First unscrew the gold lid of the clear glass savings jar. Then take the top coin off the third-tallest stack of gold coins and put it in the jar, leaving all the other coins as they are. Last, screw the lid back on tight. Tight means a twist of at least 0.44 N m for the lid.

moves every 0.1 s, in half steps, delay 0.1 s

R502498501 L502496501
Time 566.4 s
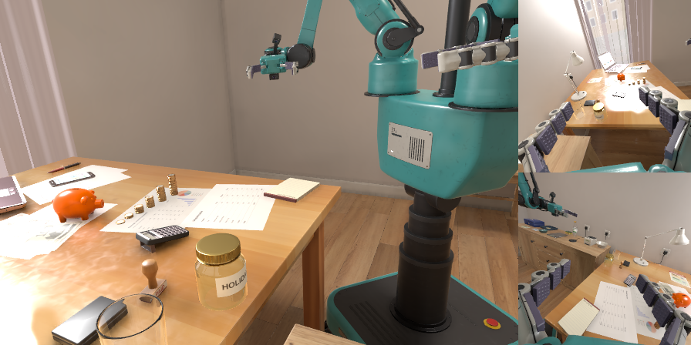C518 R508512516493516402400503508116e556423562 L559505377404515525526502597116e627417413

R502502501 L502502501
R502516501e497520501 L502516501e499520497
R502534501e498538499 L502534501e499538497
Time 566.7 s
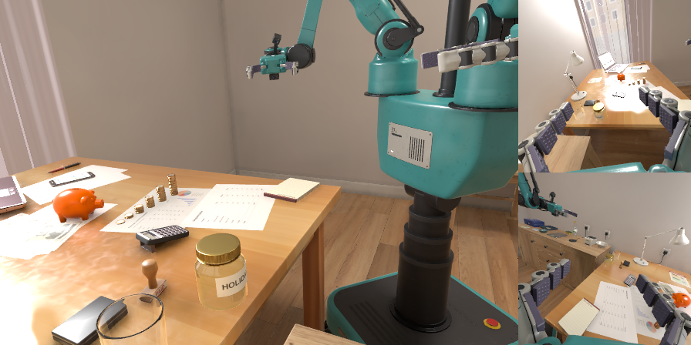C518 R508513516493516402400503508116e556424562 L559505377404515525526502597116e627418412

R502552501e495556502 L502552501e498554495
R501562503e490564503 L501562503e498562488
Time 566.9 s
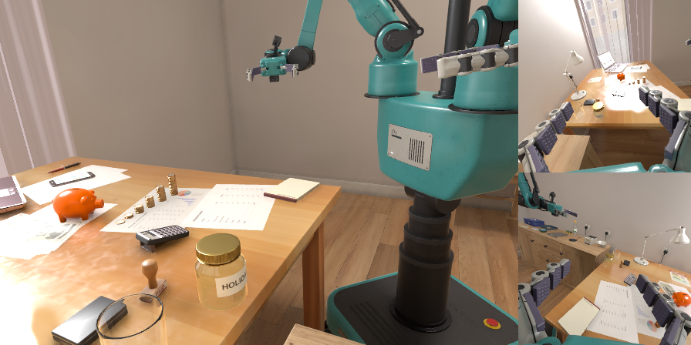C518 R508516516493516402400503508116e556428562 L559509377404516525526502597116e627422412

R501562503e490564504 L501562503e498562488
R501556503e495560502 L502556501e499558493
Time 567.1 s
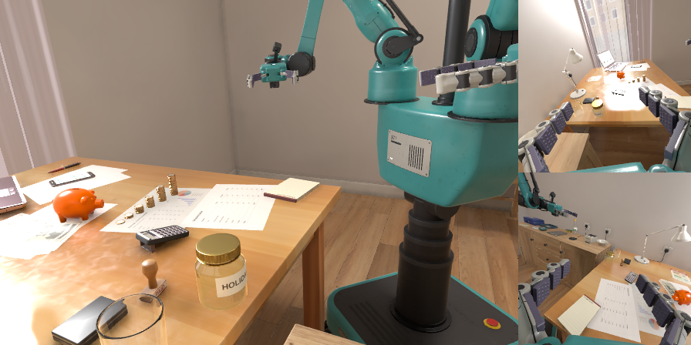C518 R508522516493516402400503508116e555433563 L559514377404515525526502597116e627428411

R502546501e503552497 L502546501e500552506
R502530501e511538494 L504530502e501540513
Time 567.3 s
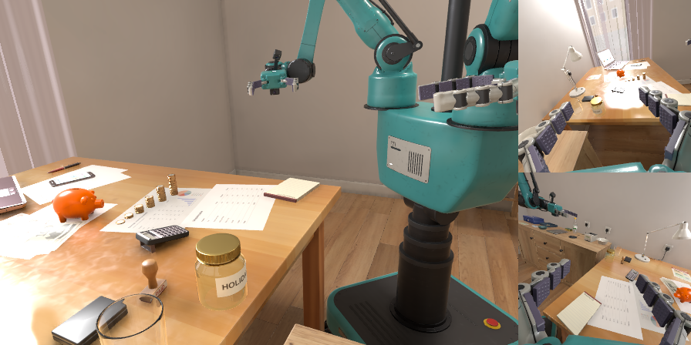C518 R508526516493516401400503508116e555438563 L558519377404515525526502597116e627432411

Re509522495 Le502520512
hold
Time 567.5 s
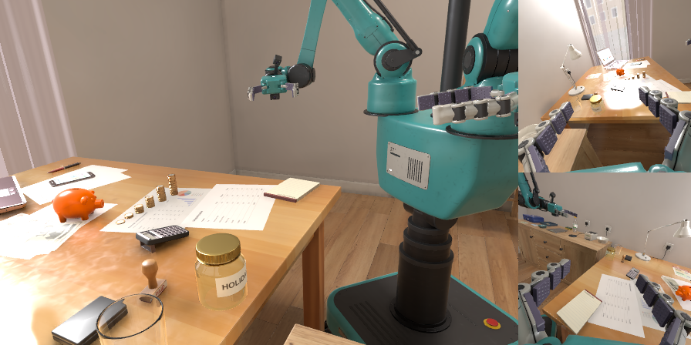C518 R508529516493516402400503508116e556440562 L559522377404515525526502597116e627435413

hold
R502500501
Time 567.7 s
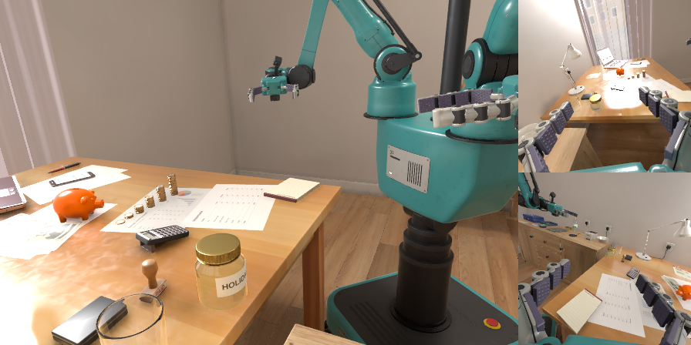C518 R508529516493516402400503508116e557440562 L559522377404515525526502597116e627435413

hold
hold
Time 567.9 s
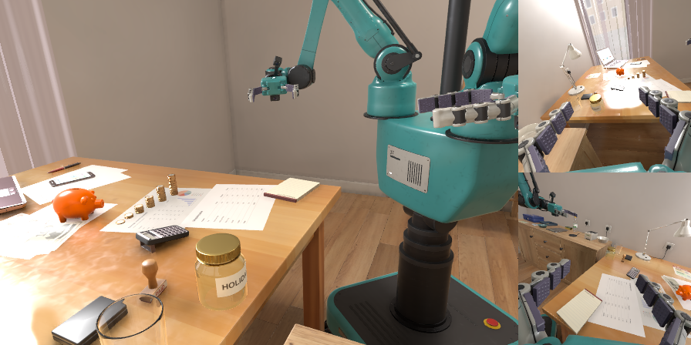C518 R508529516493516402400503508116e556440562 L559522377404515525526502597116e627435413

R500502483503502497496 L480498501481508499484
R497506460505502493500 L456500502458518498500
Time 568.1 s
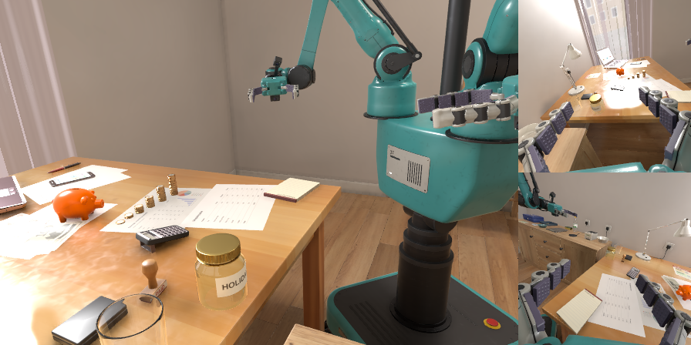C518 R508530516493516402400503508116e556440562 L559522377404516525526502597116e627435413

R492514430512504487500 L426502500428532497500
R489520405515506484500 L405506500406544497500
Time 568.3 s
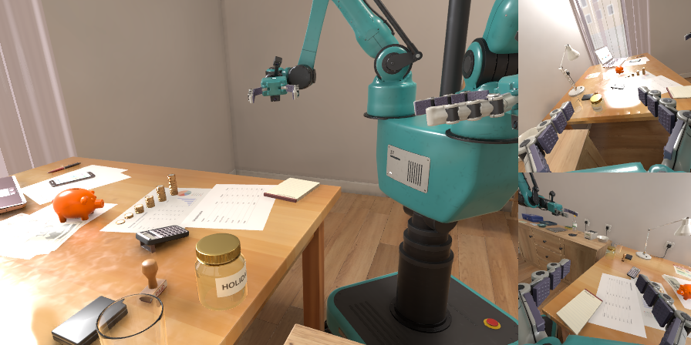C518 R508530512492518402401505509112e556440559 L554522377406520528531515594100e624434415

R489524388518508482500 L394506500394554500500
R489526379520510482500 L392508501389562502500
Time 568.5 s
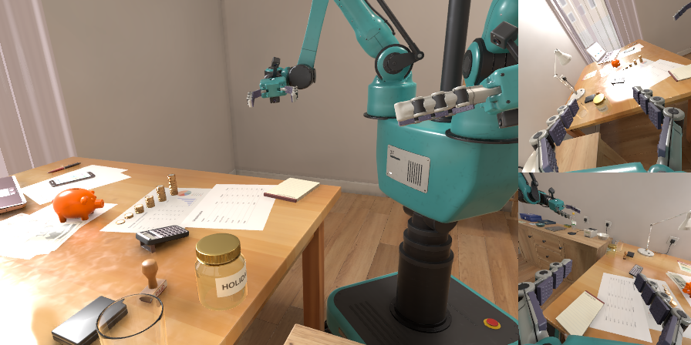C518 R506532504492522403401509510112e556438553 L546523377411530534544539581100e621433418

R488528374520512482500 L394512500390568505500
R487530374521512485500 L398514502393574508500
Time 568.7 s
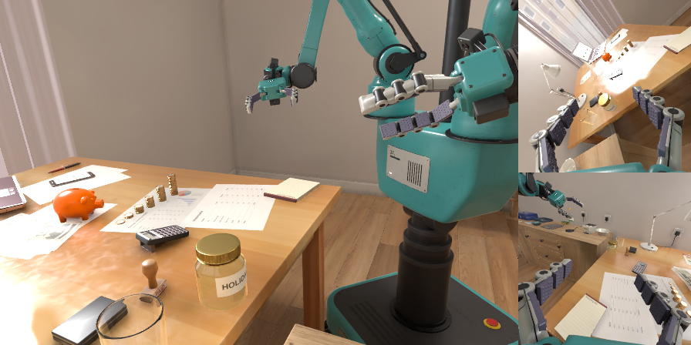C518 R505535494491528405402514513112e557437547 L537524377417541539556561556100e617432421

R487532374520514487500 L402516501397580510500
R484532375522514489500 L407518501402586514500
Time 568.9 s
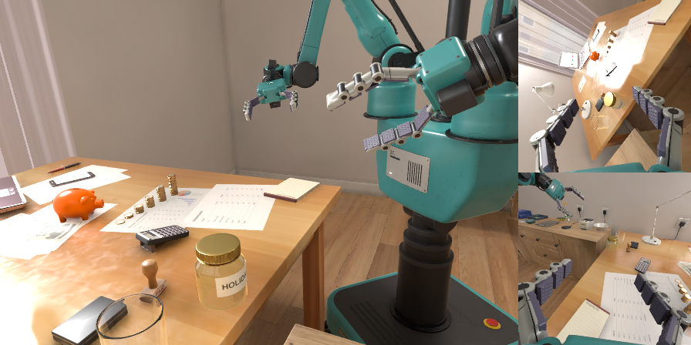C518 R504538483490535407403518517112e558436541 L528526376425551542563574522100e613433421

R486534376521514491500 L411522501406590514500
R484534375520514493500 L416524500410594515500
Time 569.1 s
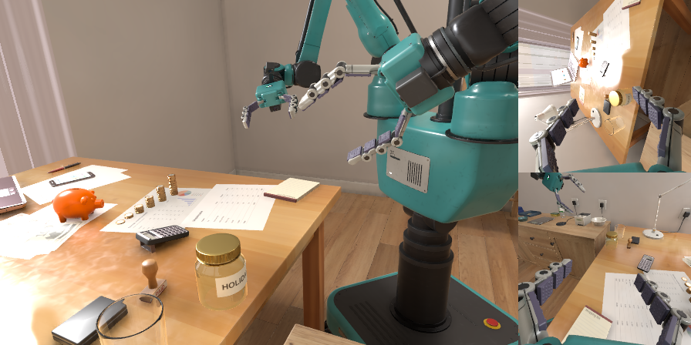C518 R502541472487541409405520522112e559436535 L520528376434561544561578484100e609434421

R484536375519516497500 L420526500415598517500
R484538375517516500500 L422526501420602517500
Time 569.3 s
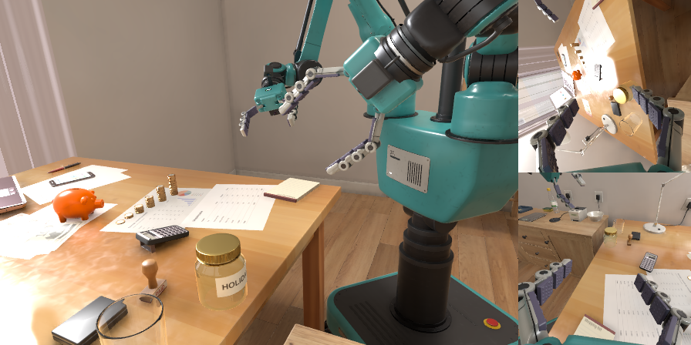C518 R501544462485546413406521527112e560437529 L513530376444570544549571449100e604436420

R483540377514516503500 L426530500424604517500
R481542376513514505500 L430532502429608516500
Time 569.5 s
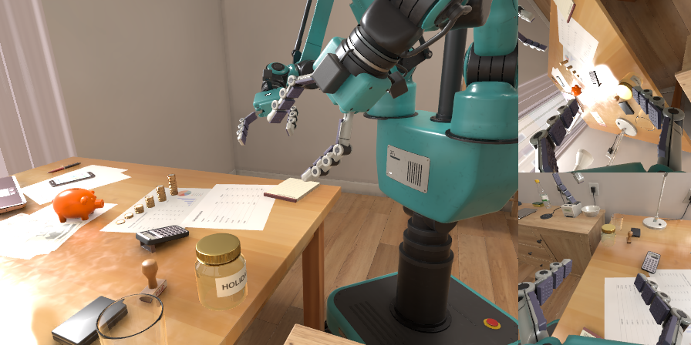C518 R499548451481551416407519532112e560438523 L507533376453577543526558423100e598439419

R481544378510514508500 L435534502432610513500
R480546380508514512500 L437536500436612513500
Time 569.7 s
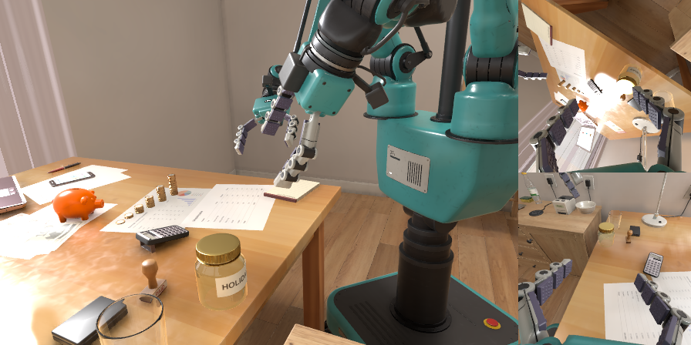C518 R498551441477553418408517536112e559441516 L501536376462584539497541409100e593443419

R480548380503514514500 L440538499441616513500
R479550381500512517500 L444540499444618510500
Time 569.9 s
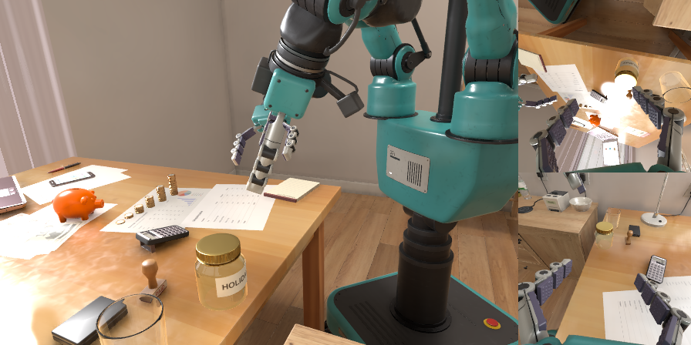C518 R496556431473554421409513540112e558445509 L496539375472590534466524409100e587446419

R478554383496510520500 L446542500448620507500
R478558385492508520500 L451544499451620504500
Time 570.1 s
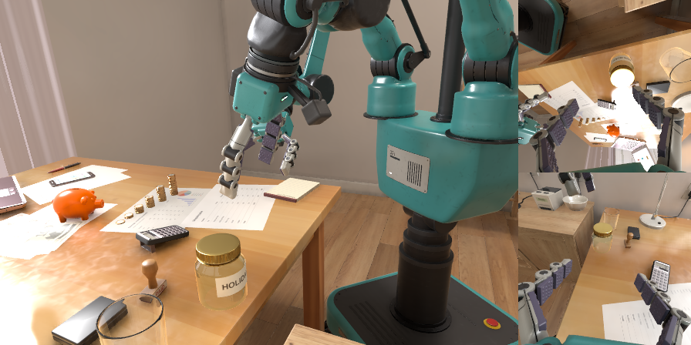C518 R494560420468553422410509543112e556450501 L491543375480594528436510424100e582450419

R479562388487506521500 L452546500454622501500
R479562392485504520500 L457548500460622499500
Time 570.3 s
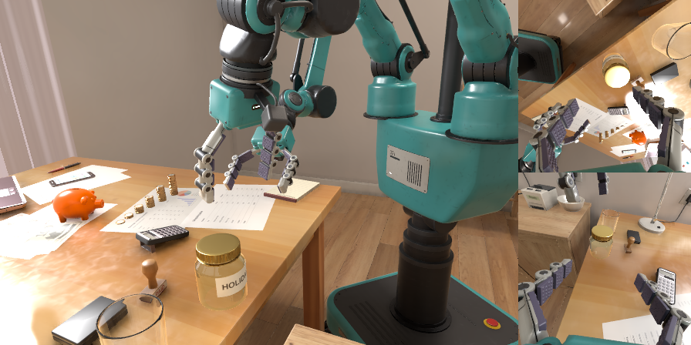C518 R492565411463549421411505545112e554458494 L487547375488597521414500450100e577454420

R481558408488502514500 L461546499465614496500
R484548429492500510500 L468540500469600496500
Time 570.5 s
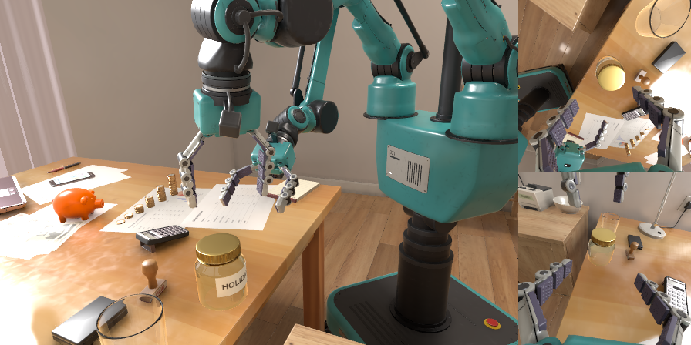C518 R490571402460544420411501546112e552467488 L483551375494599513402497483100e572459421

R490534451 L478528502476574497500
R493522469 L486518503484550498500
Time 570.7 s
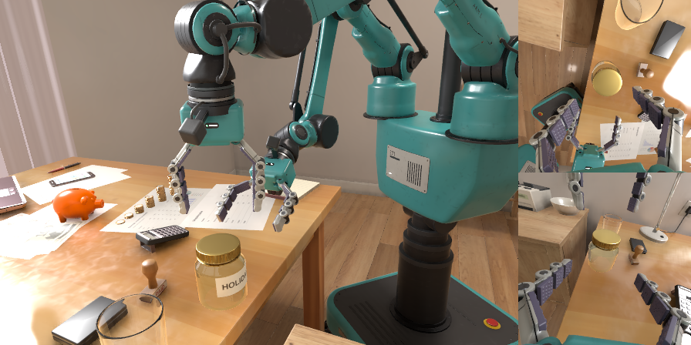C518 R489575395459541419411500546112e551472485 L480555374498600505401498512100e570461422

R498510484 L493508501490528498500
R499504493
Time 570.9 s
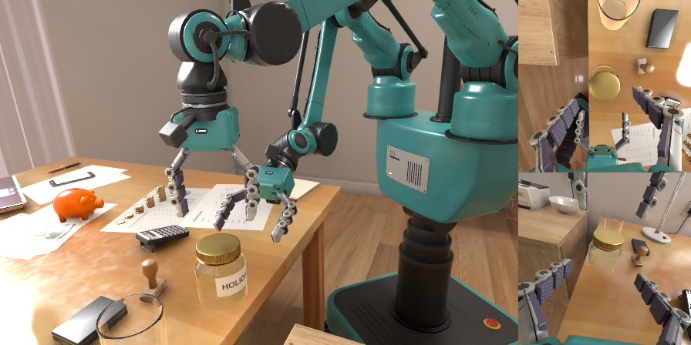C518 R488577393458540418411500545112e551474484 L479557374499600501403499525100e569462423

hold
L501496503500500500500
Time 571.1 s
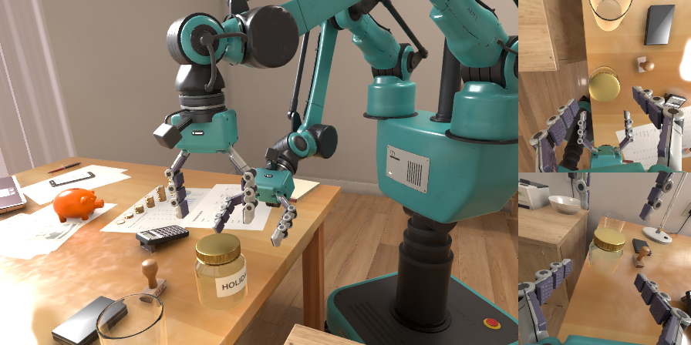C518 R488577392458540418411500545112e551474483 L478557374500600500404500528100e568462423

hold
R501496503
hold
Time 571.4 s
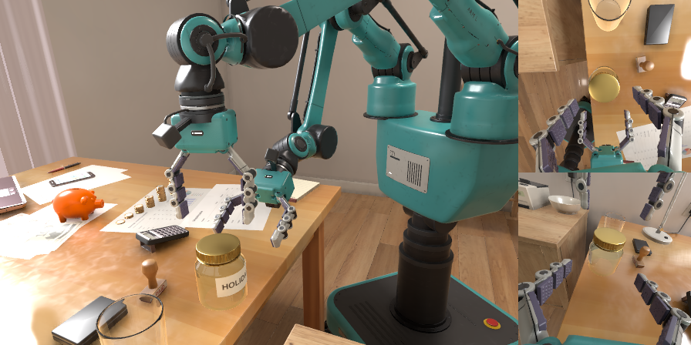C518 R488578392458540419411500545112e551474483 L478557374500600500404500528100e568462423

hold
R502492505 L503492503
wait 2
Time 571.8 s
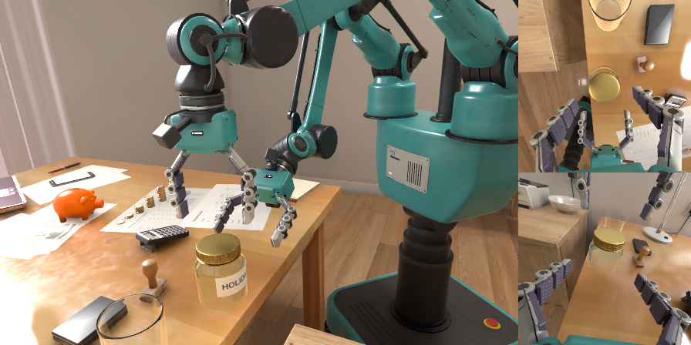C518 R488577392458540419411500545112e551474484 L479557374500600500404500528100e568462423

hold
hold
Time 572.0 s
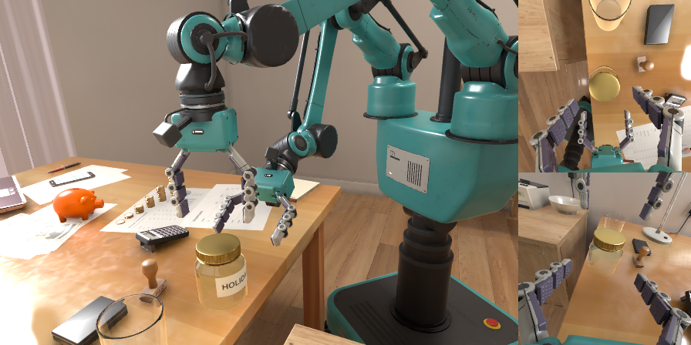C518 R488577393458540419411500545112e551474484 L479557374500600500404500528100e569462423

R493502486500500500488 L501508503500500500488
R485510468 L501520503
R471522443 L502536501
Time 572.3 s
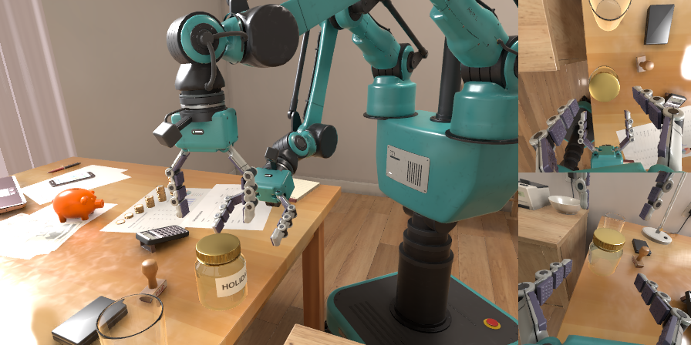C518 R487577392459540419411500545104e551475483 L479557374500600500404500528097e568462423

R465530427 L500546500
R463530427 L502544501
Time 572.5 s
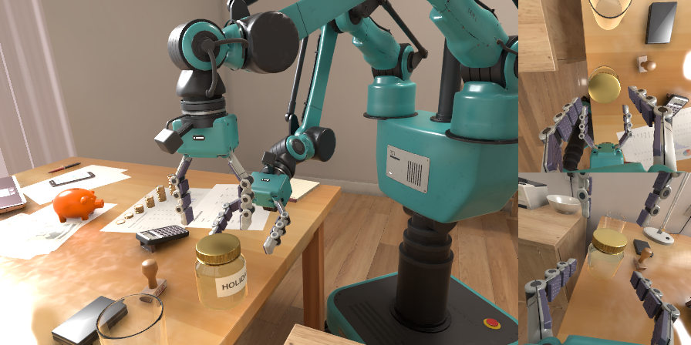C518 R485580386459541419411500545100e551480481 L479561374500600500404500528088e567464422

R468524435 L502538501
R476516452 L502526501
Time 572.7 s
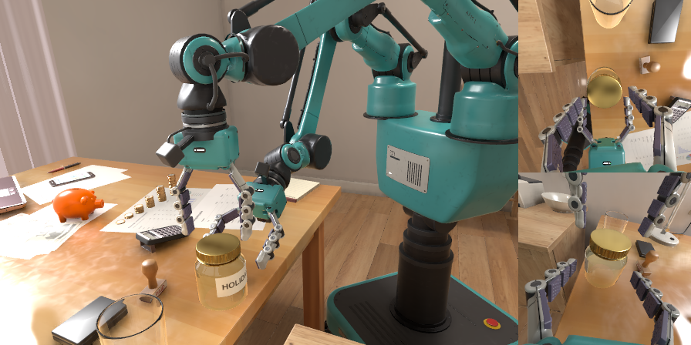C518 R481583380459541419411500545100e550485479 L479565374500600500404500528088e566466422

R485510468 L502518501
R492504484
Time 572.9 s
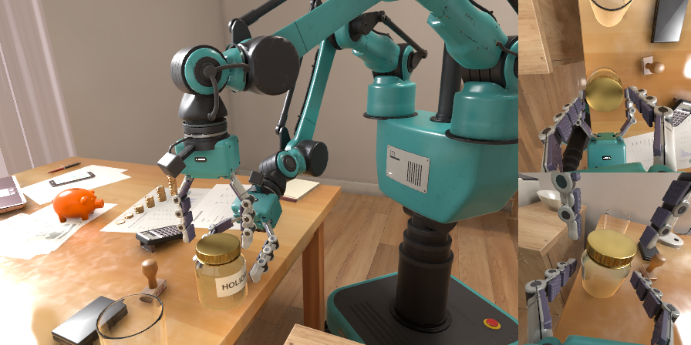C518 R479584376459541419411500545100e550487478 L479568374500600500404500528088e566467421

L501502503
hold
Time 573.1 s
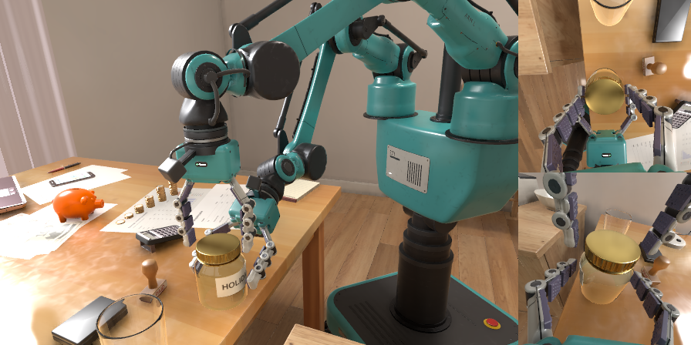C518 R479585374459541419411500545100e550489478 L479569374500600500404500528088e566467421

hold
hold
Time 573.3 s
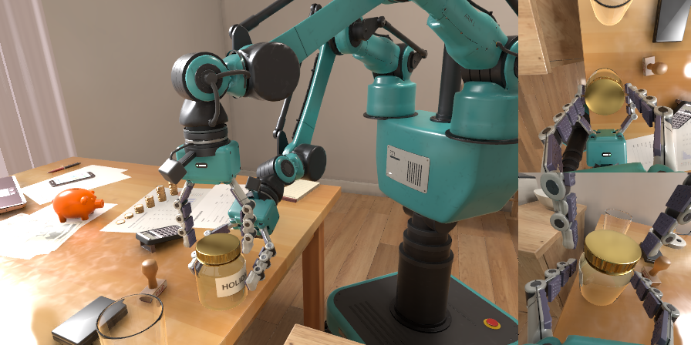C518 R479585374459541419411500545100e550489478 L479569374500600500404500528088e566467421

R502496501500502500460 L501496503500496500500
R502496501500502500460
R502496501500500500460
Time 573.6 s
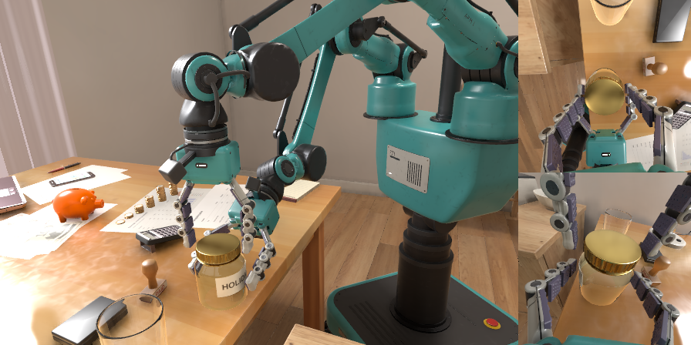C518 R479585374458541419411500546090e550489477 L479569374500600500404500527088e566467421

R501496503500500500460 L501496503500502500500
R501496503500500500490
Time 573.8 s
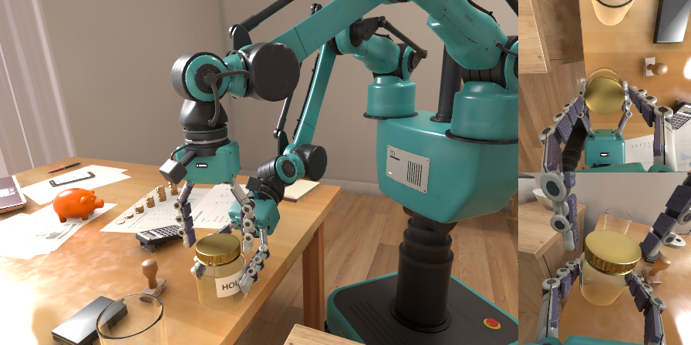C518 R479585374458541419411500546081e550489477 L479569374500600500404500527088e566467421

R501496503500500500490
R501496503500500500490
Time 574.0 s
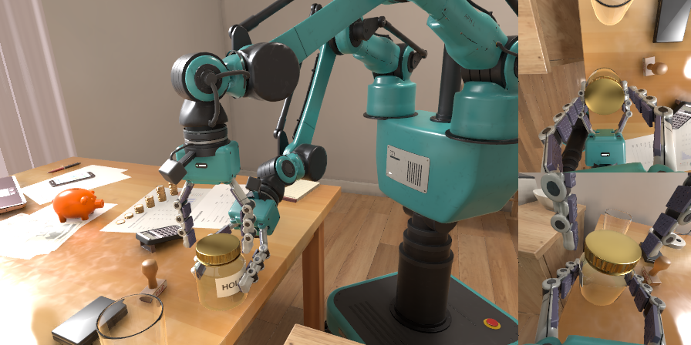C518 R479585374458541419411500546080e550489477 L479569374500600500404500528088e566467421

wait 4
L502496501500500500460
L502496501500500500460
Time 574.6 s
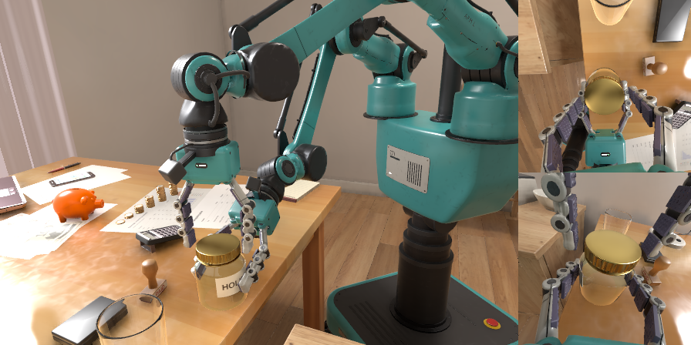C518 R479585374458541419411500546080e550489477 L479569374500600500404500528088e566467421

L502496501500500500460
L501496503500500500460
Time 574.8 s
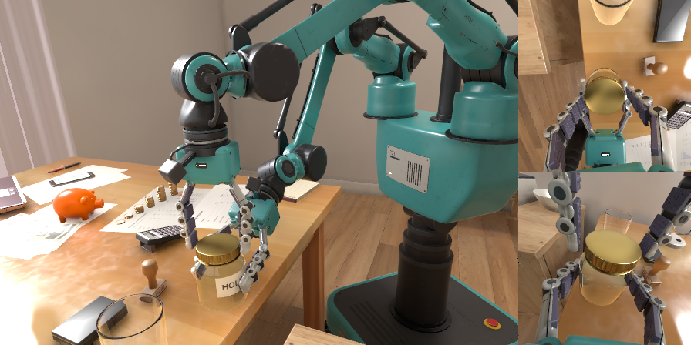C518 R479585374458541419411500546080e550489477 L479569374500600500404500528069e566467421

L501496503500500500490
L501496503500500500490
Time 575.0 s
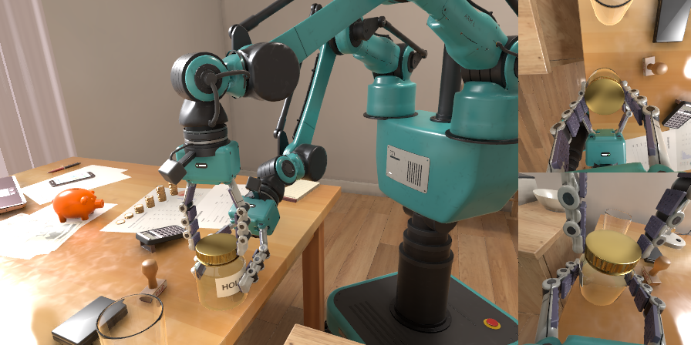C518 R479585374458541419411500546080e550489477 L479569374500600500404500528069e566467421

L501496503500492500490
L501496503500476500500
L501494503500452500500
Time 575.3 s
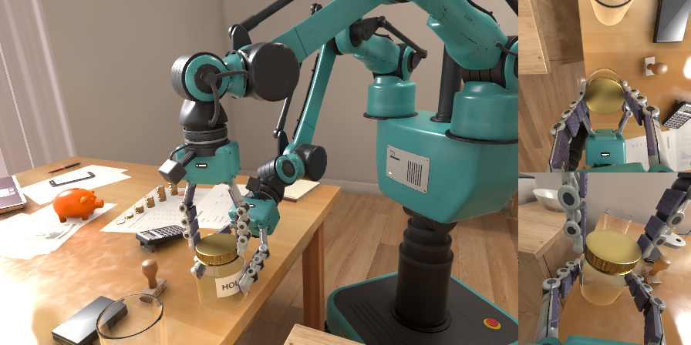C518 R479585374459541418411500545080e550489478 L479569374500600500404500527069e566467421

L499494502500426500500
L501494503500402500500
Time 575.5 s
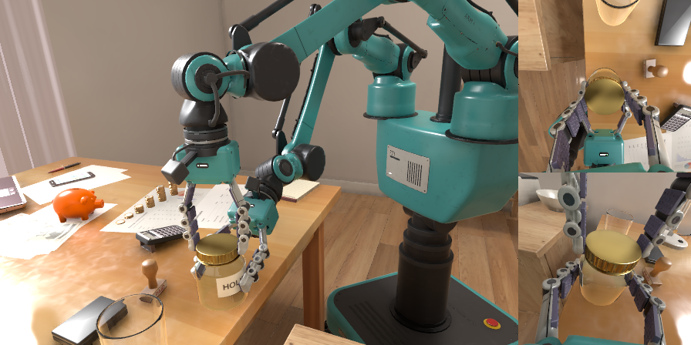C518 R479585374460541418410500544080e550489478 L479569374500600500401500514069e566467421

L501494503500380500500
L501494503498366499500
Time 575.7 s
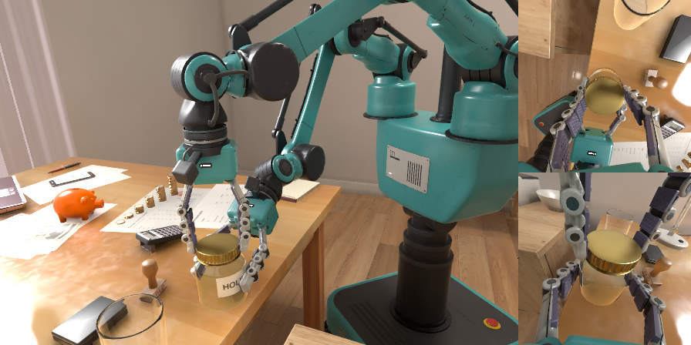C518 R479585374459541418410500544080e550489478 L479569374500600500401500486069e566467421

L501494503500358500500
L501494503500358500500
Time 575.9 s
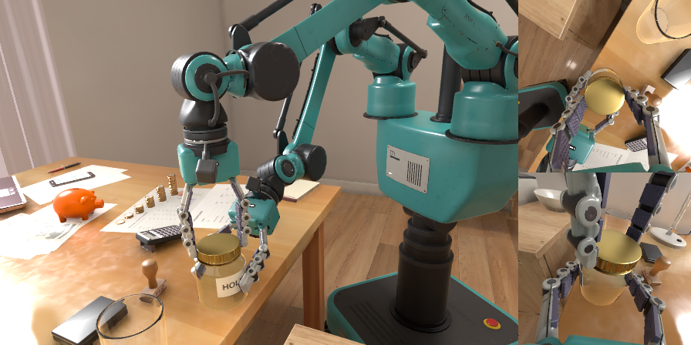C518 R479585374458541419411500546080e550488478 L479569374500600500414500449069e566467421

L501494503500358500500
L501494503500358500500
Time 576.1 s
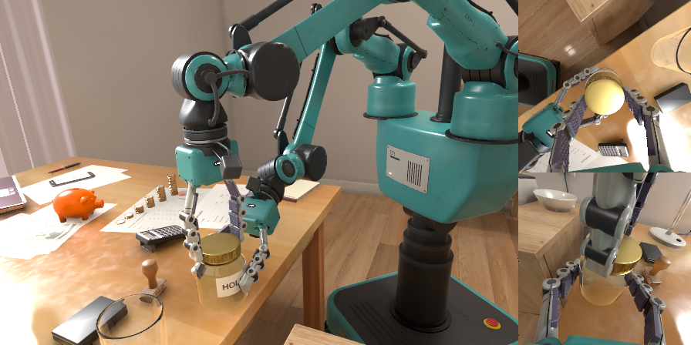C518 R479585374458541419411500546080e550488478 L478569374500600500441500419069e566467421

L501494503500358500500
L503494503500358500500
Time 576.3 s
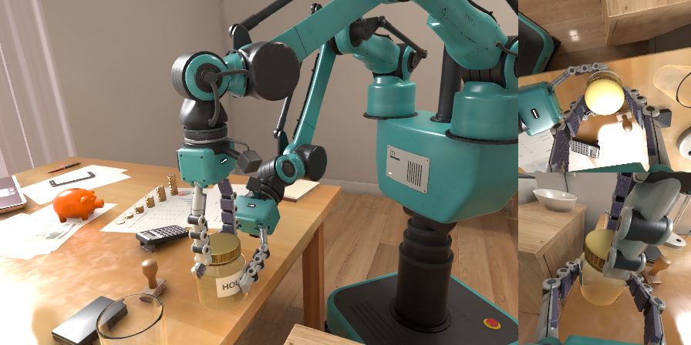C518 R479585374458541419411500546080e550488478 L478569374500600500478500402069e566467421

L503492503500358500500
L503492503500356500500
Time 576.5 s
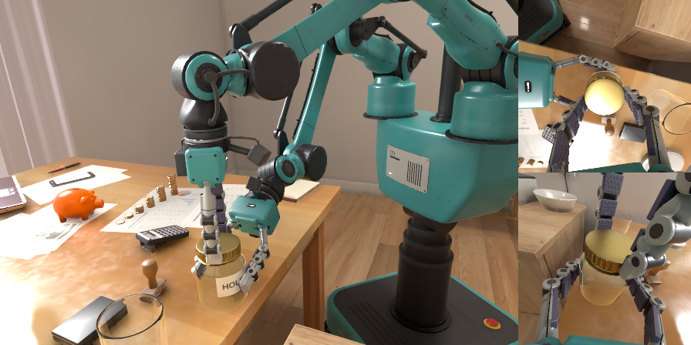C518 R479585374458540419411500546080e550488478 L478568374500600500519500402069e566467421

L501492503501356498500
L501494503503356499500
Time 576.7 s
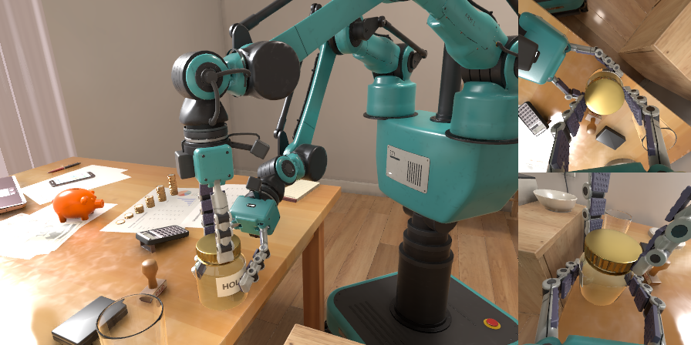C518 R479585374458540419411500546080e550488478 L479568374500600499557500418069e566467421

L501494503502358501500
L503492503500358500500
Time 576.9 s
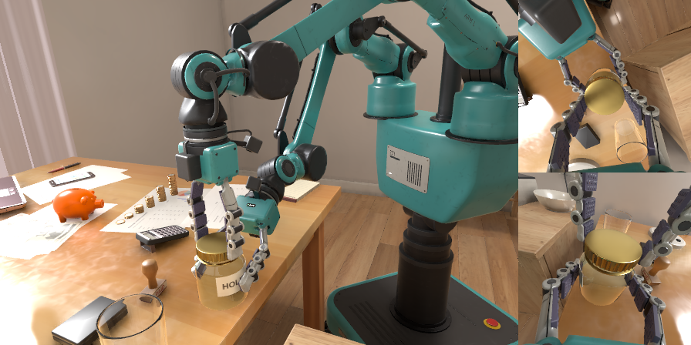C518 R479585374458541419411500546080e550488478 L478568374500600500585500447069e566467421

L503492503500358500500
L502492505500358500500
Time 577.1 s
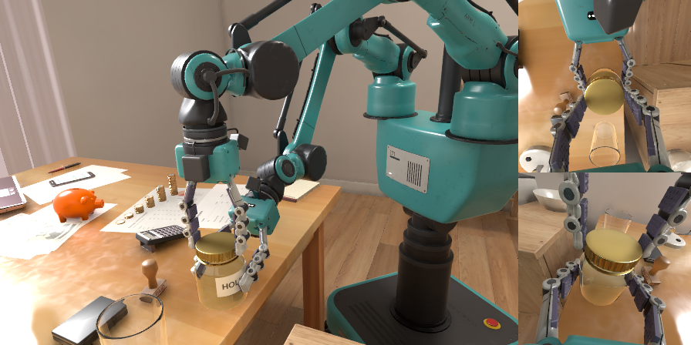C518 R479585374458540419411500546080e550488478 L479568374500600500599500485069e566467421

L500492504502358501500
L500492504502358501500
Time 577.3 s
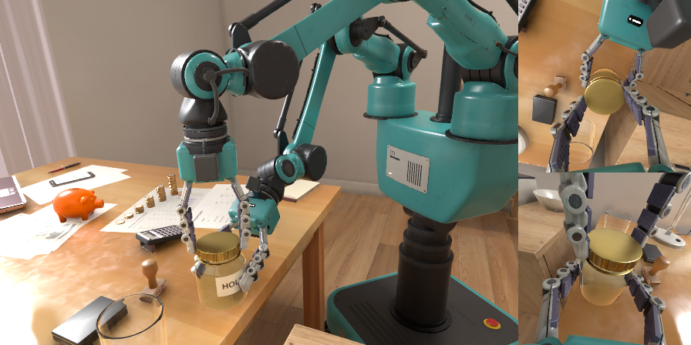C518 R479585374458540419411500546080e550488478 L479568374500600499597500526069e566467421

L501492503502358501500
L501492503500356500500
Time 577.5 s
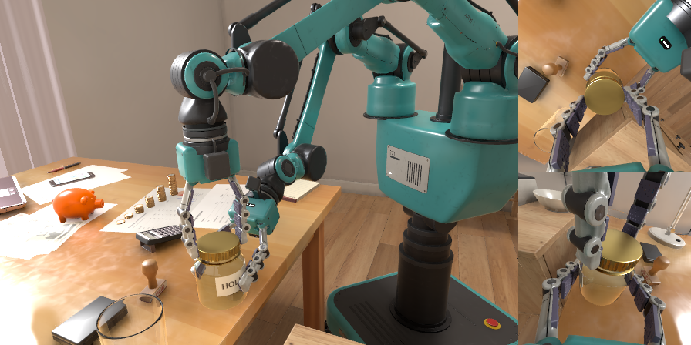C518 R479585374458541419411500546080e550488478 L479568374500600500578500562069e566467421

L501492503500356500500
L501492503499372502500
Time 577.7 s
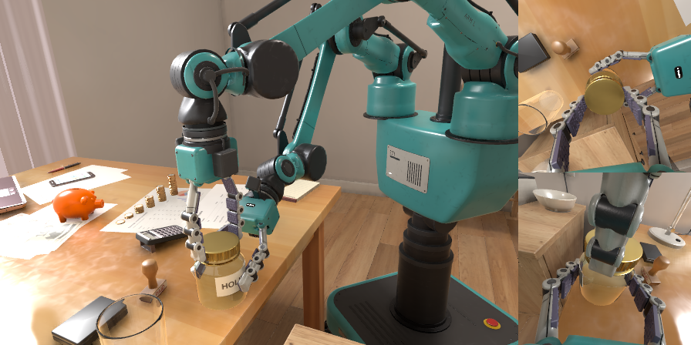C518 R479585374458541419411500546080e550488478 L479568374501600500547500588069e566467421

L500494504499400502500
L501492503499434502500
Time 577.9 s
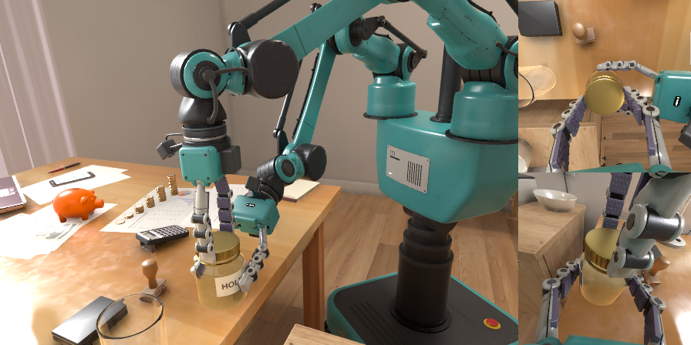C518 R479585374458541419411500546080e550488478 L479568374500600500512500599069e566466421

L501488503500464500500
L501484503
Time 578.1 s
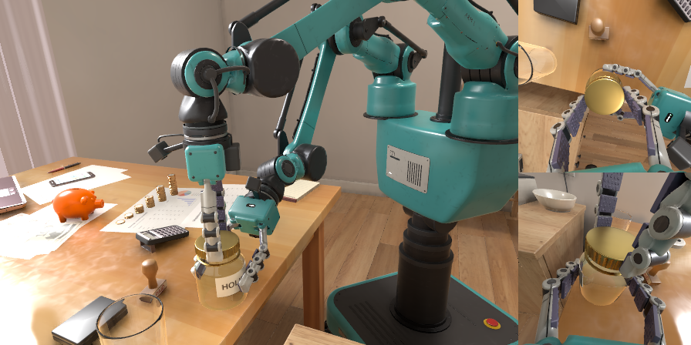C518 R479585374458541419411500546080e550489478 L479567374500600500494500600069e566466421

L501482503
L501482503
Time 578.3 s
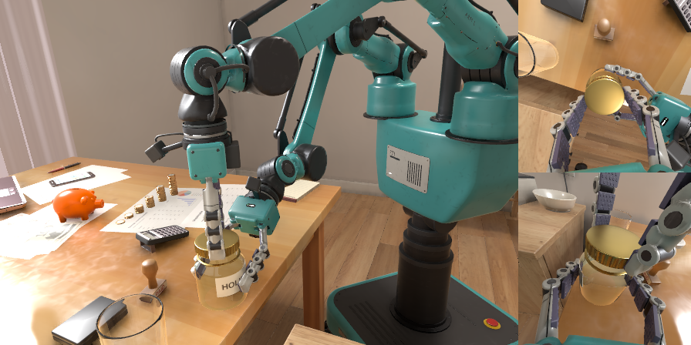C518 R479585374458541419411500546080e550488477 L479566374500600500490500599069e566466422

L501482503
L502484501
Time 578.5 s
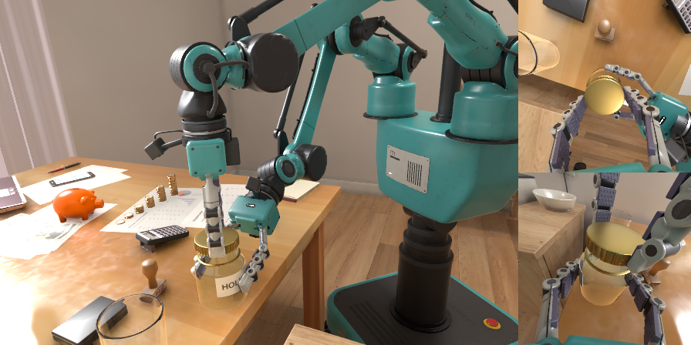C518 R479585374458541419411500546080e550489477 L479565374500600500490500599069e566465422

L502488501
hold
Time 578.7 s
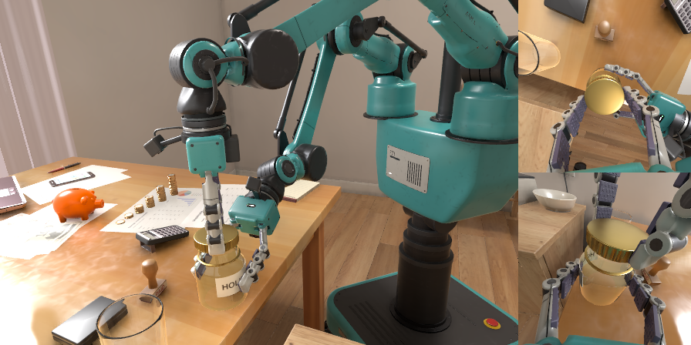C518 R479585374458541419411500546080e550489477 L479564374500600500490500599069e567465422

hold
hold
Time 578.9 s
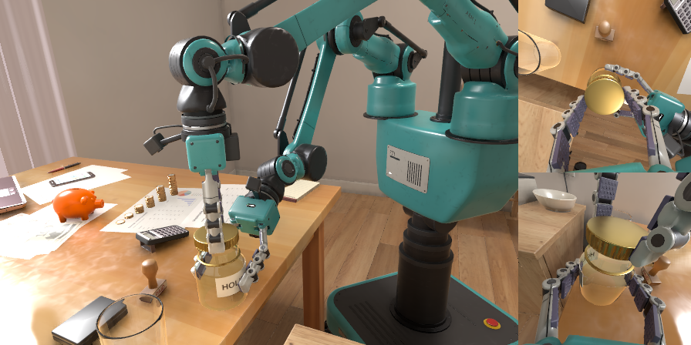C518 R479585374458541419411500546080e550489477 L479564374500600500490500599069e567465422

R501496503500500500519 L506476496
R502494505 L511460483500502500500
R511484522 L525460459
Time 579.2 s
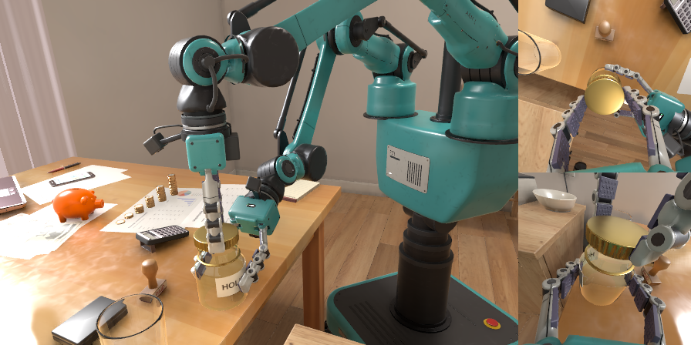C518 R479585374458541419411500546080e550488477 L479562373500600500490500599069e568464422

R521468545 L538476433500504500500
R528446574504502500500 L547488416499506502500
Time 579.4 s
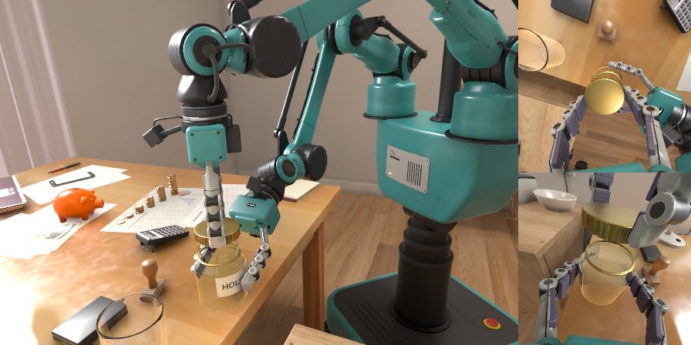C518 R479584376458541419411500546100e550486478 L481559370500600500491500600069e569463420

R526428595507504499500 L550494408499506502500
R506422613510508497500 L553496407500506500500
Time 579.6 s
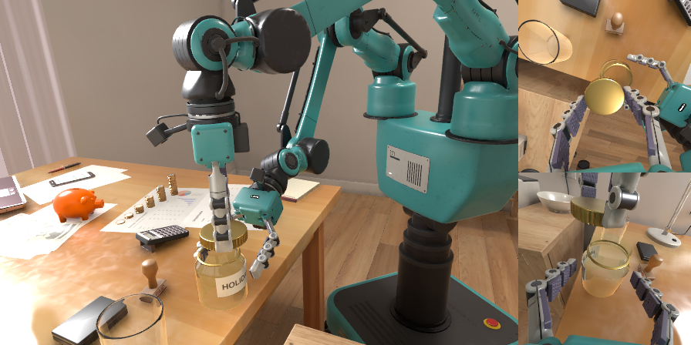C518 R482580382458542420411500546100e551477481 L485559362500600500492500600069e571463416

R480428624510508496500 L552496409498506499500
R456442631511508494500 L549496412498506499500
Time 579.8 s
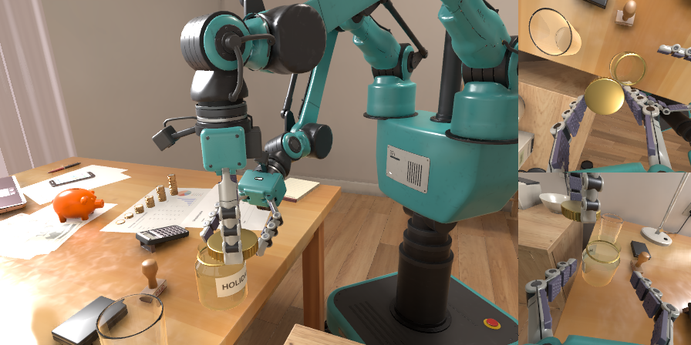C518 R482573391456544422413499548100e552469486 L489559354500600501494499600069e573465413

R440454633511508494500 L545496417
R429464633510508496500 L537496435498504499500
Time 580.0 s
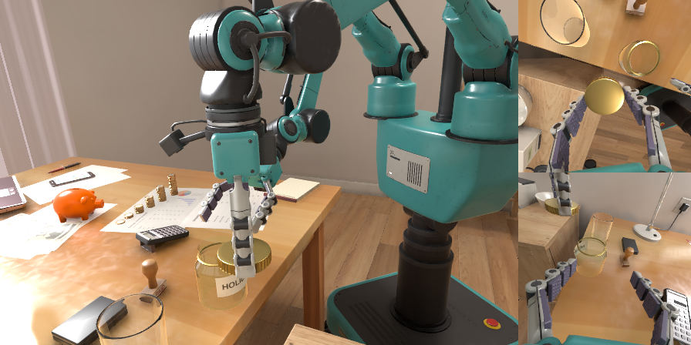C518 R478569402455547424414499550100e551463493 L493559347500600500496500600069e574466410

R423472631508506497500 L528496453
R419480631508506497500 L516496476
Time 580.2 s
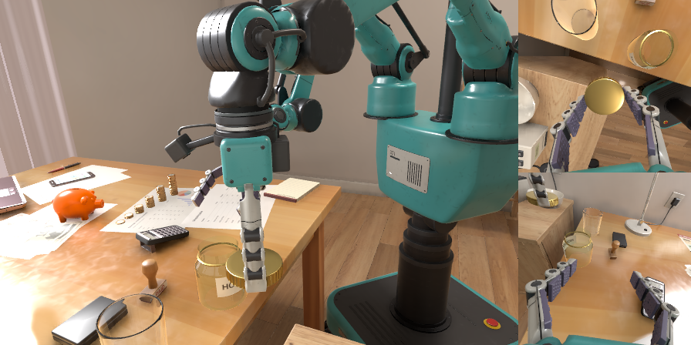C518 R472566413454550427415498552100e549459499 L496559341500600500497500600069e575467408

R417484630506506496500
R414490627506504496500 L503496497
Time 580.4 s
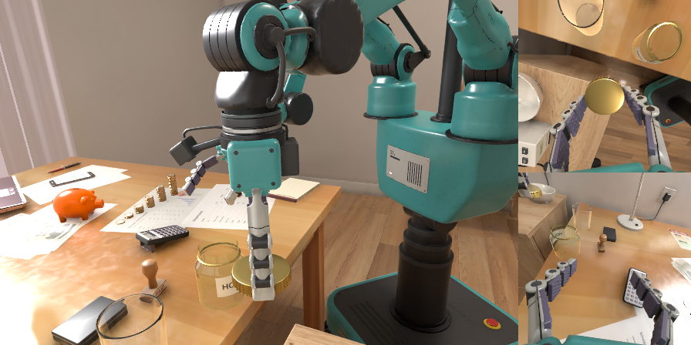C518 R465565423454552428415498553100e546457505 L497559339500600500497500600069e575468407

R412494626505504498500
R411498624505504498500 L502496501
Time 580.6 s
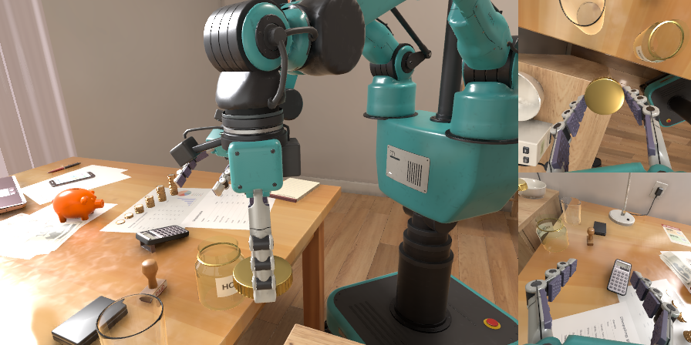C518 R458565434454554430416498554100e543457510 L497559339500600500497500600069e575468407

R409502623503504497500
R406506620504504495500
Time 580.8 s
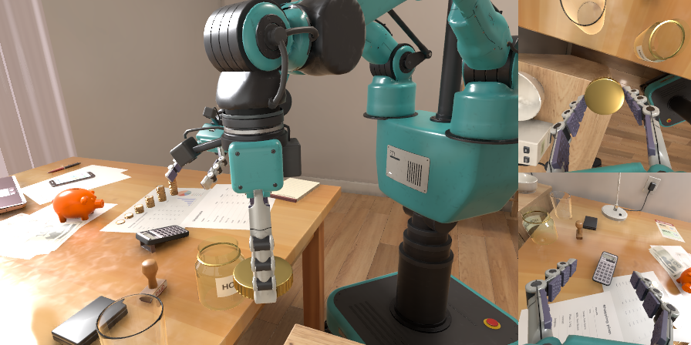C518 R451565444453555431416498555100e540458516 L497559339500600500497500600069e575468407

R402510618503504497500
R401514615503506497500
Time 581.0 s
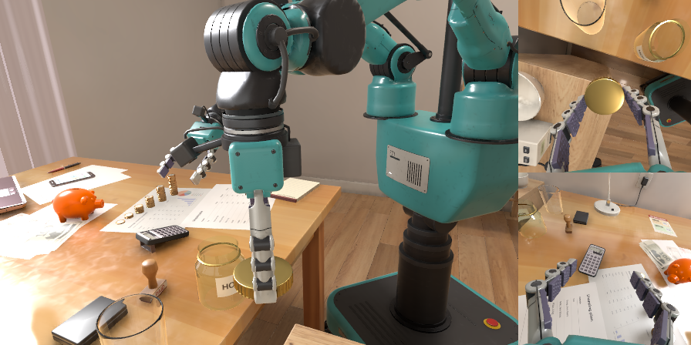C518 R443566454454557432417499556100e537460520 L497559339500600500497500600069e575468407

R401520611503506497500
R406526600
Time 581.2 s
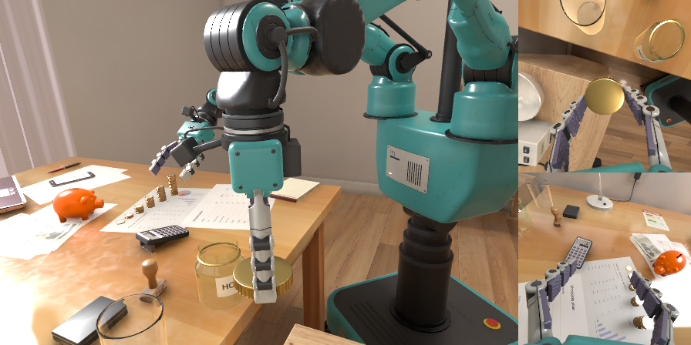C518 R434567463453558433418499557100e533463525 L497559339500600500497500600069e575468407

R414528584502504496500
R434524562
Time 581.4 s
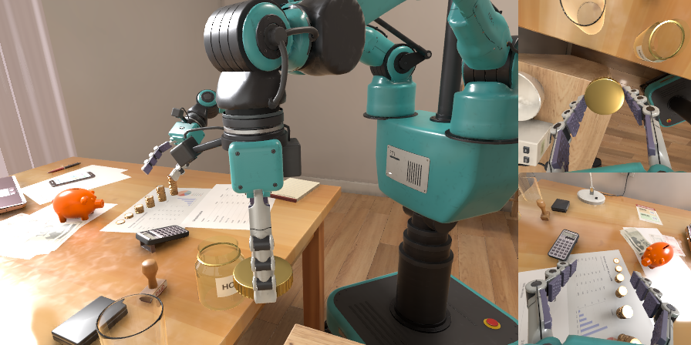C518 R426570471453559434418499558100e530468529 L497559339500600500497500600069e575468407

R456518540
R476510523
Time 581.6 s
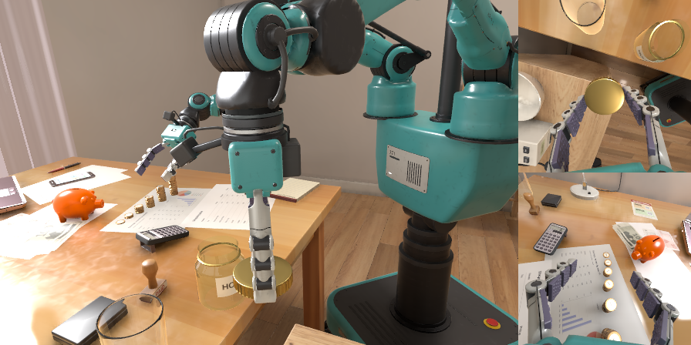C518 R420572476453559434419500558100e528471531 L497559339500600500497500600069e575468407

hold
hold
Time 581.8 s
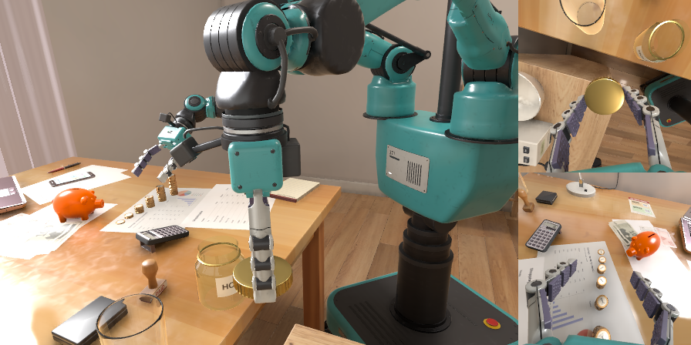C518 R419573478453559434419500558100e527473531 L497559339500600500497500600069e575468407

hold
hold
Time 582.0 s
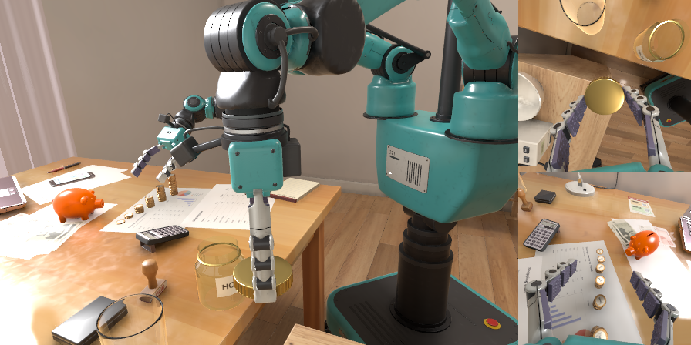C518 R418573478453559435419500558100e527473531 L497559339500600500497500600069e575468407

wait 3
R503496499
hold
hold
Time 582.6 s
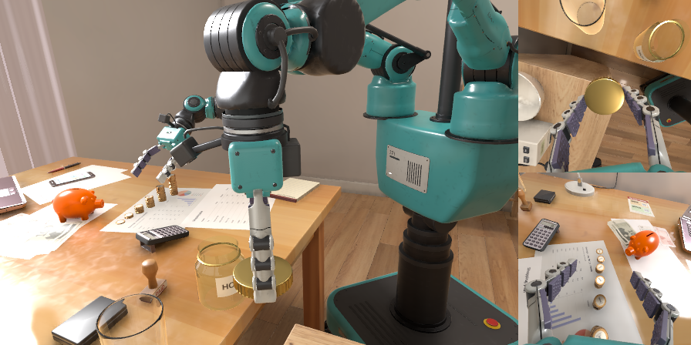C518 R418573478453559435419500559100e527473531 L497559339500600500497500600069e575468407

R502498501
hold
hold
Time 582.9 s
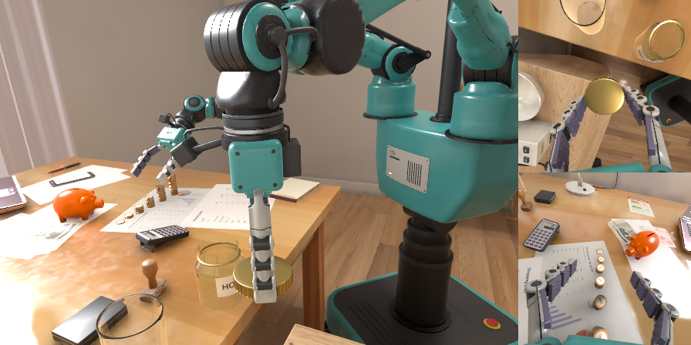C518 R418573477453559435419500559100e527473531 L497559339500600500497500600069e575468407

R502500501502496501460
R502504501502494501460
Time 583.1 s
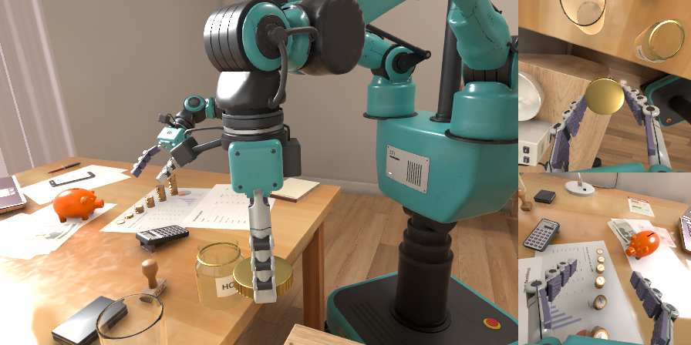C518 R418573477453560435419500558100e527473531 L497559339500600500497500600069e575468407

R501512503500494500460
R501520503
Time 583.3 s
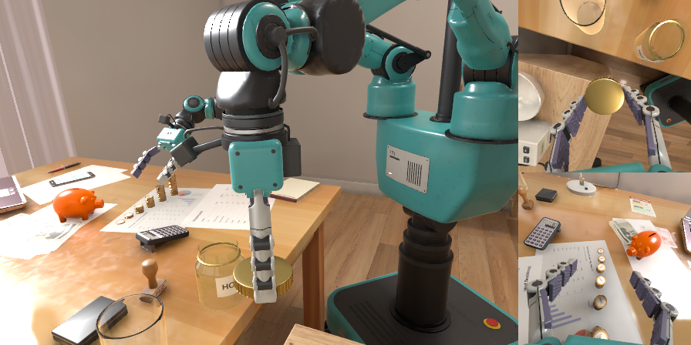C518 R419574477454560434417499556083e526474531 L497559339500600500497500600069e575468407

R501526503500500500460
R502530501500500500472
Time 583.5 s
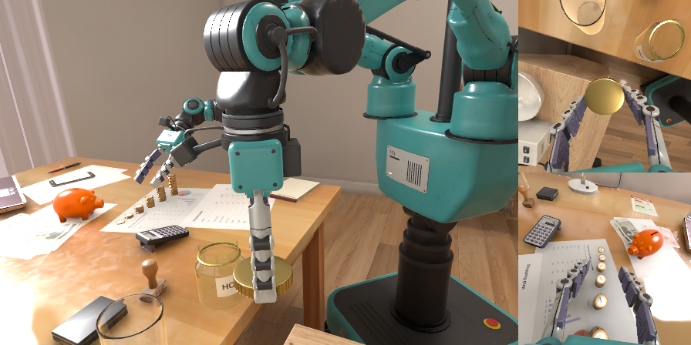C518 R418577477455560434417500556060e526476531 L497559339500600500497500600069e575468407

R502530501
R502530501
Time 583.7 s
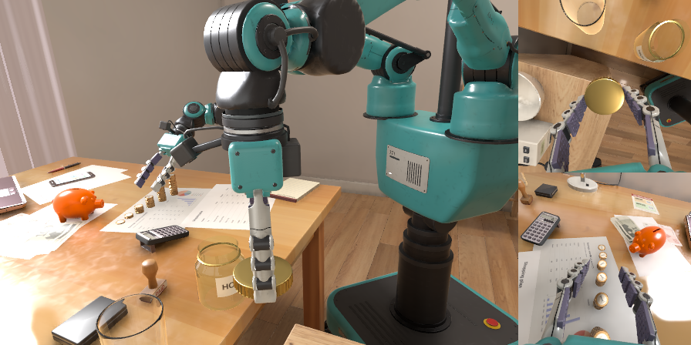C518 R419579477455560434417500556042e525478531 L497559339500600500497500600069e575468407

R501524503
R501516503
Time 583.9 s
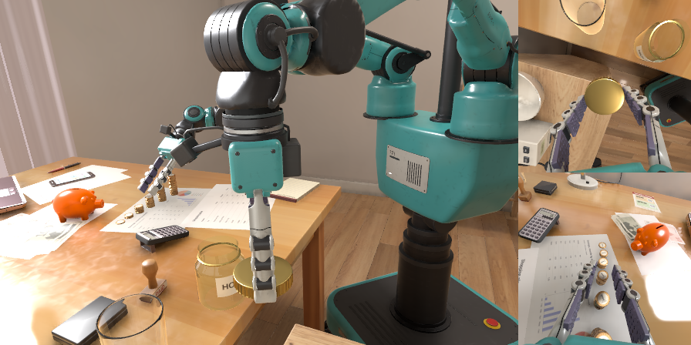C518 R418582477455560434417500556031e524480531 L497559339500600500497500600069e575468407

R501506503500502500500
R502500501500506500500
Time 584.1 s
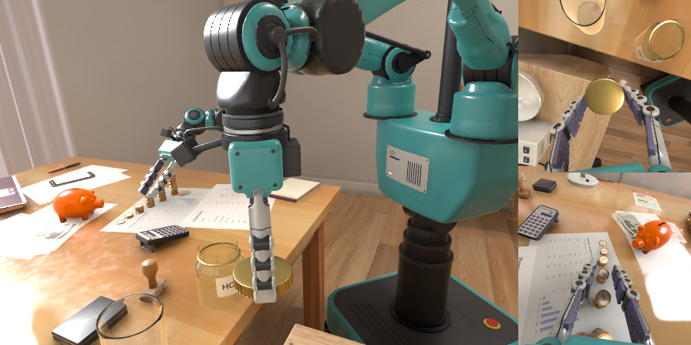C518 R418583477455560434417500556031e524481531 L497559339500600500497500600069e575468407

hold
R502496501
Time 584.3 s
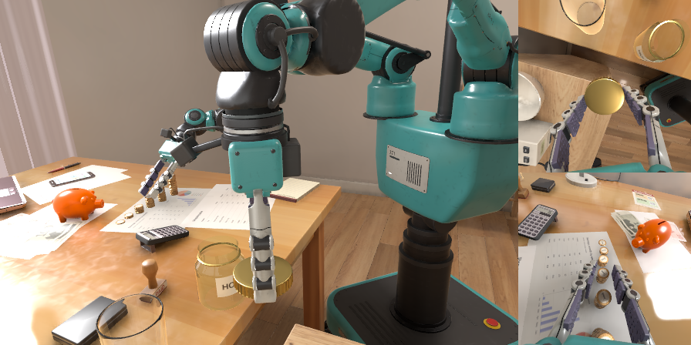C518 R419583477453560435418500558031e524480530 L497559339500600500497500600069e575468407

hold
hold
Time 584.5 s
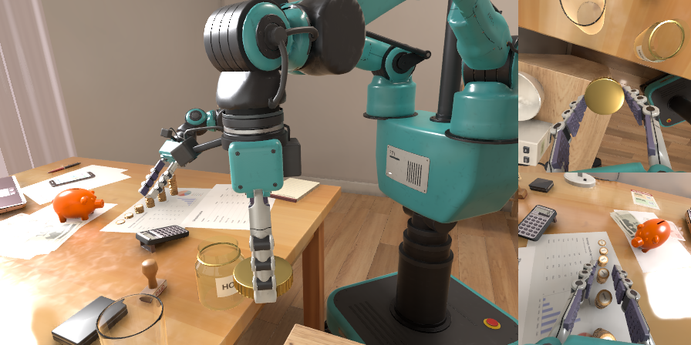C518 R419583477453560435419500558031e524480530 L497559339500600500497500600069e575468407

R501496503500500500488
hold
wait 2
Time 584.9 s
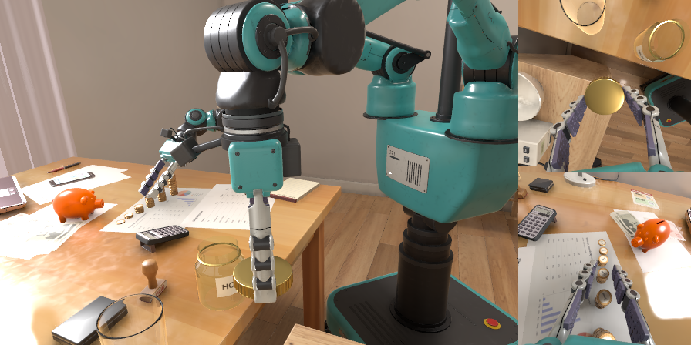C518 R419583478453560435419500558027e524480530 L497559339500600500497500600069e575468407

hold
R502498501
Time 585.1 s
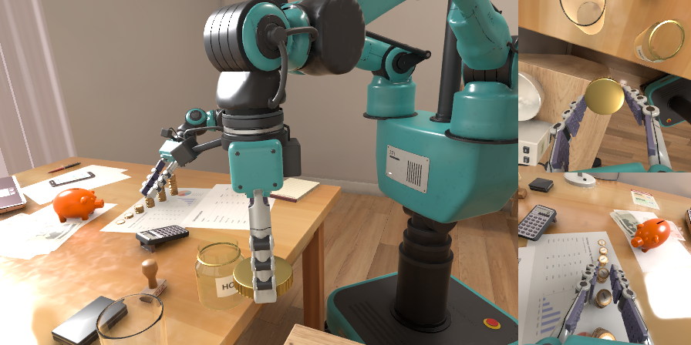C518 R419583478453560435419500558022e524480530 L497559339500600500497500600069e575468407

hold
hold
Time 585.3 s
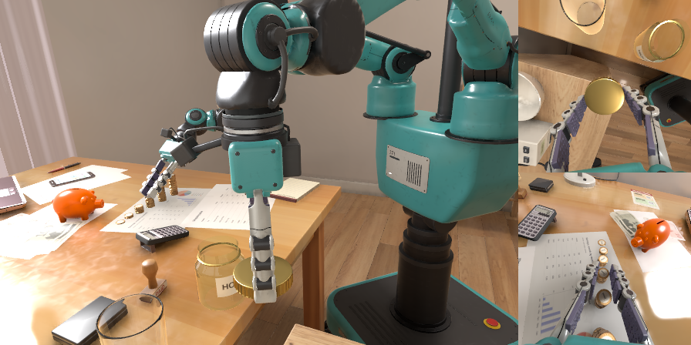C518 R419583478453560435419500558022e524480530 L497559339500600500497500600069e575468407

hold
R502492501
R502484501
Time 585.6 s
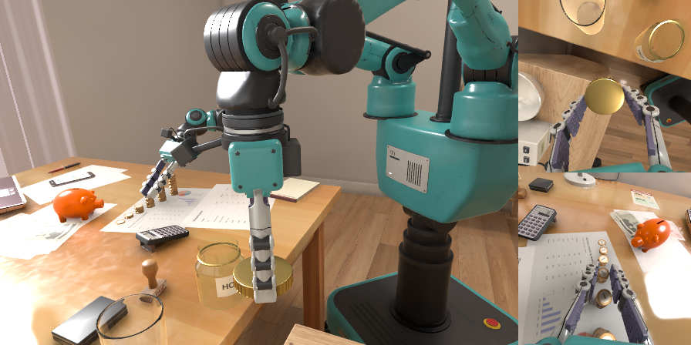C518 R419583478453560435419500558022e524480530 L497559339500600500497500600069e575468407

R503460497501498498500
R508436490504496495500
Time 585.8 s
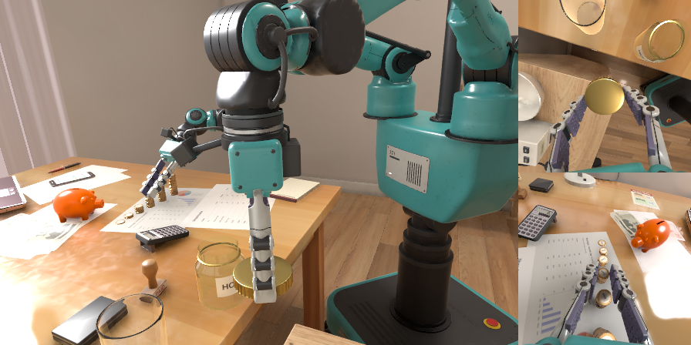C518 R419582477453560435419500558022e525478530 L497559339500600500497500600069e575468407

R522412468509492489500
R537404441511486483500
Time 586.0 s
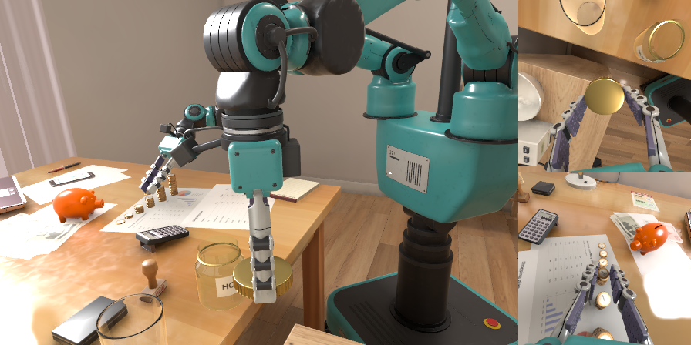C518 R419577477455562435418500557022e527473530 L497559339500600500497500600069e575468407

R552410413514484482500
R563422398516486483500
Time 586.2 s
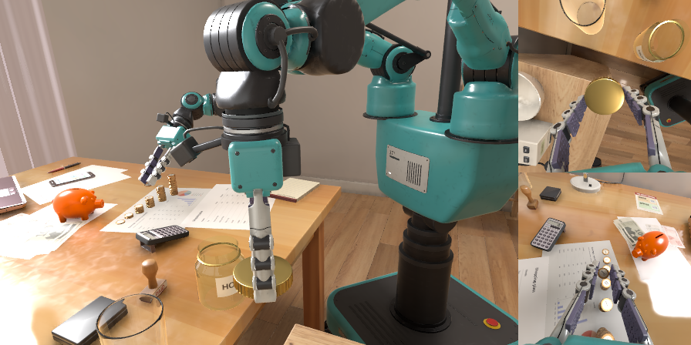C518 R422569471461566436416503554022e531467527 L497559339500600500497500600069e575468407

R570438386515488484500
R574450381514488486500
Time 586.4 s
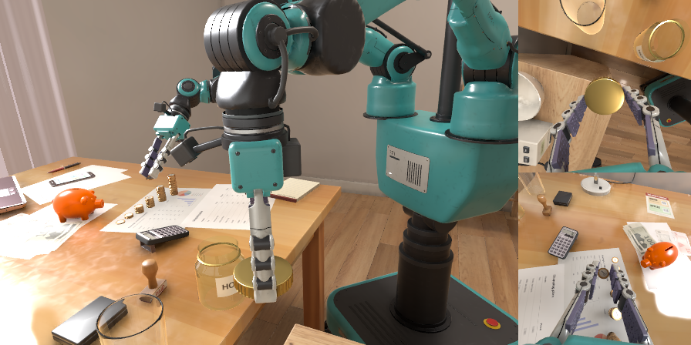C518 R427563462467571438414505551022e534463523 L497559339500600500497500600069e575468407

R573460379513490490500
R574468377513490490500
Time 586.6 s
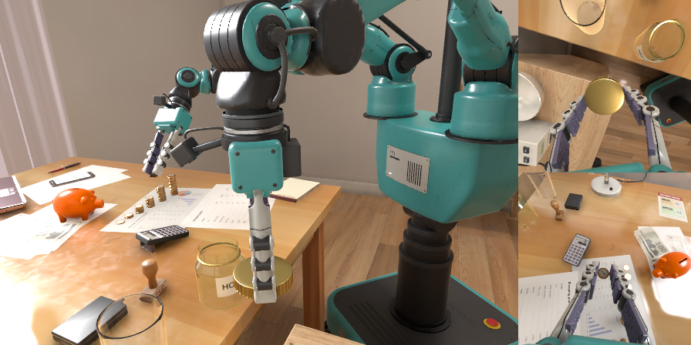C518 R433559452472575440412506548022e538460518 L497559339500600500497500600069e575468407

R576474376512492492500
R576478376512492492500
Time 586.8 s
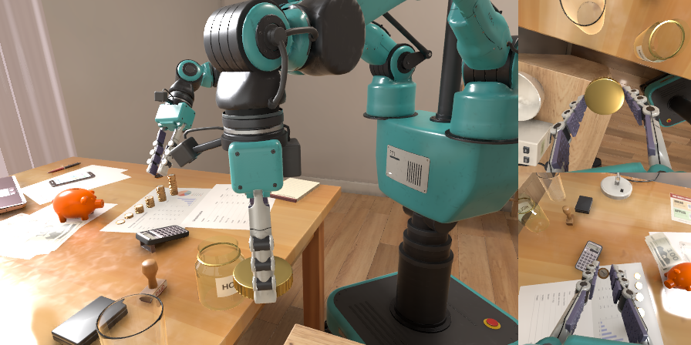C518 R439557442476578442411506546022e541458513 L497559339500600500497500600069e575468407

R576482376511494494500
R576488376513494494500
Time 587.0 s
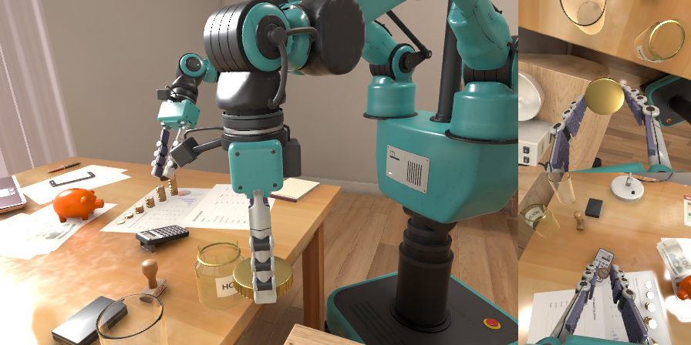C518 R446556431479581445411507544022e544458509 L497559339500600500497500600069e575468407

R576492376513494494500
R576494376513494494500
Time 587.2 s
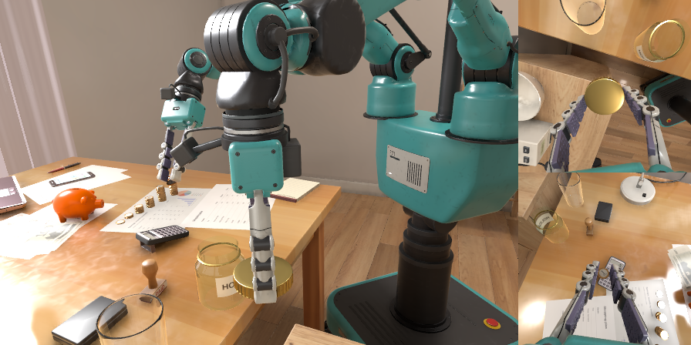C518 R452555421481583448410506543022e546459503 L497559339500600500497500600069e575468407

R576496376512494496500
R575500375514494497500
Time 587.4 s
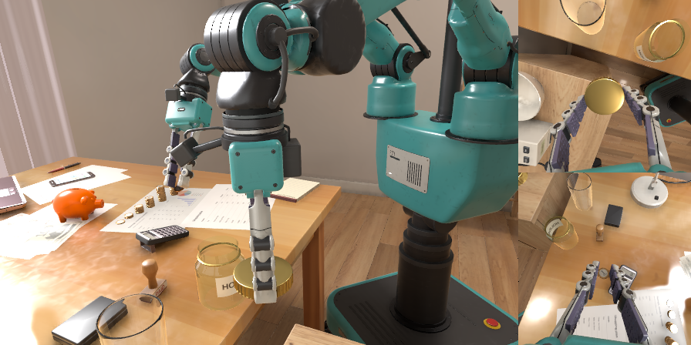C518 R458555410483585451409506542022e548461498 L497559339500600500497500600069e575468407

R575504375516494498500
R574508377515496500500
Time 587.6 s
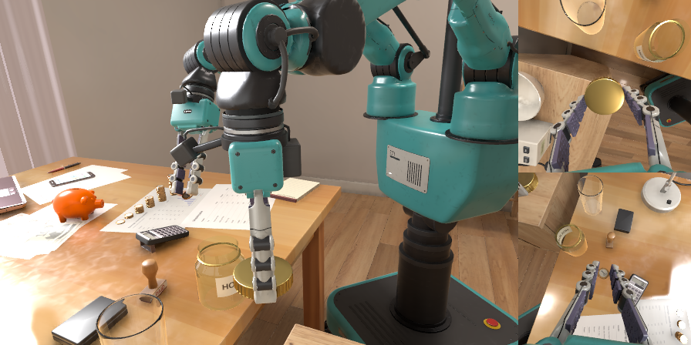C518 R464555399485588454409505540022e550464492 L497559339500600500497500600069e575468407

R571512384515496500500
R565514397514496502500
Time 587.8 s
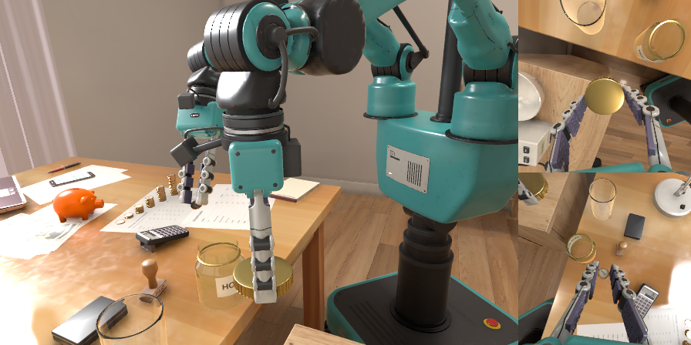C518 R470556389486590459408504539022e552469486 L497559339500600500497500600069e575468407

R551514422513496501500
R537510446508498501500
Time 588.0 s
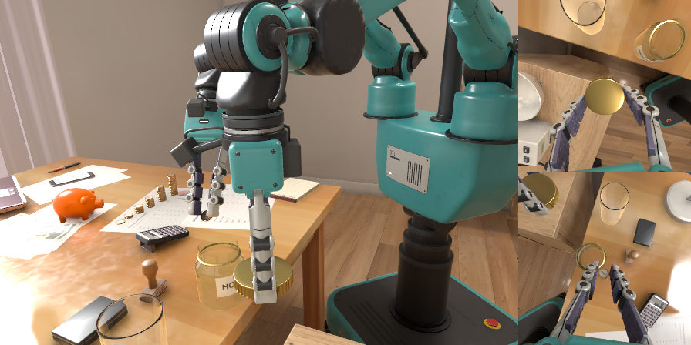C518 R475558380486592463408502538022e553475481 L497559339500600500497500600069e575468407

R520504472
hold
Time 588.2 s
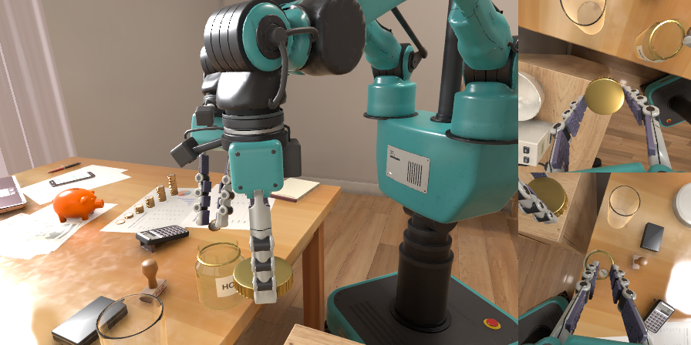C518 R478559376486593465408501538022e554478479 L497559339500600500497500600069e575468407

hold
hold
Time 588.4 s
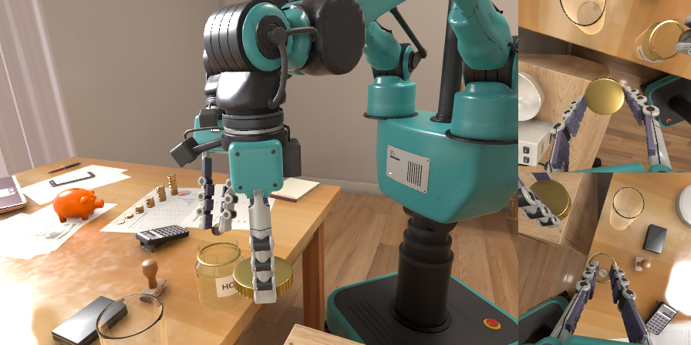C518 R479559375486593465408500538022e554478478 L497559339500600500497500600069e575468407

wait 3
R500496504502500501500
hold
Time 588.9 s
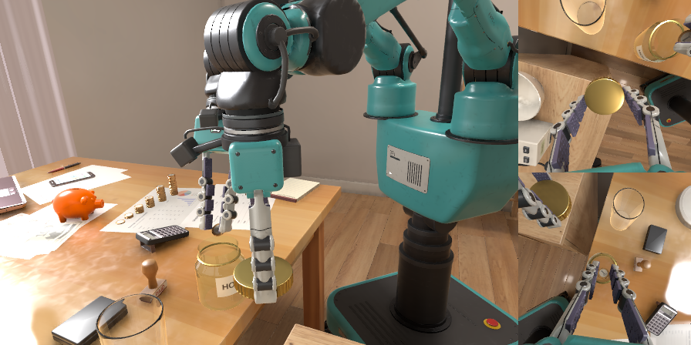C518 R479559375486593465408500538022e554478478 L497559339500600500497500600069e575468407

hold
hold
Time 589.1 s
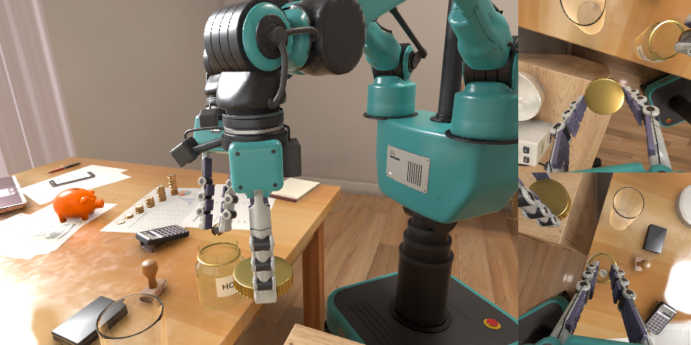C518 R479559375486593466408500538022e554479478 L497559339500600500497500600069e575468407

R501512503
R501528503
R501540503
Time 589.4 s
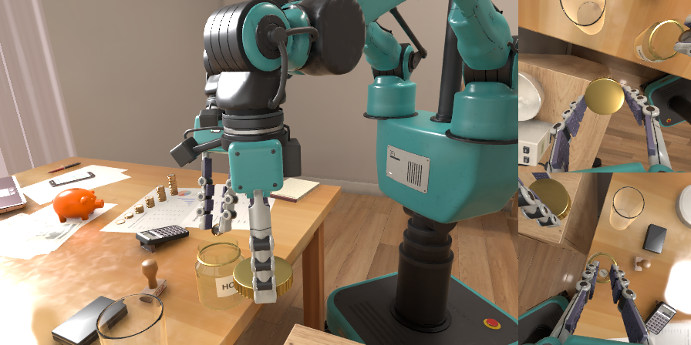C518 R479560375486593466408500538022e554479478 L497559339500600500497500600069e575468407

R501544503
R503538503
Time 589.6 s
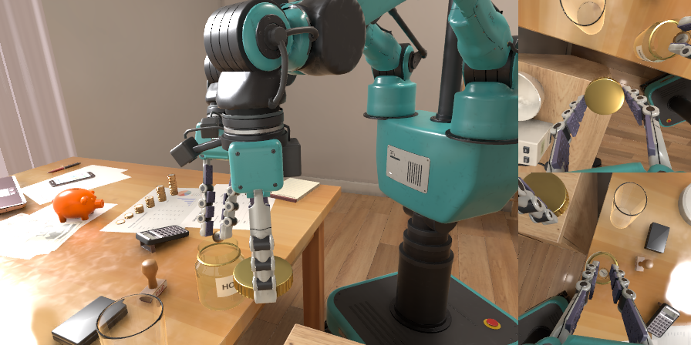C518 R479564375486593466408500538022e554481478 L497559339500600500497500600069e575468407

R503528503
hold
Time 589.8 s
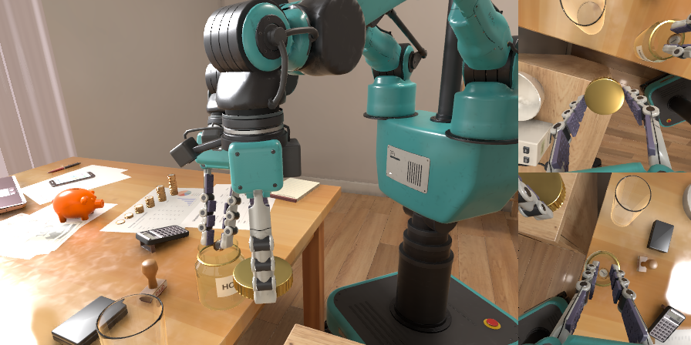C518 R479568375486593466408500538022e553482477 L497559339500600500497500600069e575468407

R501504503
hold
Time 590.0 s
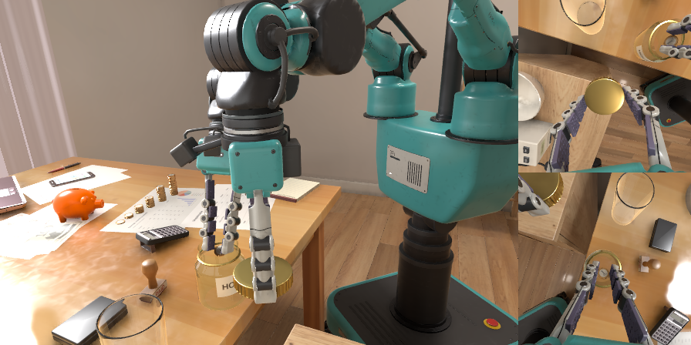C518 R479569375486593466408500538022e553483477 L497559339500600500497500600069e575468407

hold
hold
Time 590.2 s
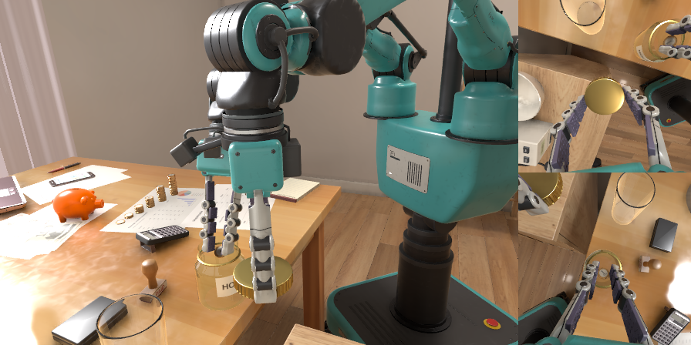C518 R479569375486593466407500538022e553483477 L497559339500600500497500600069e575468407

R501496503498500499505
hold
hold
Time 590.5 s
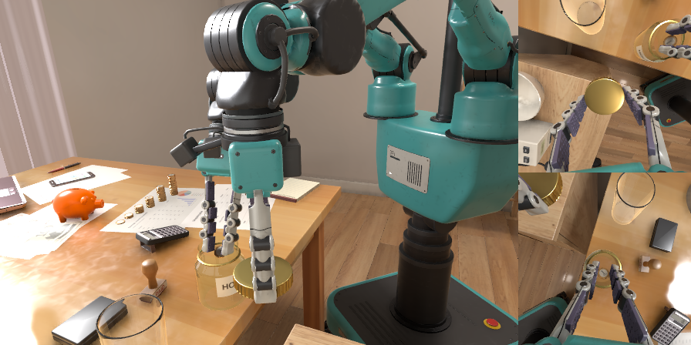C518 R479569375486593466407500538027e553483477 L497559339500600500497500600069e575468407

hold
R501484503
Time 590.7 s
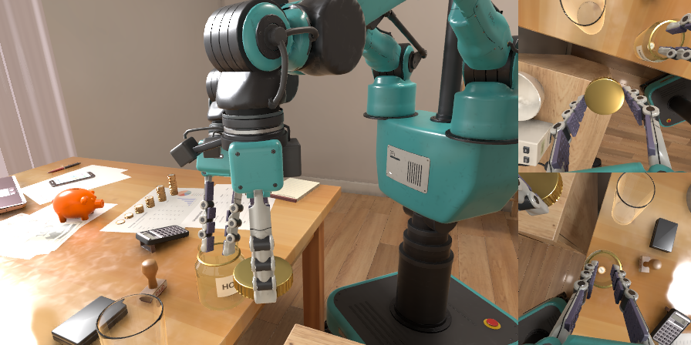C518 R479569375486593465407500538027e553483477 L497559339500600500497500600069e575468407

R501462503
R510444519495498502500
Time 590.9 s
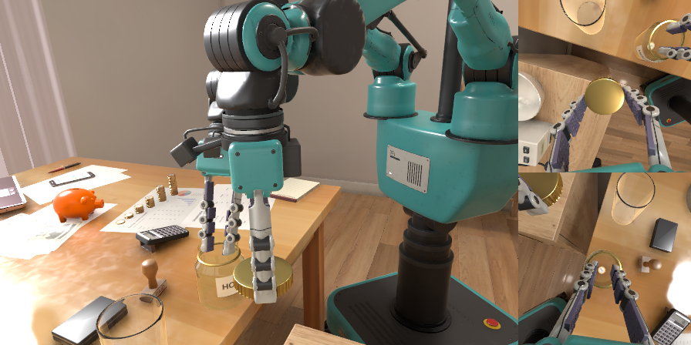C518 R479568375486593465407500538027e553482478 L497559339500600500497500600069e575468407

R526444547487498506500
R538456571473498508500
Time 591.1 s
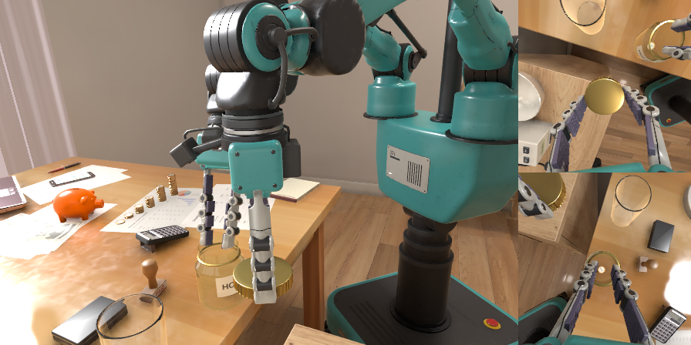C518 R479564376486592464407500537027e555475480 L497559339500600500497500600069e575468407

R543476580460498514500
R540494572450498516500
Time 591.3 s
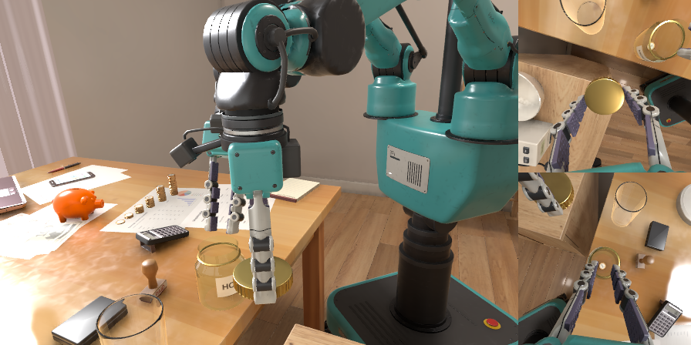C518 R482561382483589457407501537027e558463486 L497559339500600500497500600069e575468407

R533510561447500519500
R526524547446504521500
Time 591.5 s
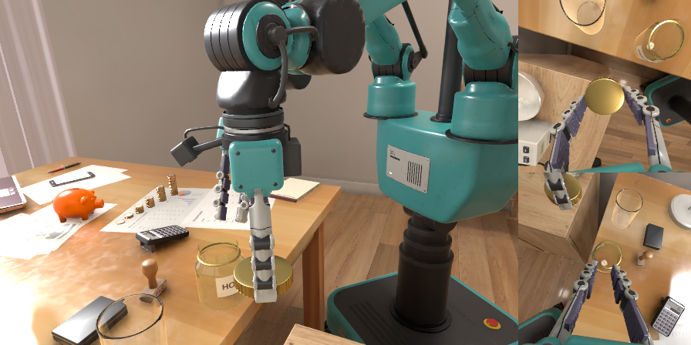C518 R486561388479580444407501536027e559457491 L497559339500600500497500600069e575468407

R519538534447508524500
R511548522450512523500
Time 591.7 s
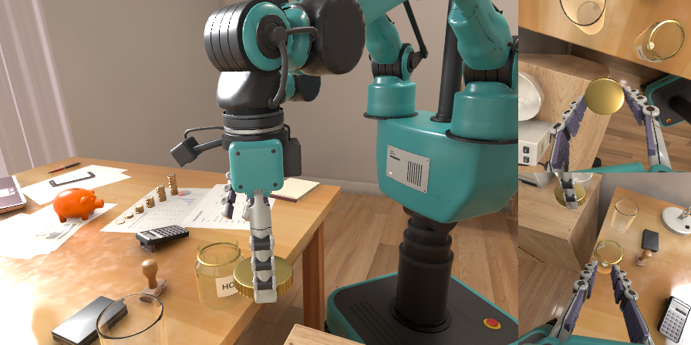C518 R488563391474569432407501537027e558457491 L497559339500600500497500600069e575468407

R503554508456514523500
R497550501465512518500
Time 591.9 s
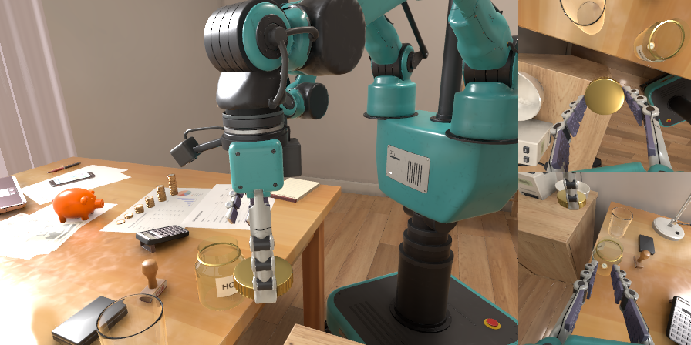C518 R488568393467556424409501540027e555462489 L497559339500600500497500600069e575468407

R497540497475510514500
R499526497484506508500
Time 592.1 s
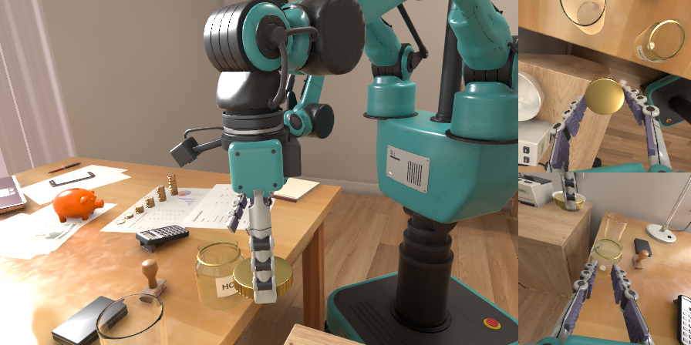C518 R488572392461546420410500544027e553469486 L497559339500600500497500600069e575468407

hold
hold
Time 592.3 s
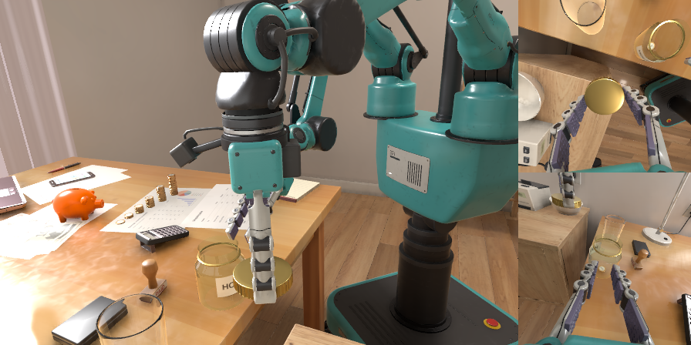C518 R488575392459541419411500545027e552472484 L497559339500600500497500600069e575468407

hold
hold
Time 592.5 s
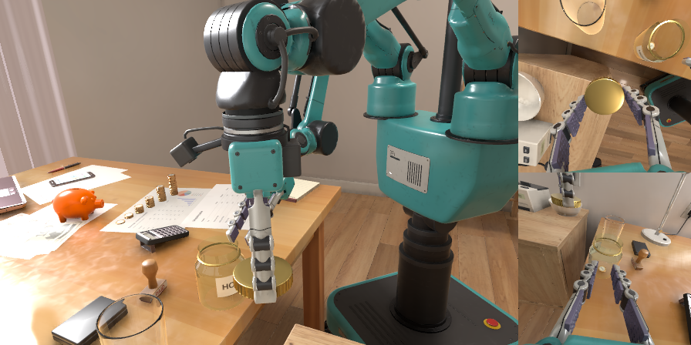C518 R488575392458540419411500546027e552472484 L497559339500600500497500600069e575468407

R498500499500500500540 L492496520500504500500
R496504494500500500540 L482496540500508500500
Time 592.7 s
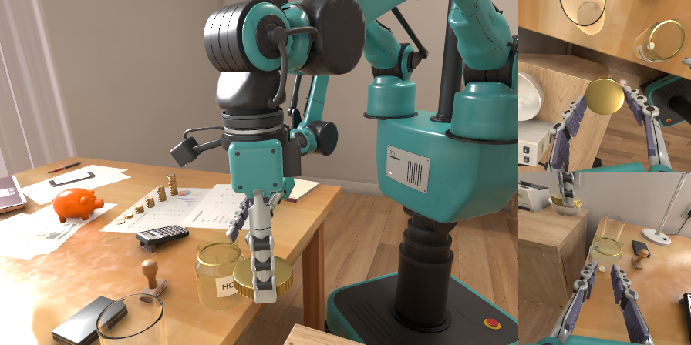C518 R488575392458541419411500546027e552472484 L497559339500600500498500600069e575468407

R494510489500500500540 L467498566500512500500
R491512485500500500540 L456498586500514500500
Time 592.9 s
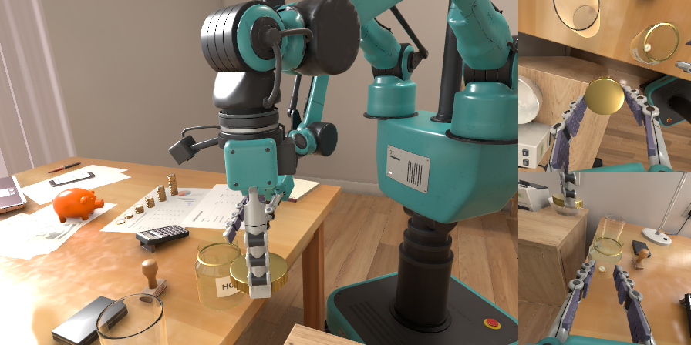C518 R487576391458541419411500546060e552473483 L495559344500600500501500600069e574466409

R490516481500500500538 L450498601502518501500
R487518478 L448496606502518501500
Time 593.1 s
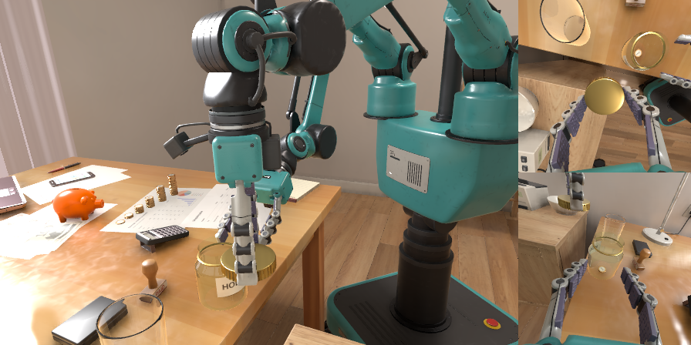C518 R486578389458541419411500546068e551475483 L490559351500600500505500600069e573465413

R483520467 L448496606502520501500
R477520456 L449498604500518500500
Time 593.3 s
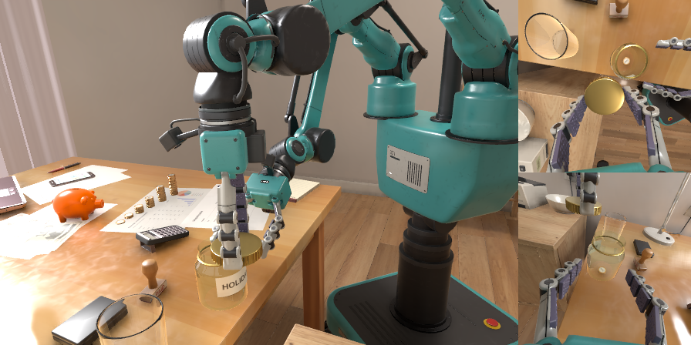C518 R485580387458541419411500546098e551478482 L486559360500600500511500599069e571464416

R472522446 L454504592500516500500
R470522440 L464512574500512500500
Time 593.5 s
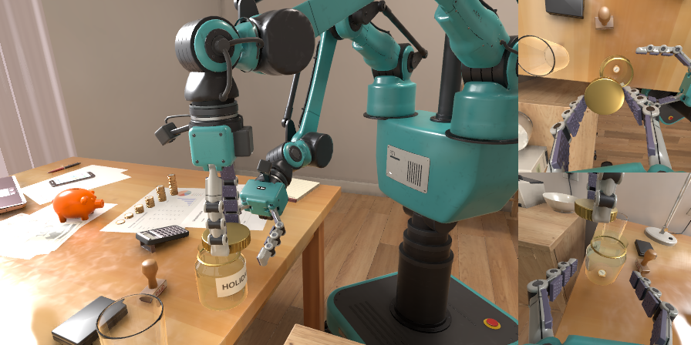C518 R483582382458541419411500545098e550482480 L482560368500600500516500599069e569463420

R474518448 L477518547502508501500
R482514460 L490520524
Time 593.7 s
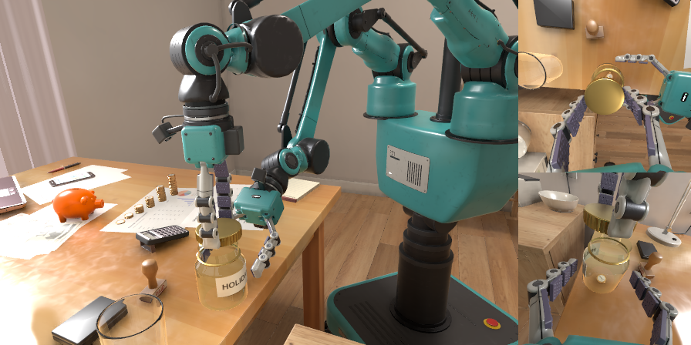C518 R480584377458541419411500545098e550486478 L479561373500600500519500598069e568464422

R489506478 L498514510
hold
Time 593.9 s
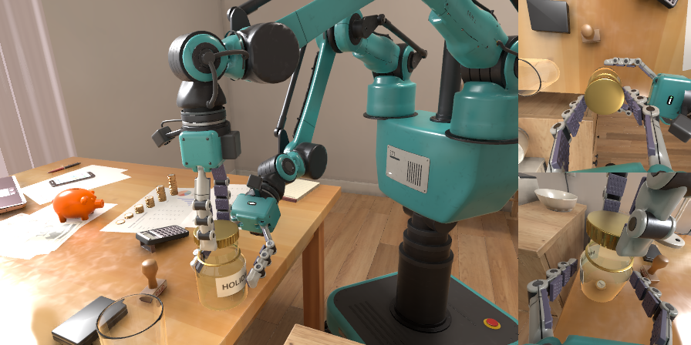C518 R479585375458541419411500545098e550488478 L479563374500600500520500598069e567465422

hold
hold
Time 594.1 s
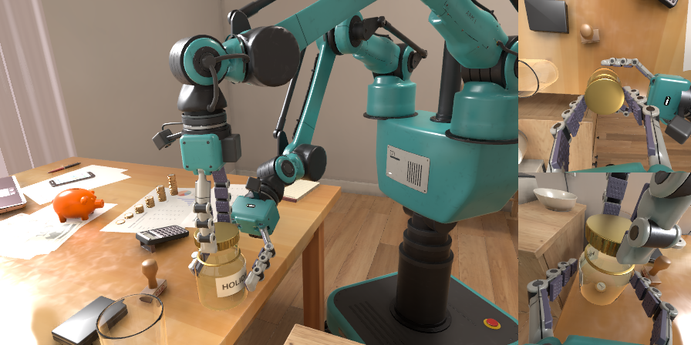C518 R479585374458541419411500546098e550489478 L479564374500600501520499598069e567465422

R501496503500500500460
R502496501500500500460
R502496501500500500460
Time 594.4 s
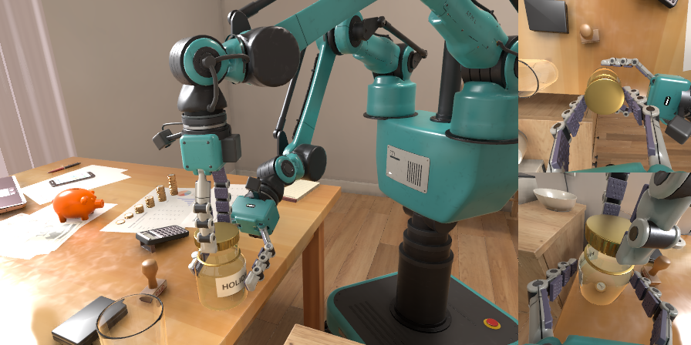C518 R479585374458541419411500546098e550489478 L479564374500600501520499598069e567465422

hold
R501496503500500500460
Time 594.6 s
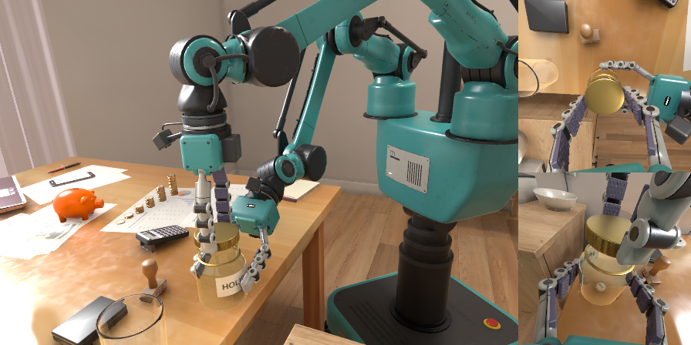C518 R479585374458541419411500546081e550489478 L479564374500600501519499598069e567465422

R501496503500500500490
R501496503500500500490
R501496503500500500490
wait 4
L501498503
L501500503497500501500
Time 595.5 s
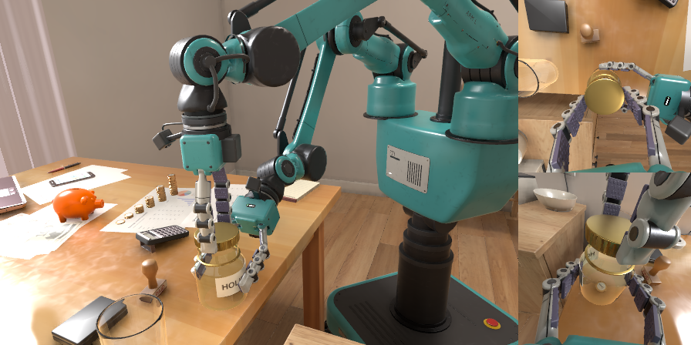C518 R479585374458541419411500546080e550489478 L479564374500600501519499598069e567465422

L501504503
L501508503
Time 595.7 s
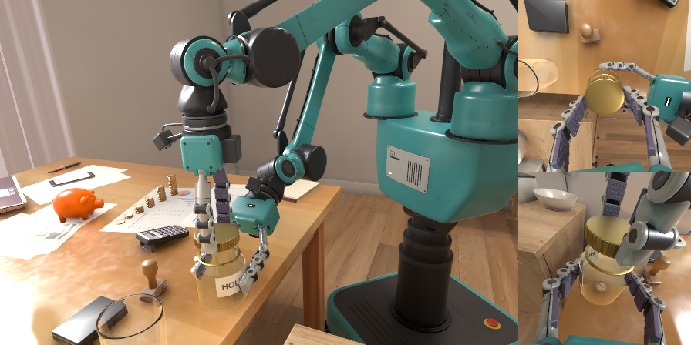C518 R479585374458541419411500546080e550489478 L479564374500600500519500598069e567465422

L501510503
L499510502
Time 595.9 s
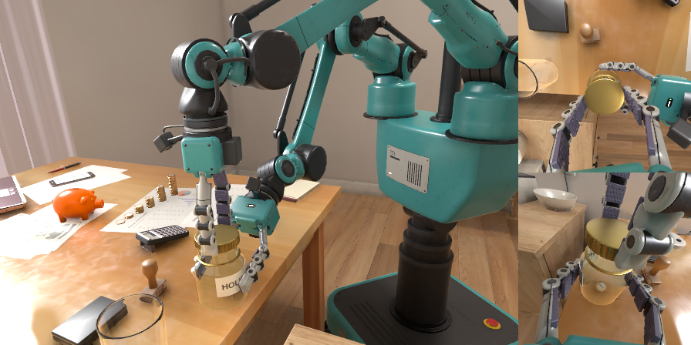C518 R479585374458541419411500546080e550489478 L479565374500600500519500598069e567465422

L501508503
L501508503
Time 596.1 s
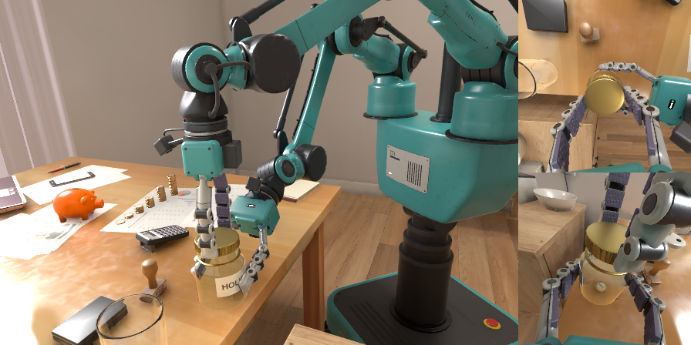C518 R479585374458541419411500546080e550489478 L479566374500600500519500598069e566466422

L501506503
L501504503
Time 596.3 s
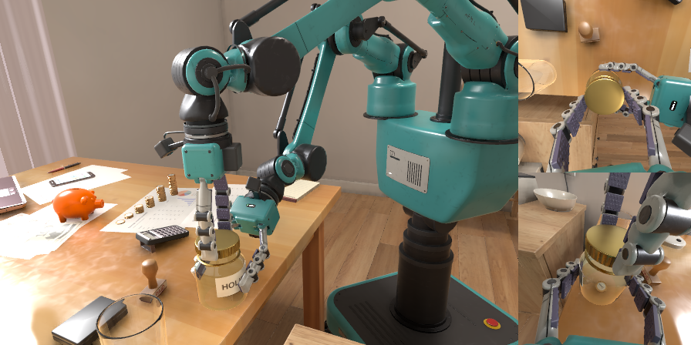C518 R479585374458541419411500546080e550489478 L479567374500600500519500598069e566466421

hold
L501498503
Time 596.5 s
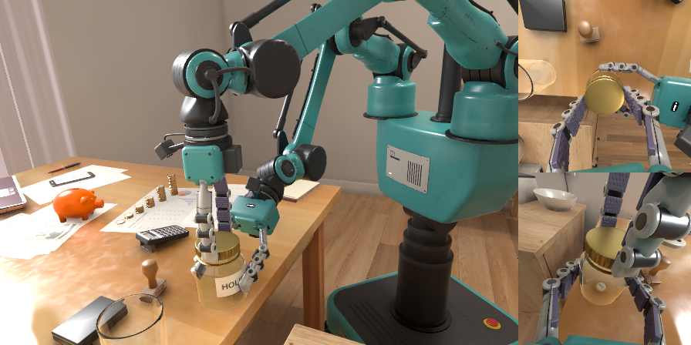C518 R479585374458541419411500546080e550489478 L479568374500600500519500598069e566466421

hold
hold
L501498503500528500500
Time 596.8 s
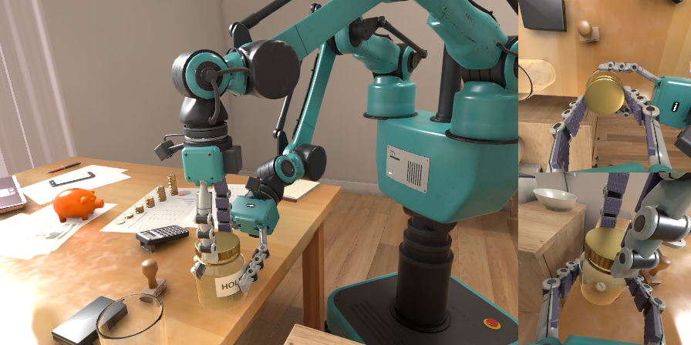C518 R479585374458541419411500546080e550489478 L479568374500600500519500598069e566466421

L501498503500560500500
L501498503500596500500
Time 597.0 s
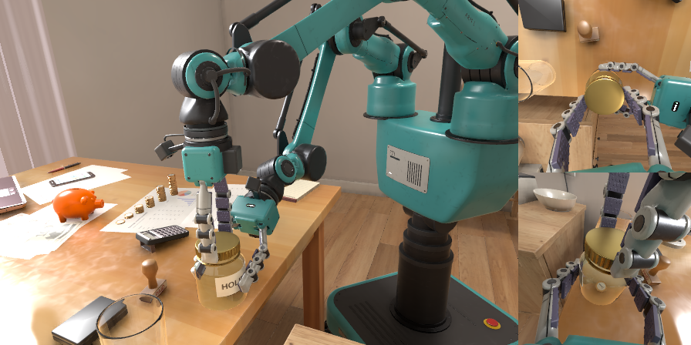C518 R479585374458541419411500546080e550489478 L479568374500600500527500596069e566467421

L501498503500620500500
L501498503500634500500
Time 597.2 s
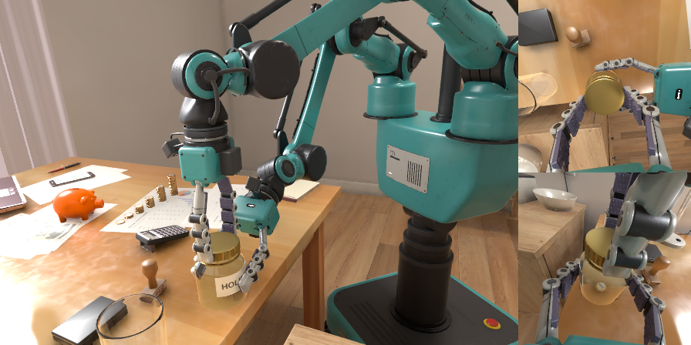C518 R479585374458541419411500546080e550489478 L479568374500600500553500585069e566467421

L501498503500640500500
L501498503500642500500
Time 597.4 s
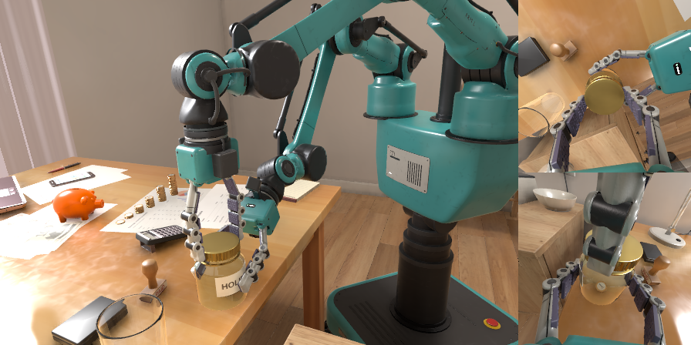C518 R479585374458541419411500546080e550489478 L479568374500600500581500559069e566467421

L501498503500642500500
L501498503500642500500
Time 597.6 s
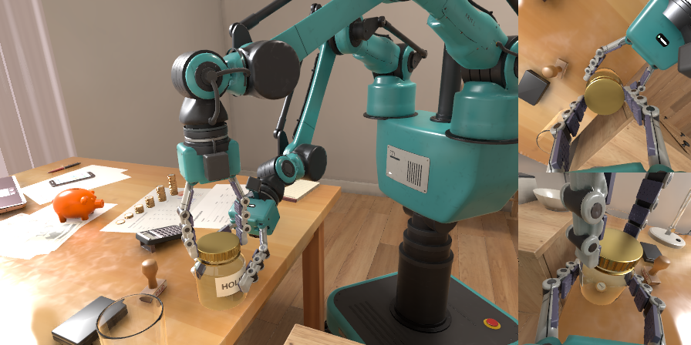C518 R479585374458541419411500546080e550488478 L479568374500600500598500522069e566467421

L501498503500642500500
L503498503500642500500
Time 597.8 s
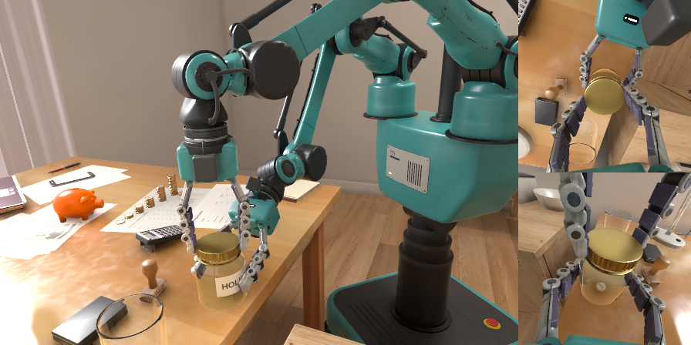C518 R479585374458541419411500546080e550488478 L479568374500600500598500481069e566467421

L503498503500642500500
L503498503500642500500
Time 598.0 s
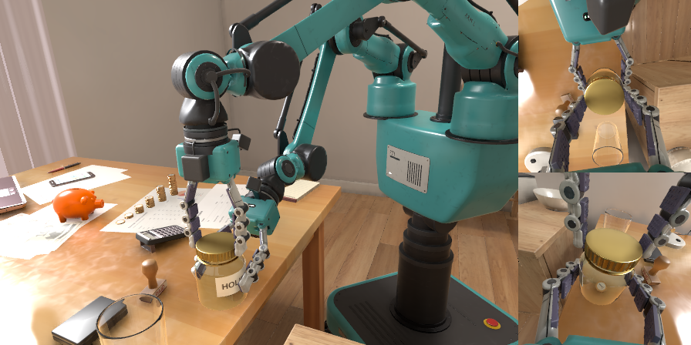C518 R479585374458541419411499546080e550488478 L479568374499600500583500444069e566467421

L503500503498644499500
L501500503498644499500
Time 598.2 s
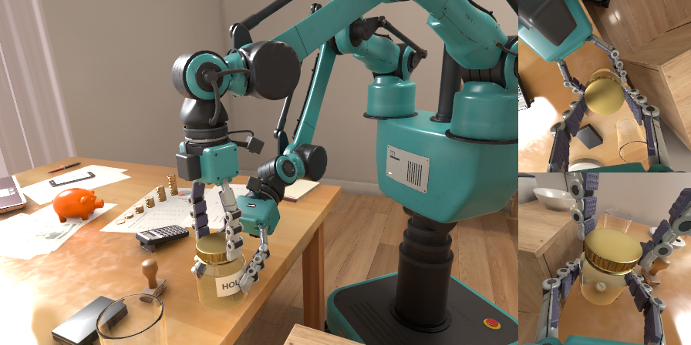C518 R479585374458541419411499546080e550488478 L479568374499600500553500415069e566467421

L503500503499642497500
L502500501501642498500
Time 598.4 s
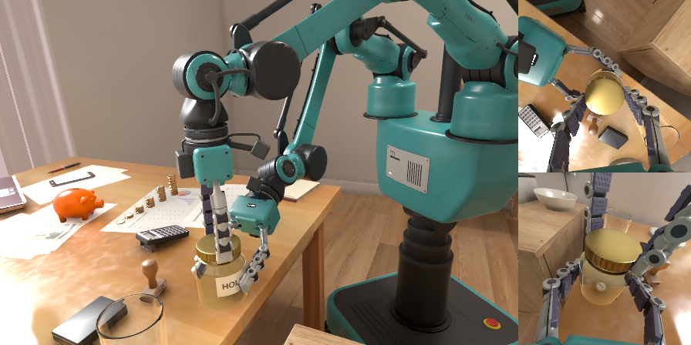C518 R479585374458541419411500546080e550489478 L478568374499600499515500401069e566467421

L504500502501642498500
L504500502500642500500
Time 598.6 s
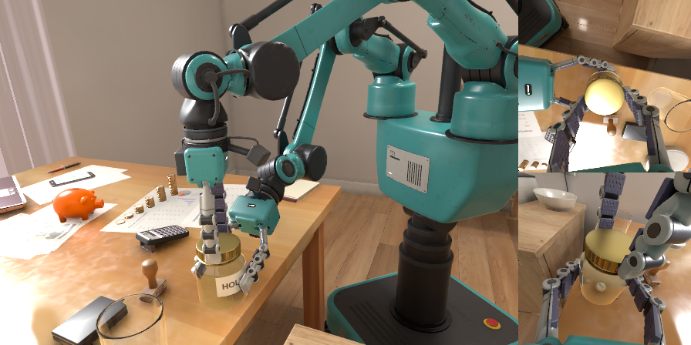C518 R479585374458541419411500546080e550488478 L478569374500600500474500403069e566467421

L504498502498642499500
L504498502498638499500
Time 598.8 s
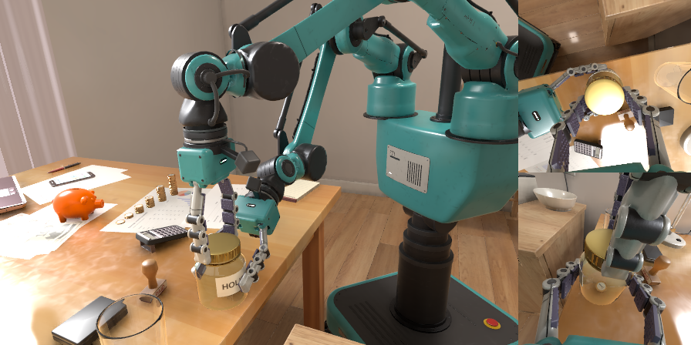C518 R479585374458541419411500546080e550488478 L478569374500600500438500422069e566467421

L502498501498630499500
L502498501500616500500
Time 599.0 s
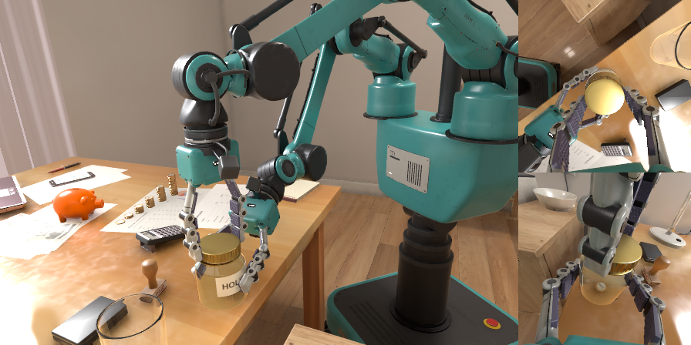C518 R479585374458541419411500546080e550488478 L479569374500600500412500452069e566467421

L502498501500602500500
L502498501500584500500
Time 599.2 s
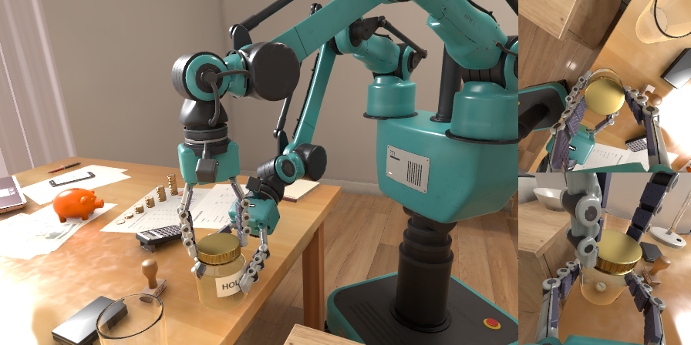C518 R479585374458541419411500546080e550488477 L479569374500600500402500483069e566467421

L502498501498568499500
L502498501498550499500
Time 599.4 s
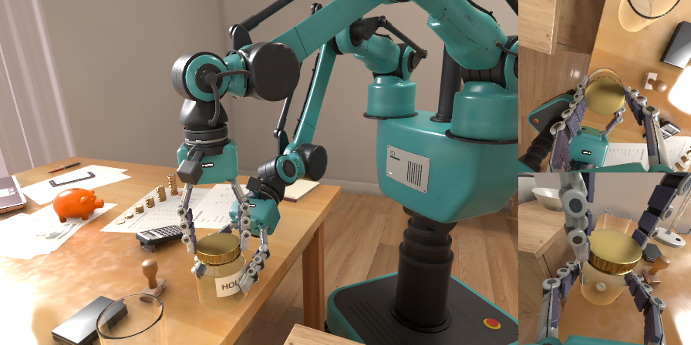C518 R479585374457541420412500547080e550488477 L479569374500600500400500505069e566467421

L502498501498536499500
hold
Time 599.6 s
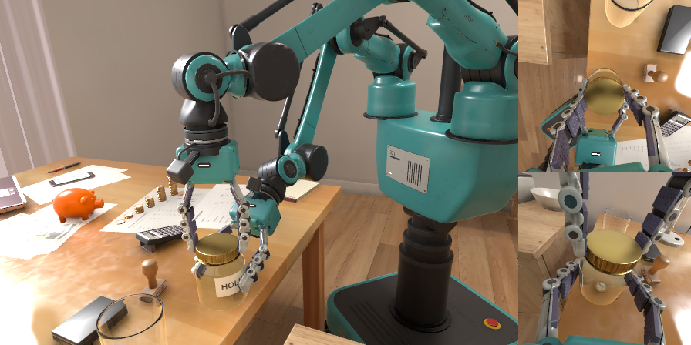C518 R479585374457541420412500548080e551488477 L479569374500600500402500518069e566467421

L502498501500514500500
hold
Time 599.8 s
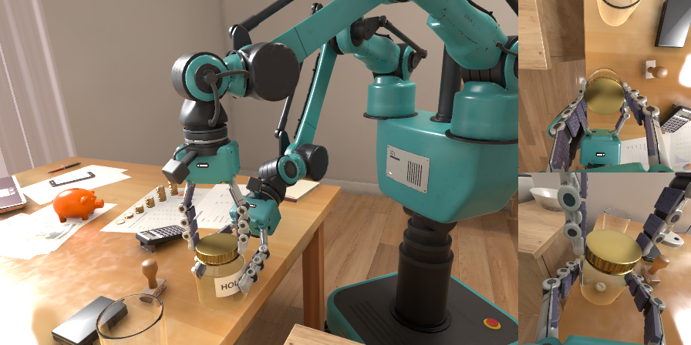C518 R479585374457541420412500548080e551488477 L479569374500600500403500522069e566467421

hold
hold
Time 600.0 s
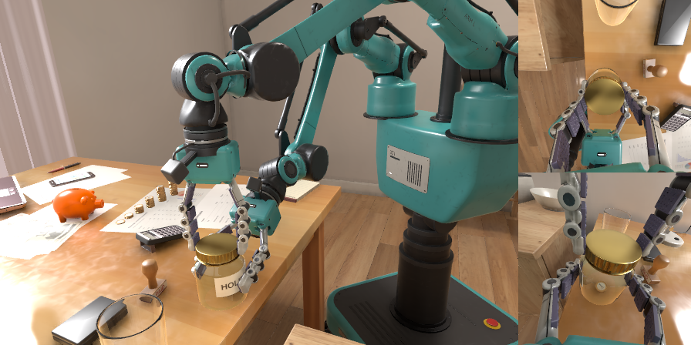C518 R479585374457541420412500548080e551488477 L479569374500600500403500524069e566467421

L501496503500500500500
hold
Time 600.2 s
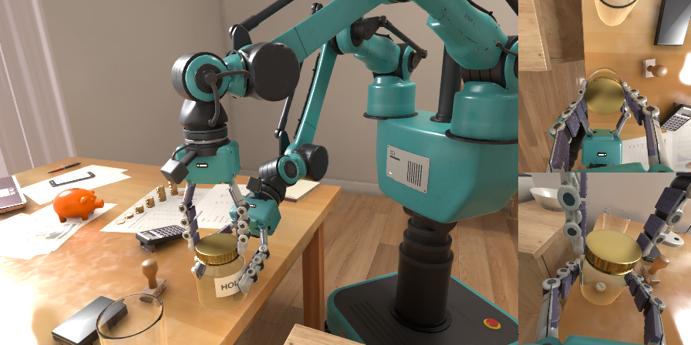C518 R479585374457541420412500547080e551488477 L479569374500600500403500523069e566467421

hold
hold
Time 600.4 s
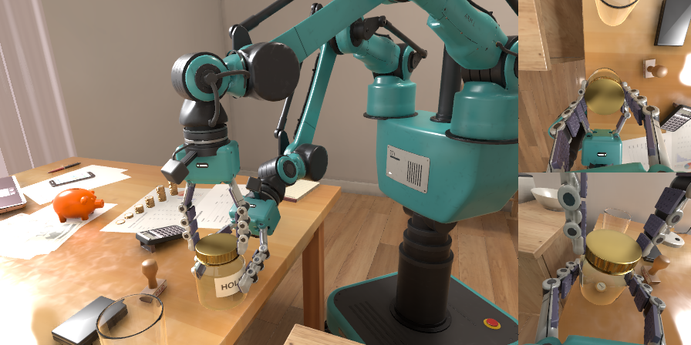C518 R479585374457541419412500547080e550488477 L479569374500600500403500523069e566467421

R501496503500498500524 L501496503500502500522
hold
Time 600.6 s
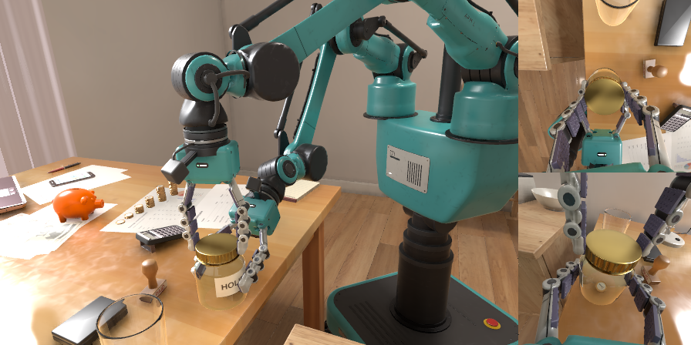C518 R479585374457541419412500547083e550488477 L479569374500600500403500523071e566467421

hold
R502496501
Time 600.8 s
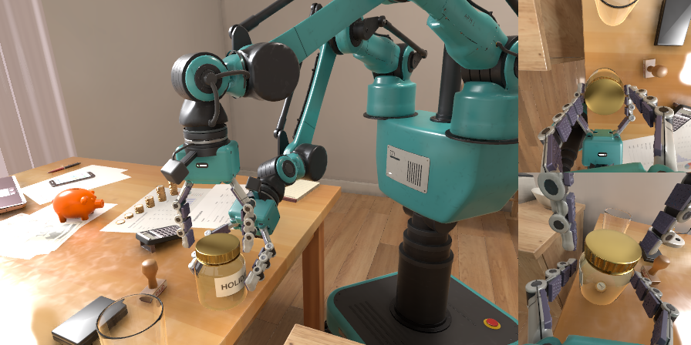C518 R479585374458541419411500546104e550488478 L479569374500600500403500523091e566467421

hold
R510492517 L502480501500504500500
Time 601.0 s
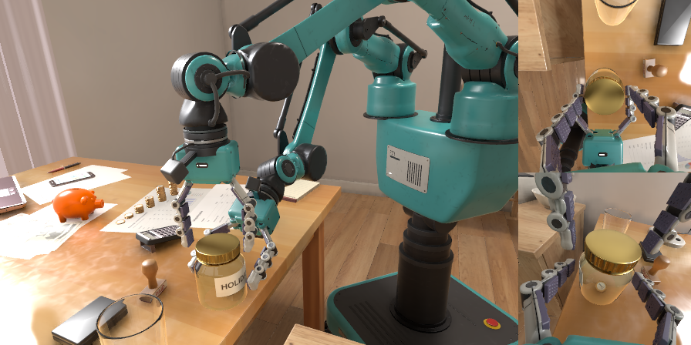C518 R479585374458541419411500546104e550488478 L478569374500600500403500523091e566467421

R521486539 L504462502
R533472567 L518438503
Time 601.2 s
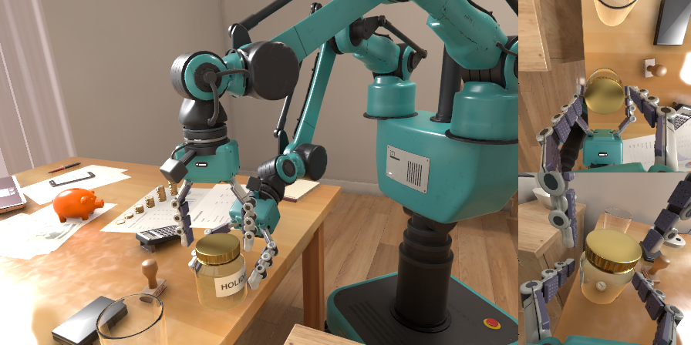C518 R480585376458541419411500546104e550487478 L478567374500600500403500525091e566466421

R545460587 L536424506
R551446598 L564428507
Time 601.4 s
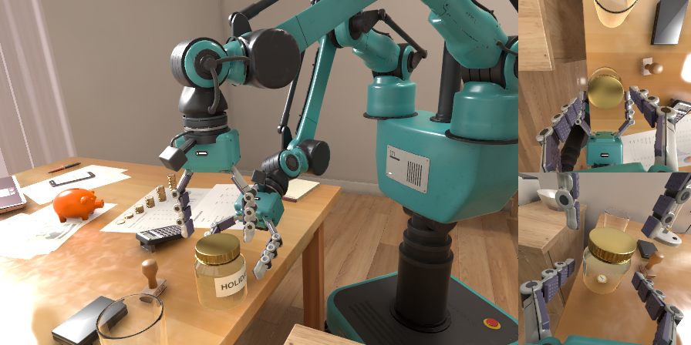C518 R483582383458541419411500546104e550481480 L481561374500600500403500525091e569462422

R553436599 L585444509
R546436588 L589462508
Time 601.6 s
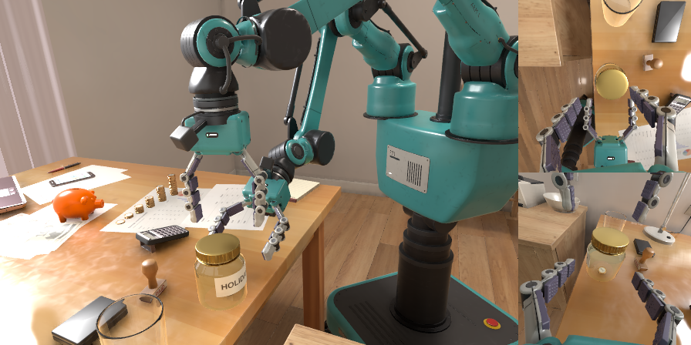C518 R487577391458541419411500546104e551474483 L487556375500600500403500525091e574455424

R540444572 L581474509
R525462549 L553482507
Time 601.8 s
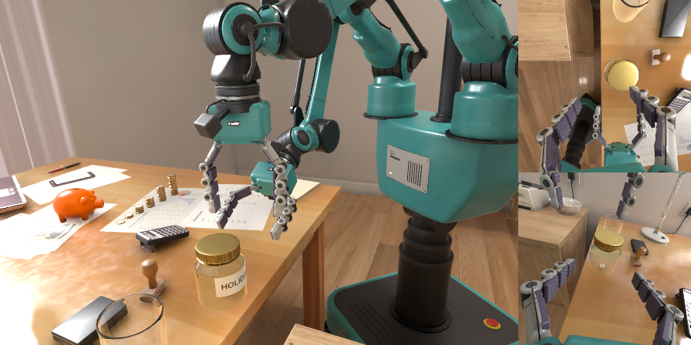C518 R491572398458541419411500546104e553468486 L494554375499600500403499525091e578450425

R514478525 L528490505
hold
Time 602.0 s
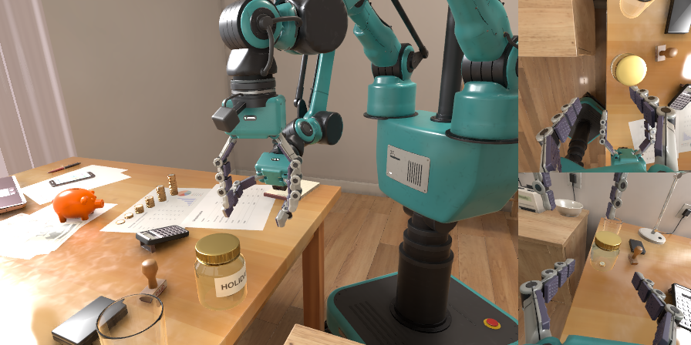C518 R492570401458541419411500546104e553465488 L498553376499600500403499525091e580448426

hold
R501496503
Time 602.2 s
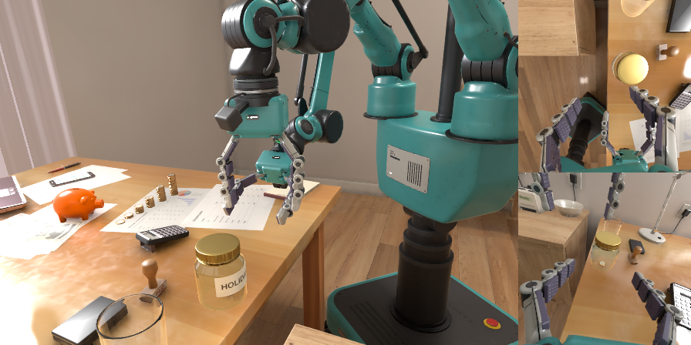C518 R492570401458541419411500546104e553465488 L498553376500600500403500525091e581447426

hold
hold
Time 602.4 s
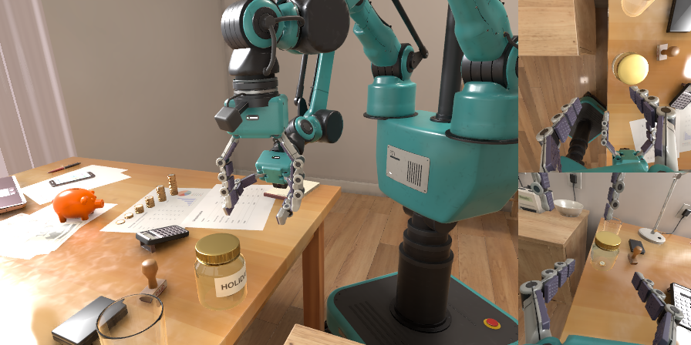C518 R492570401458541419411500546104e553465488 L498553376500600500403500525091e581447426

hold
hold
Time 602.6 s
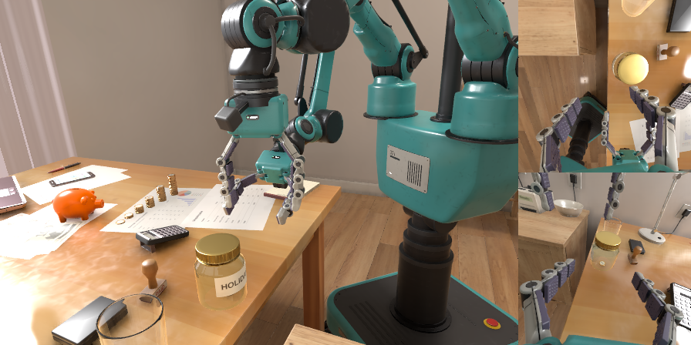C518 R492570401458541419411500546104e553465488 L498553376500600500403500525091e580448426

hold
hold
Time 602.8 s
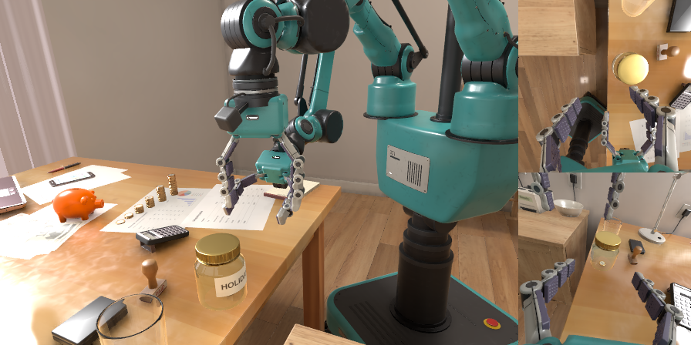C518 R492570401458541419411500546104e553465488 L498553376500600500403500525091e580448426

hold
hold
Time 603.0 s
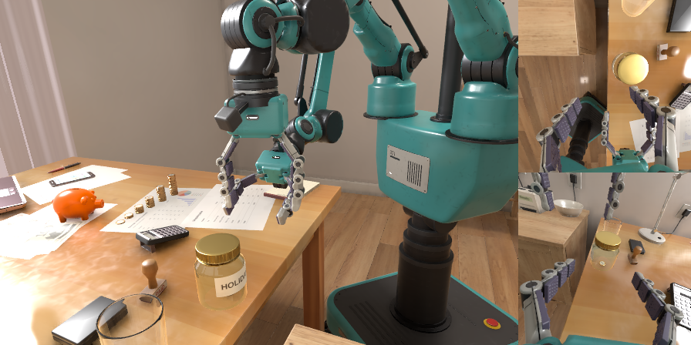C518 R492570401458541419411500546104e553465488 L498553376500600500403500525091e580448426

done
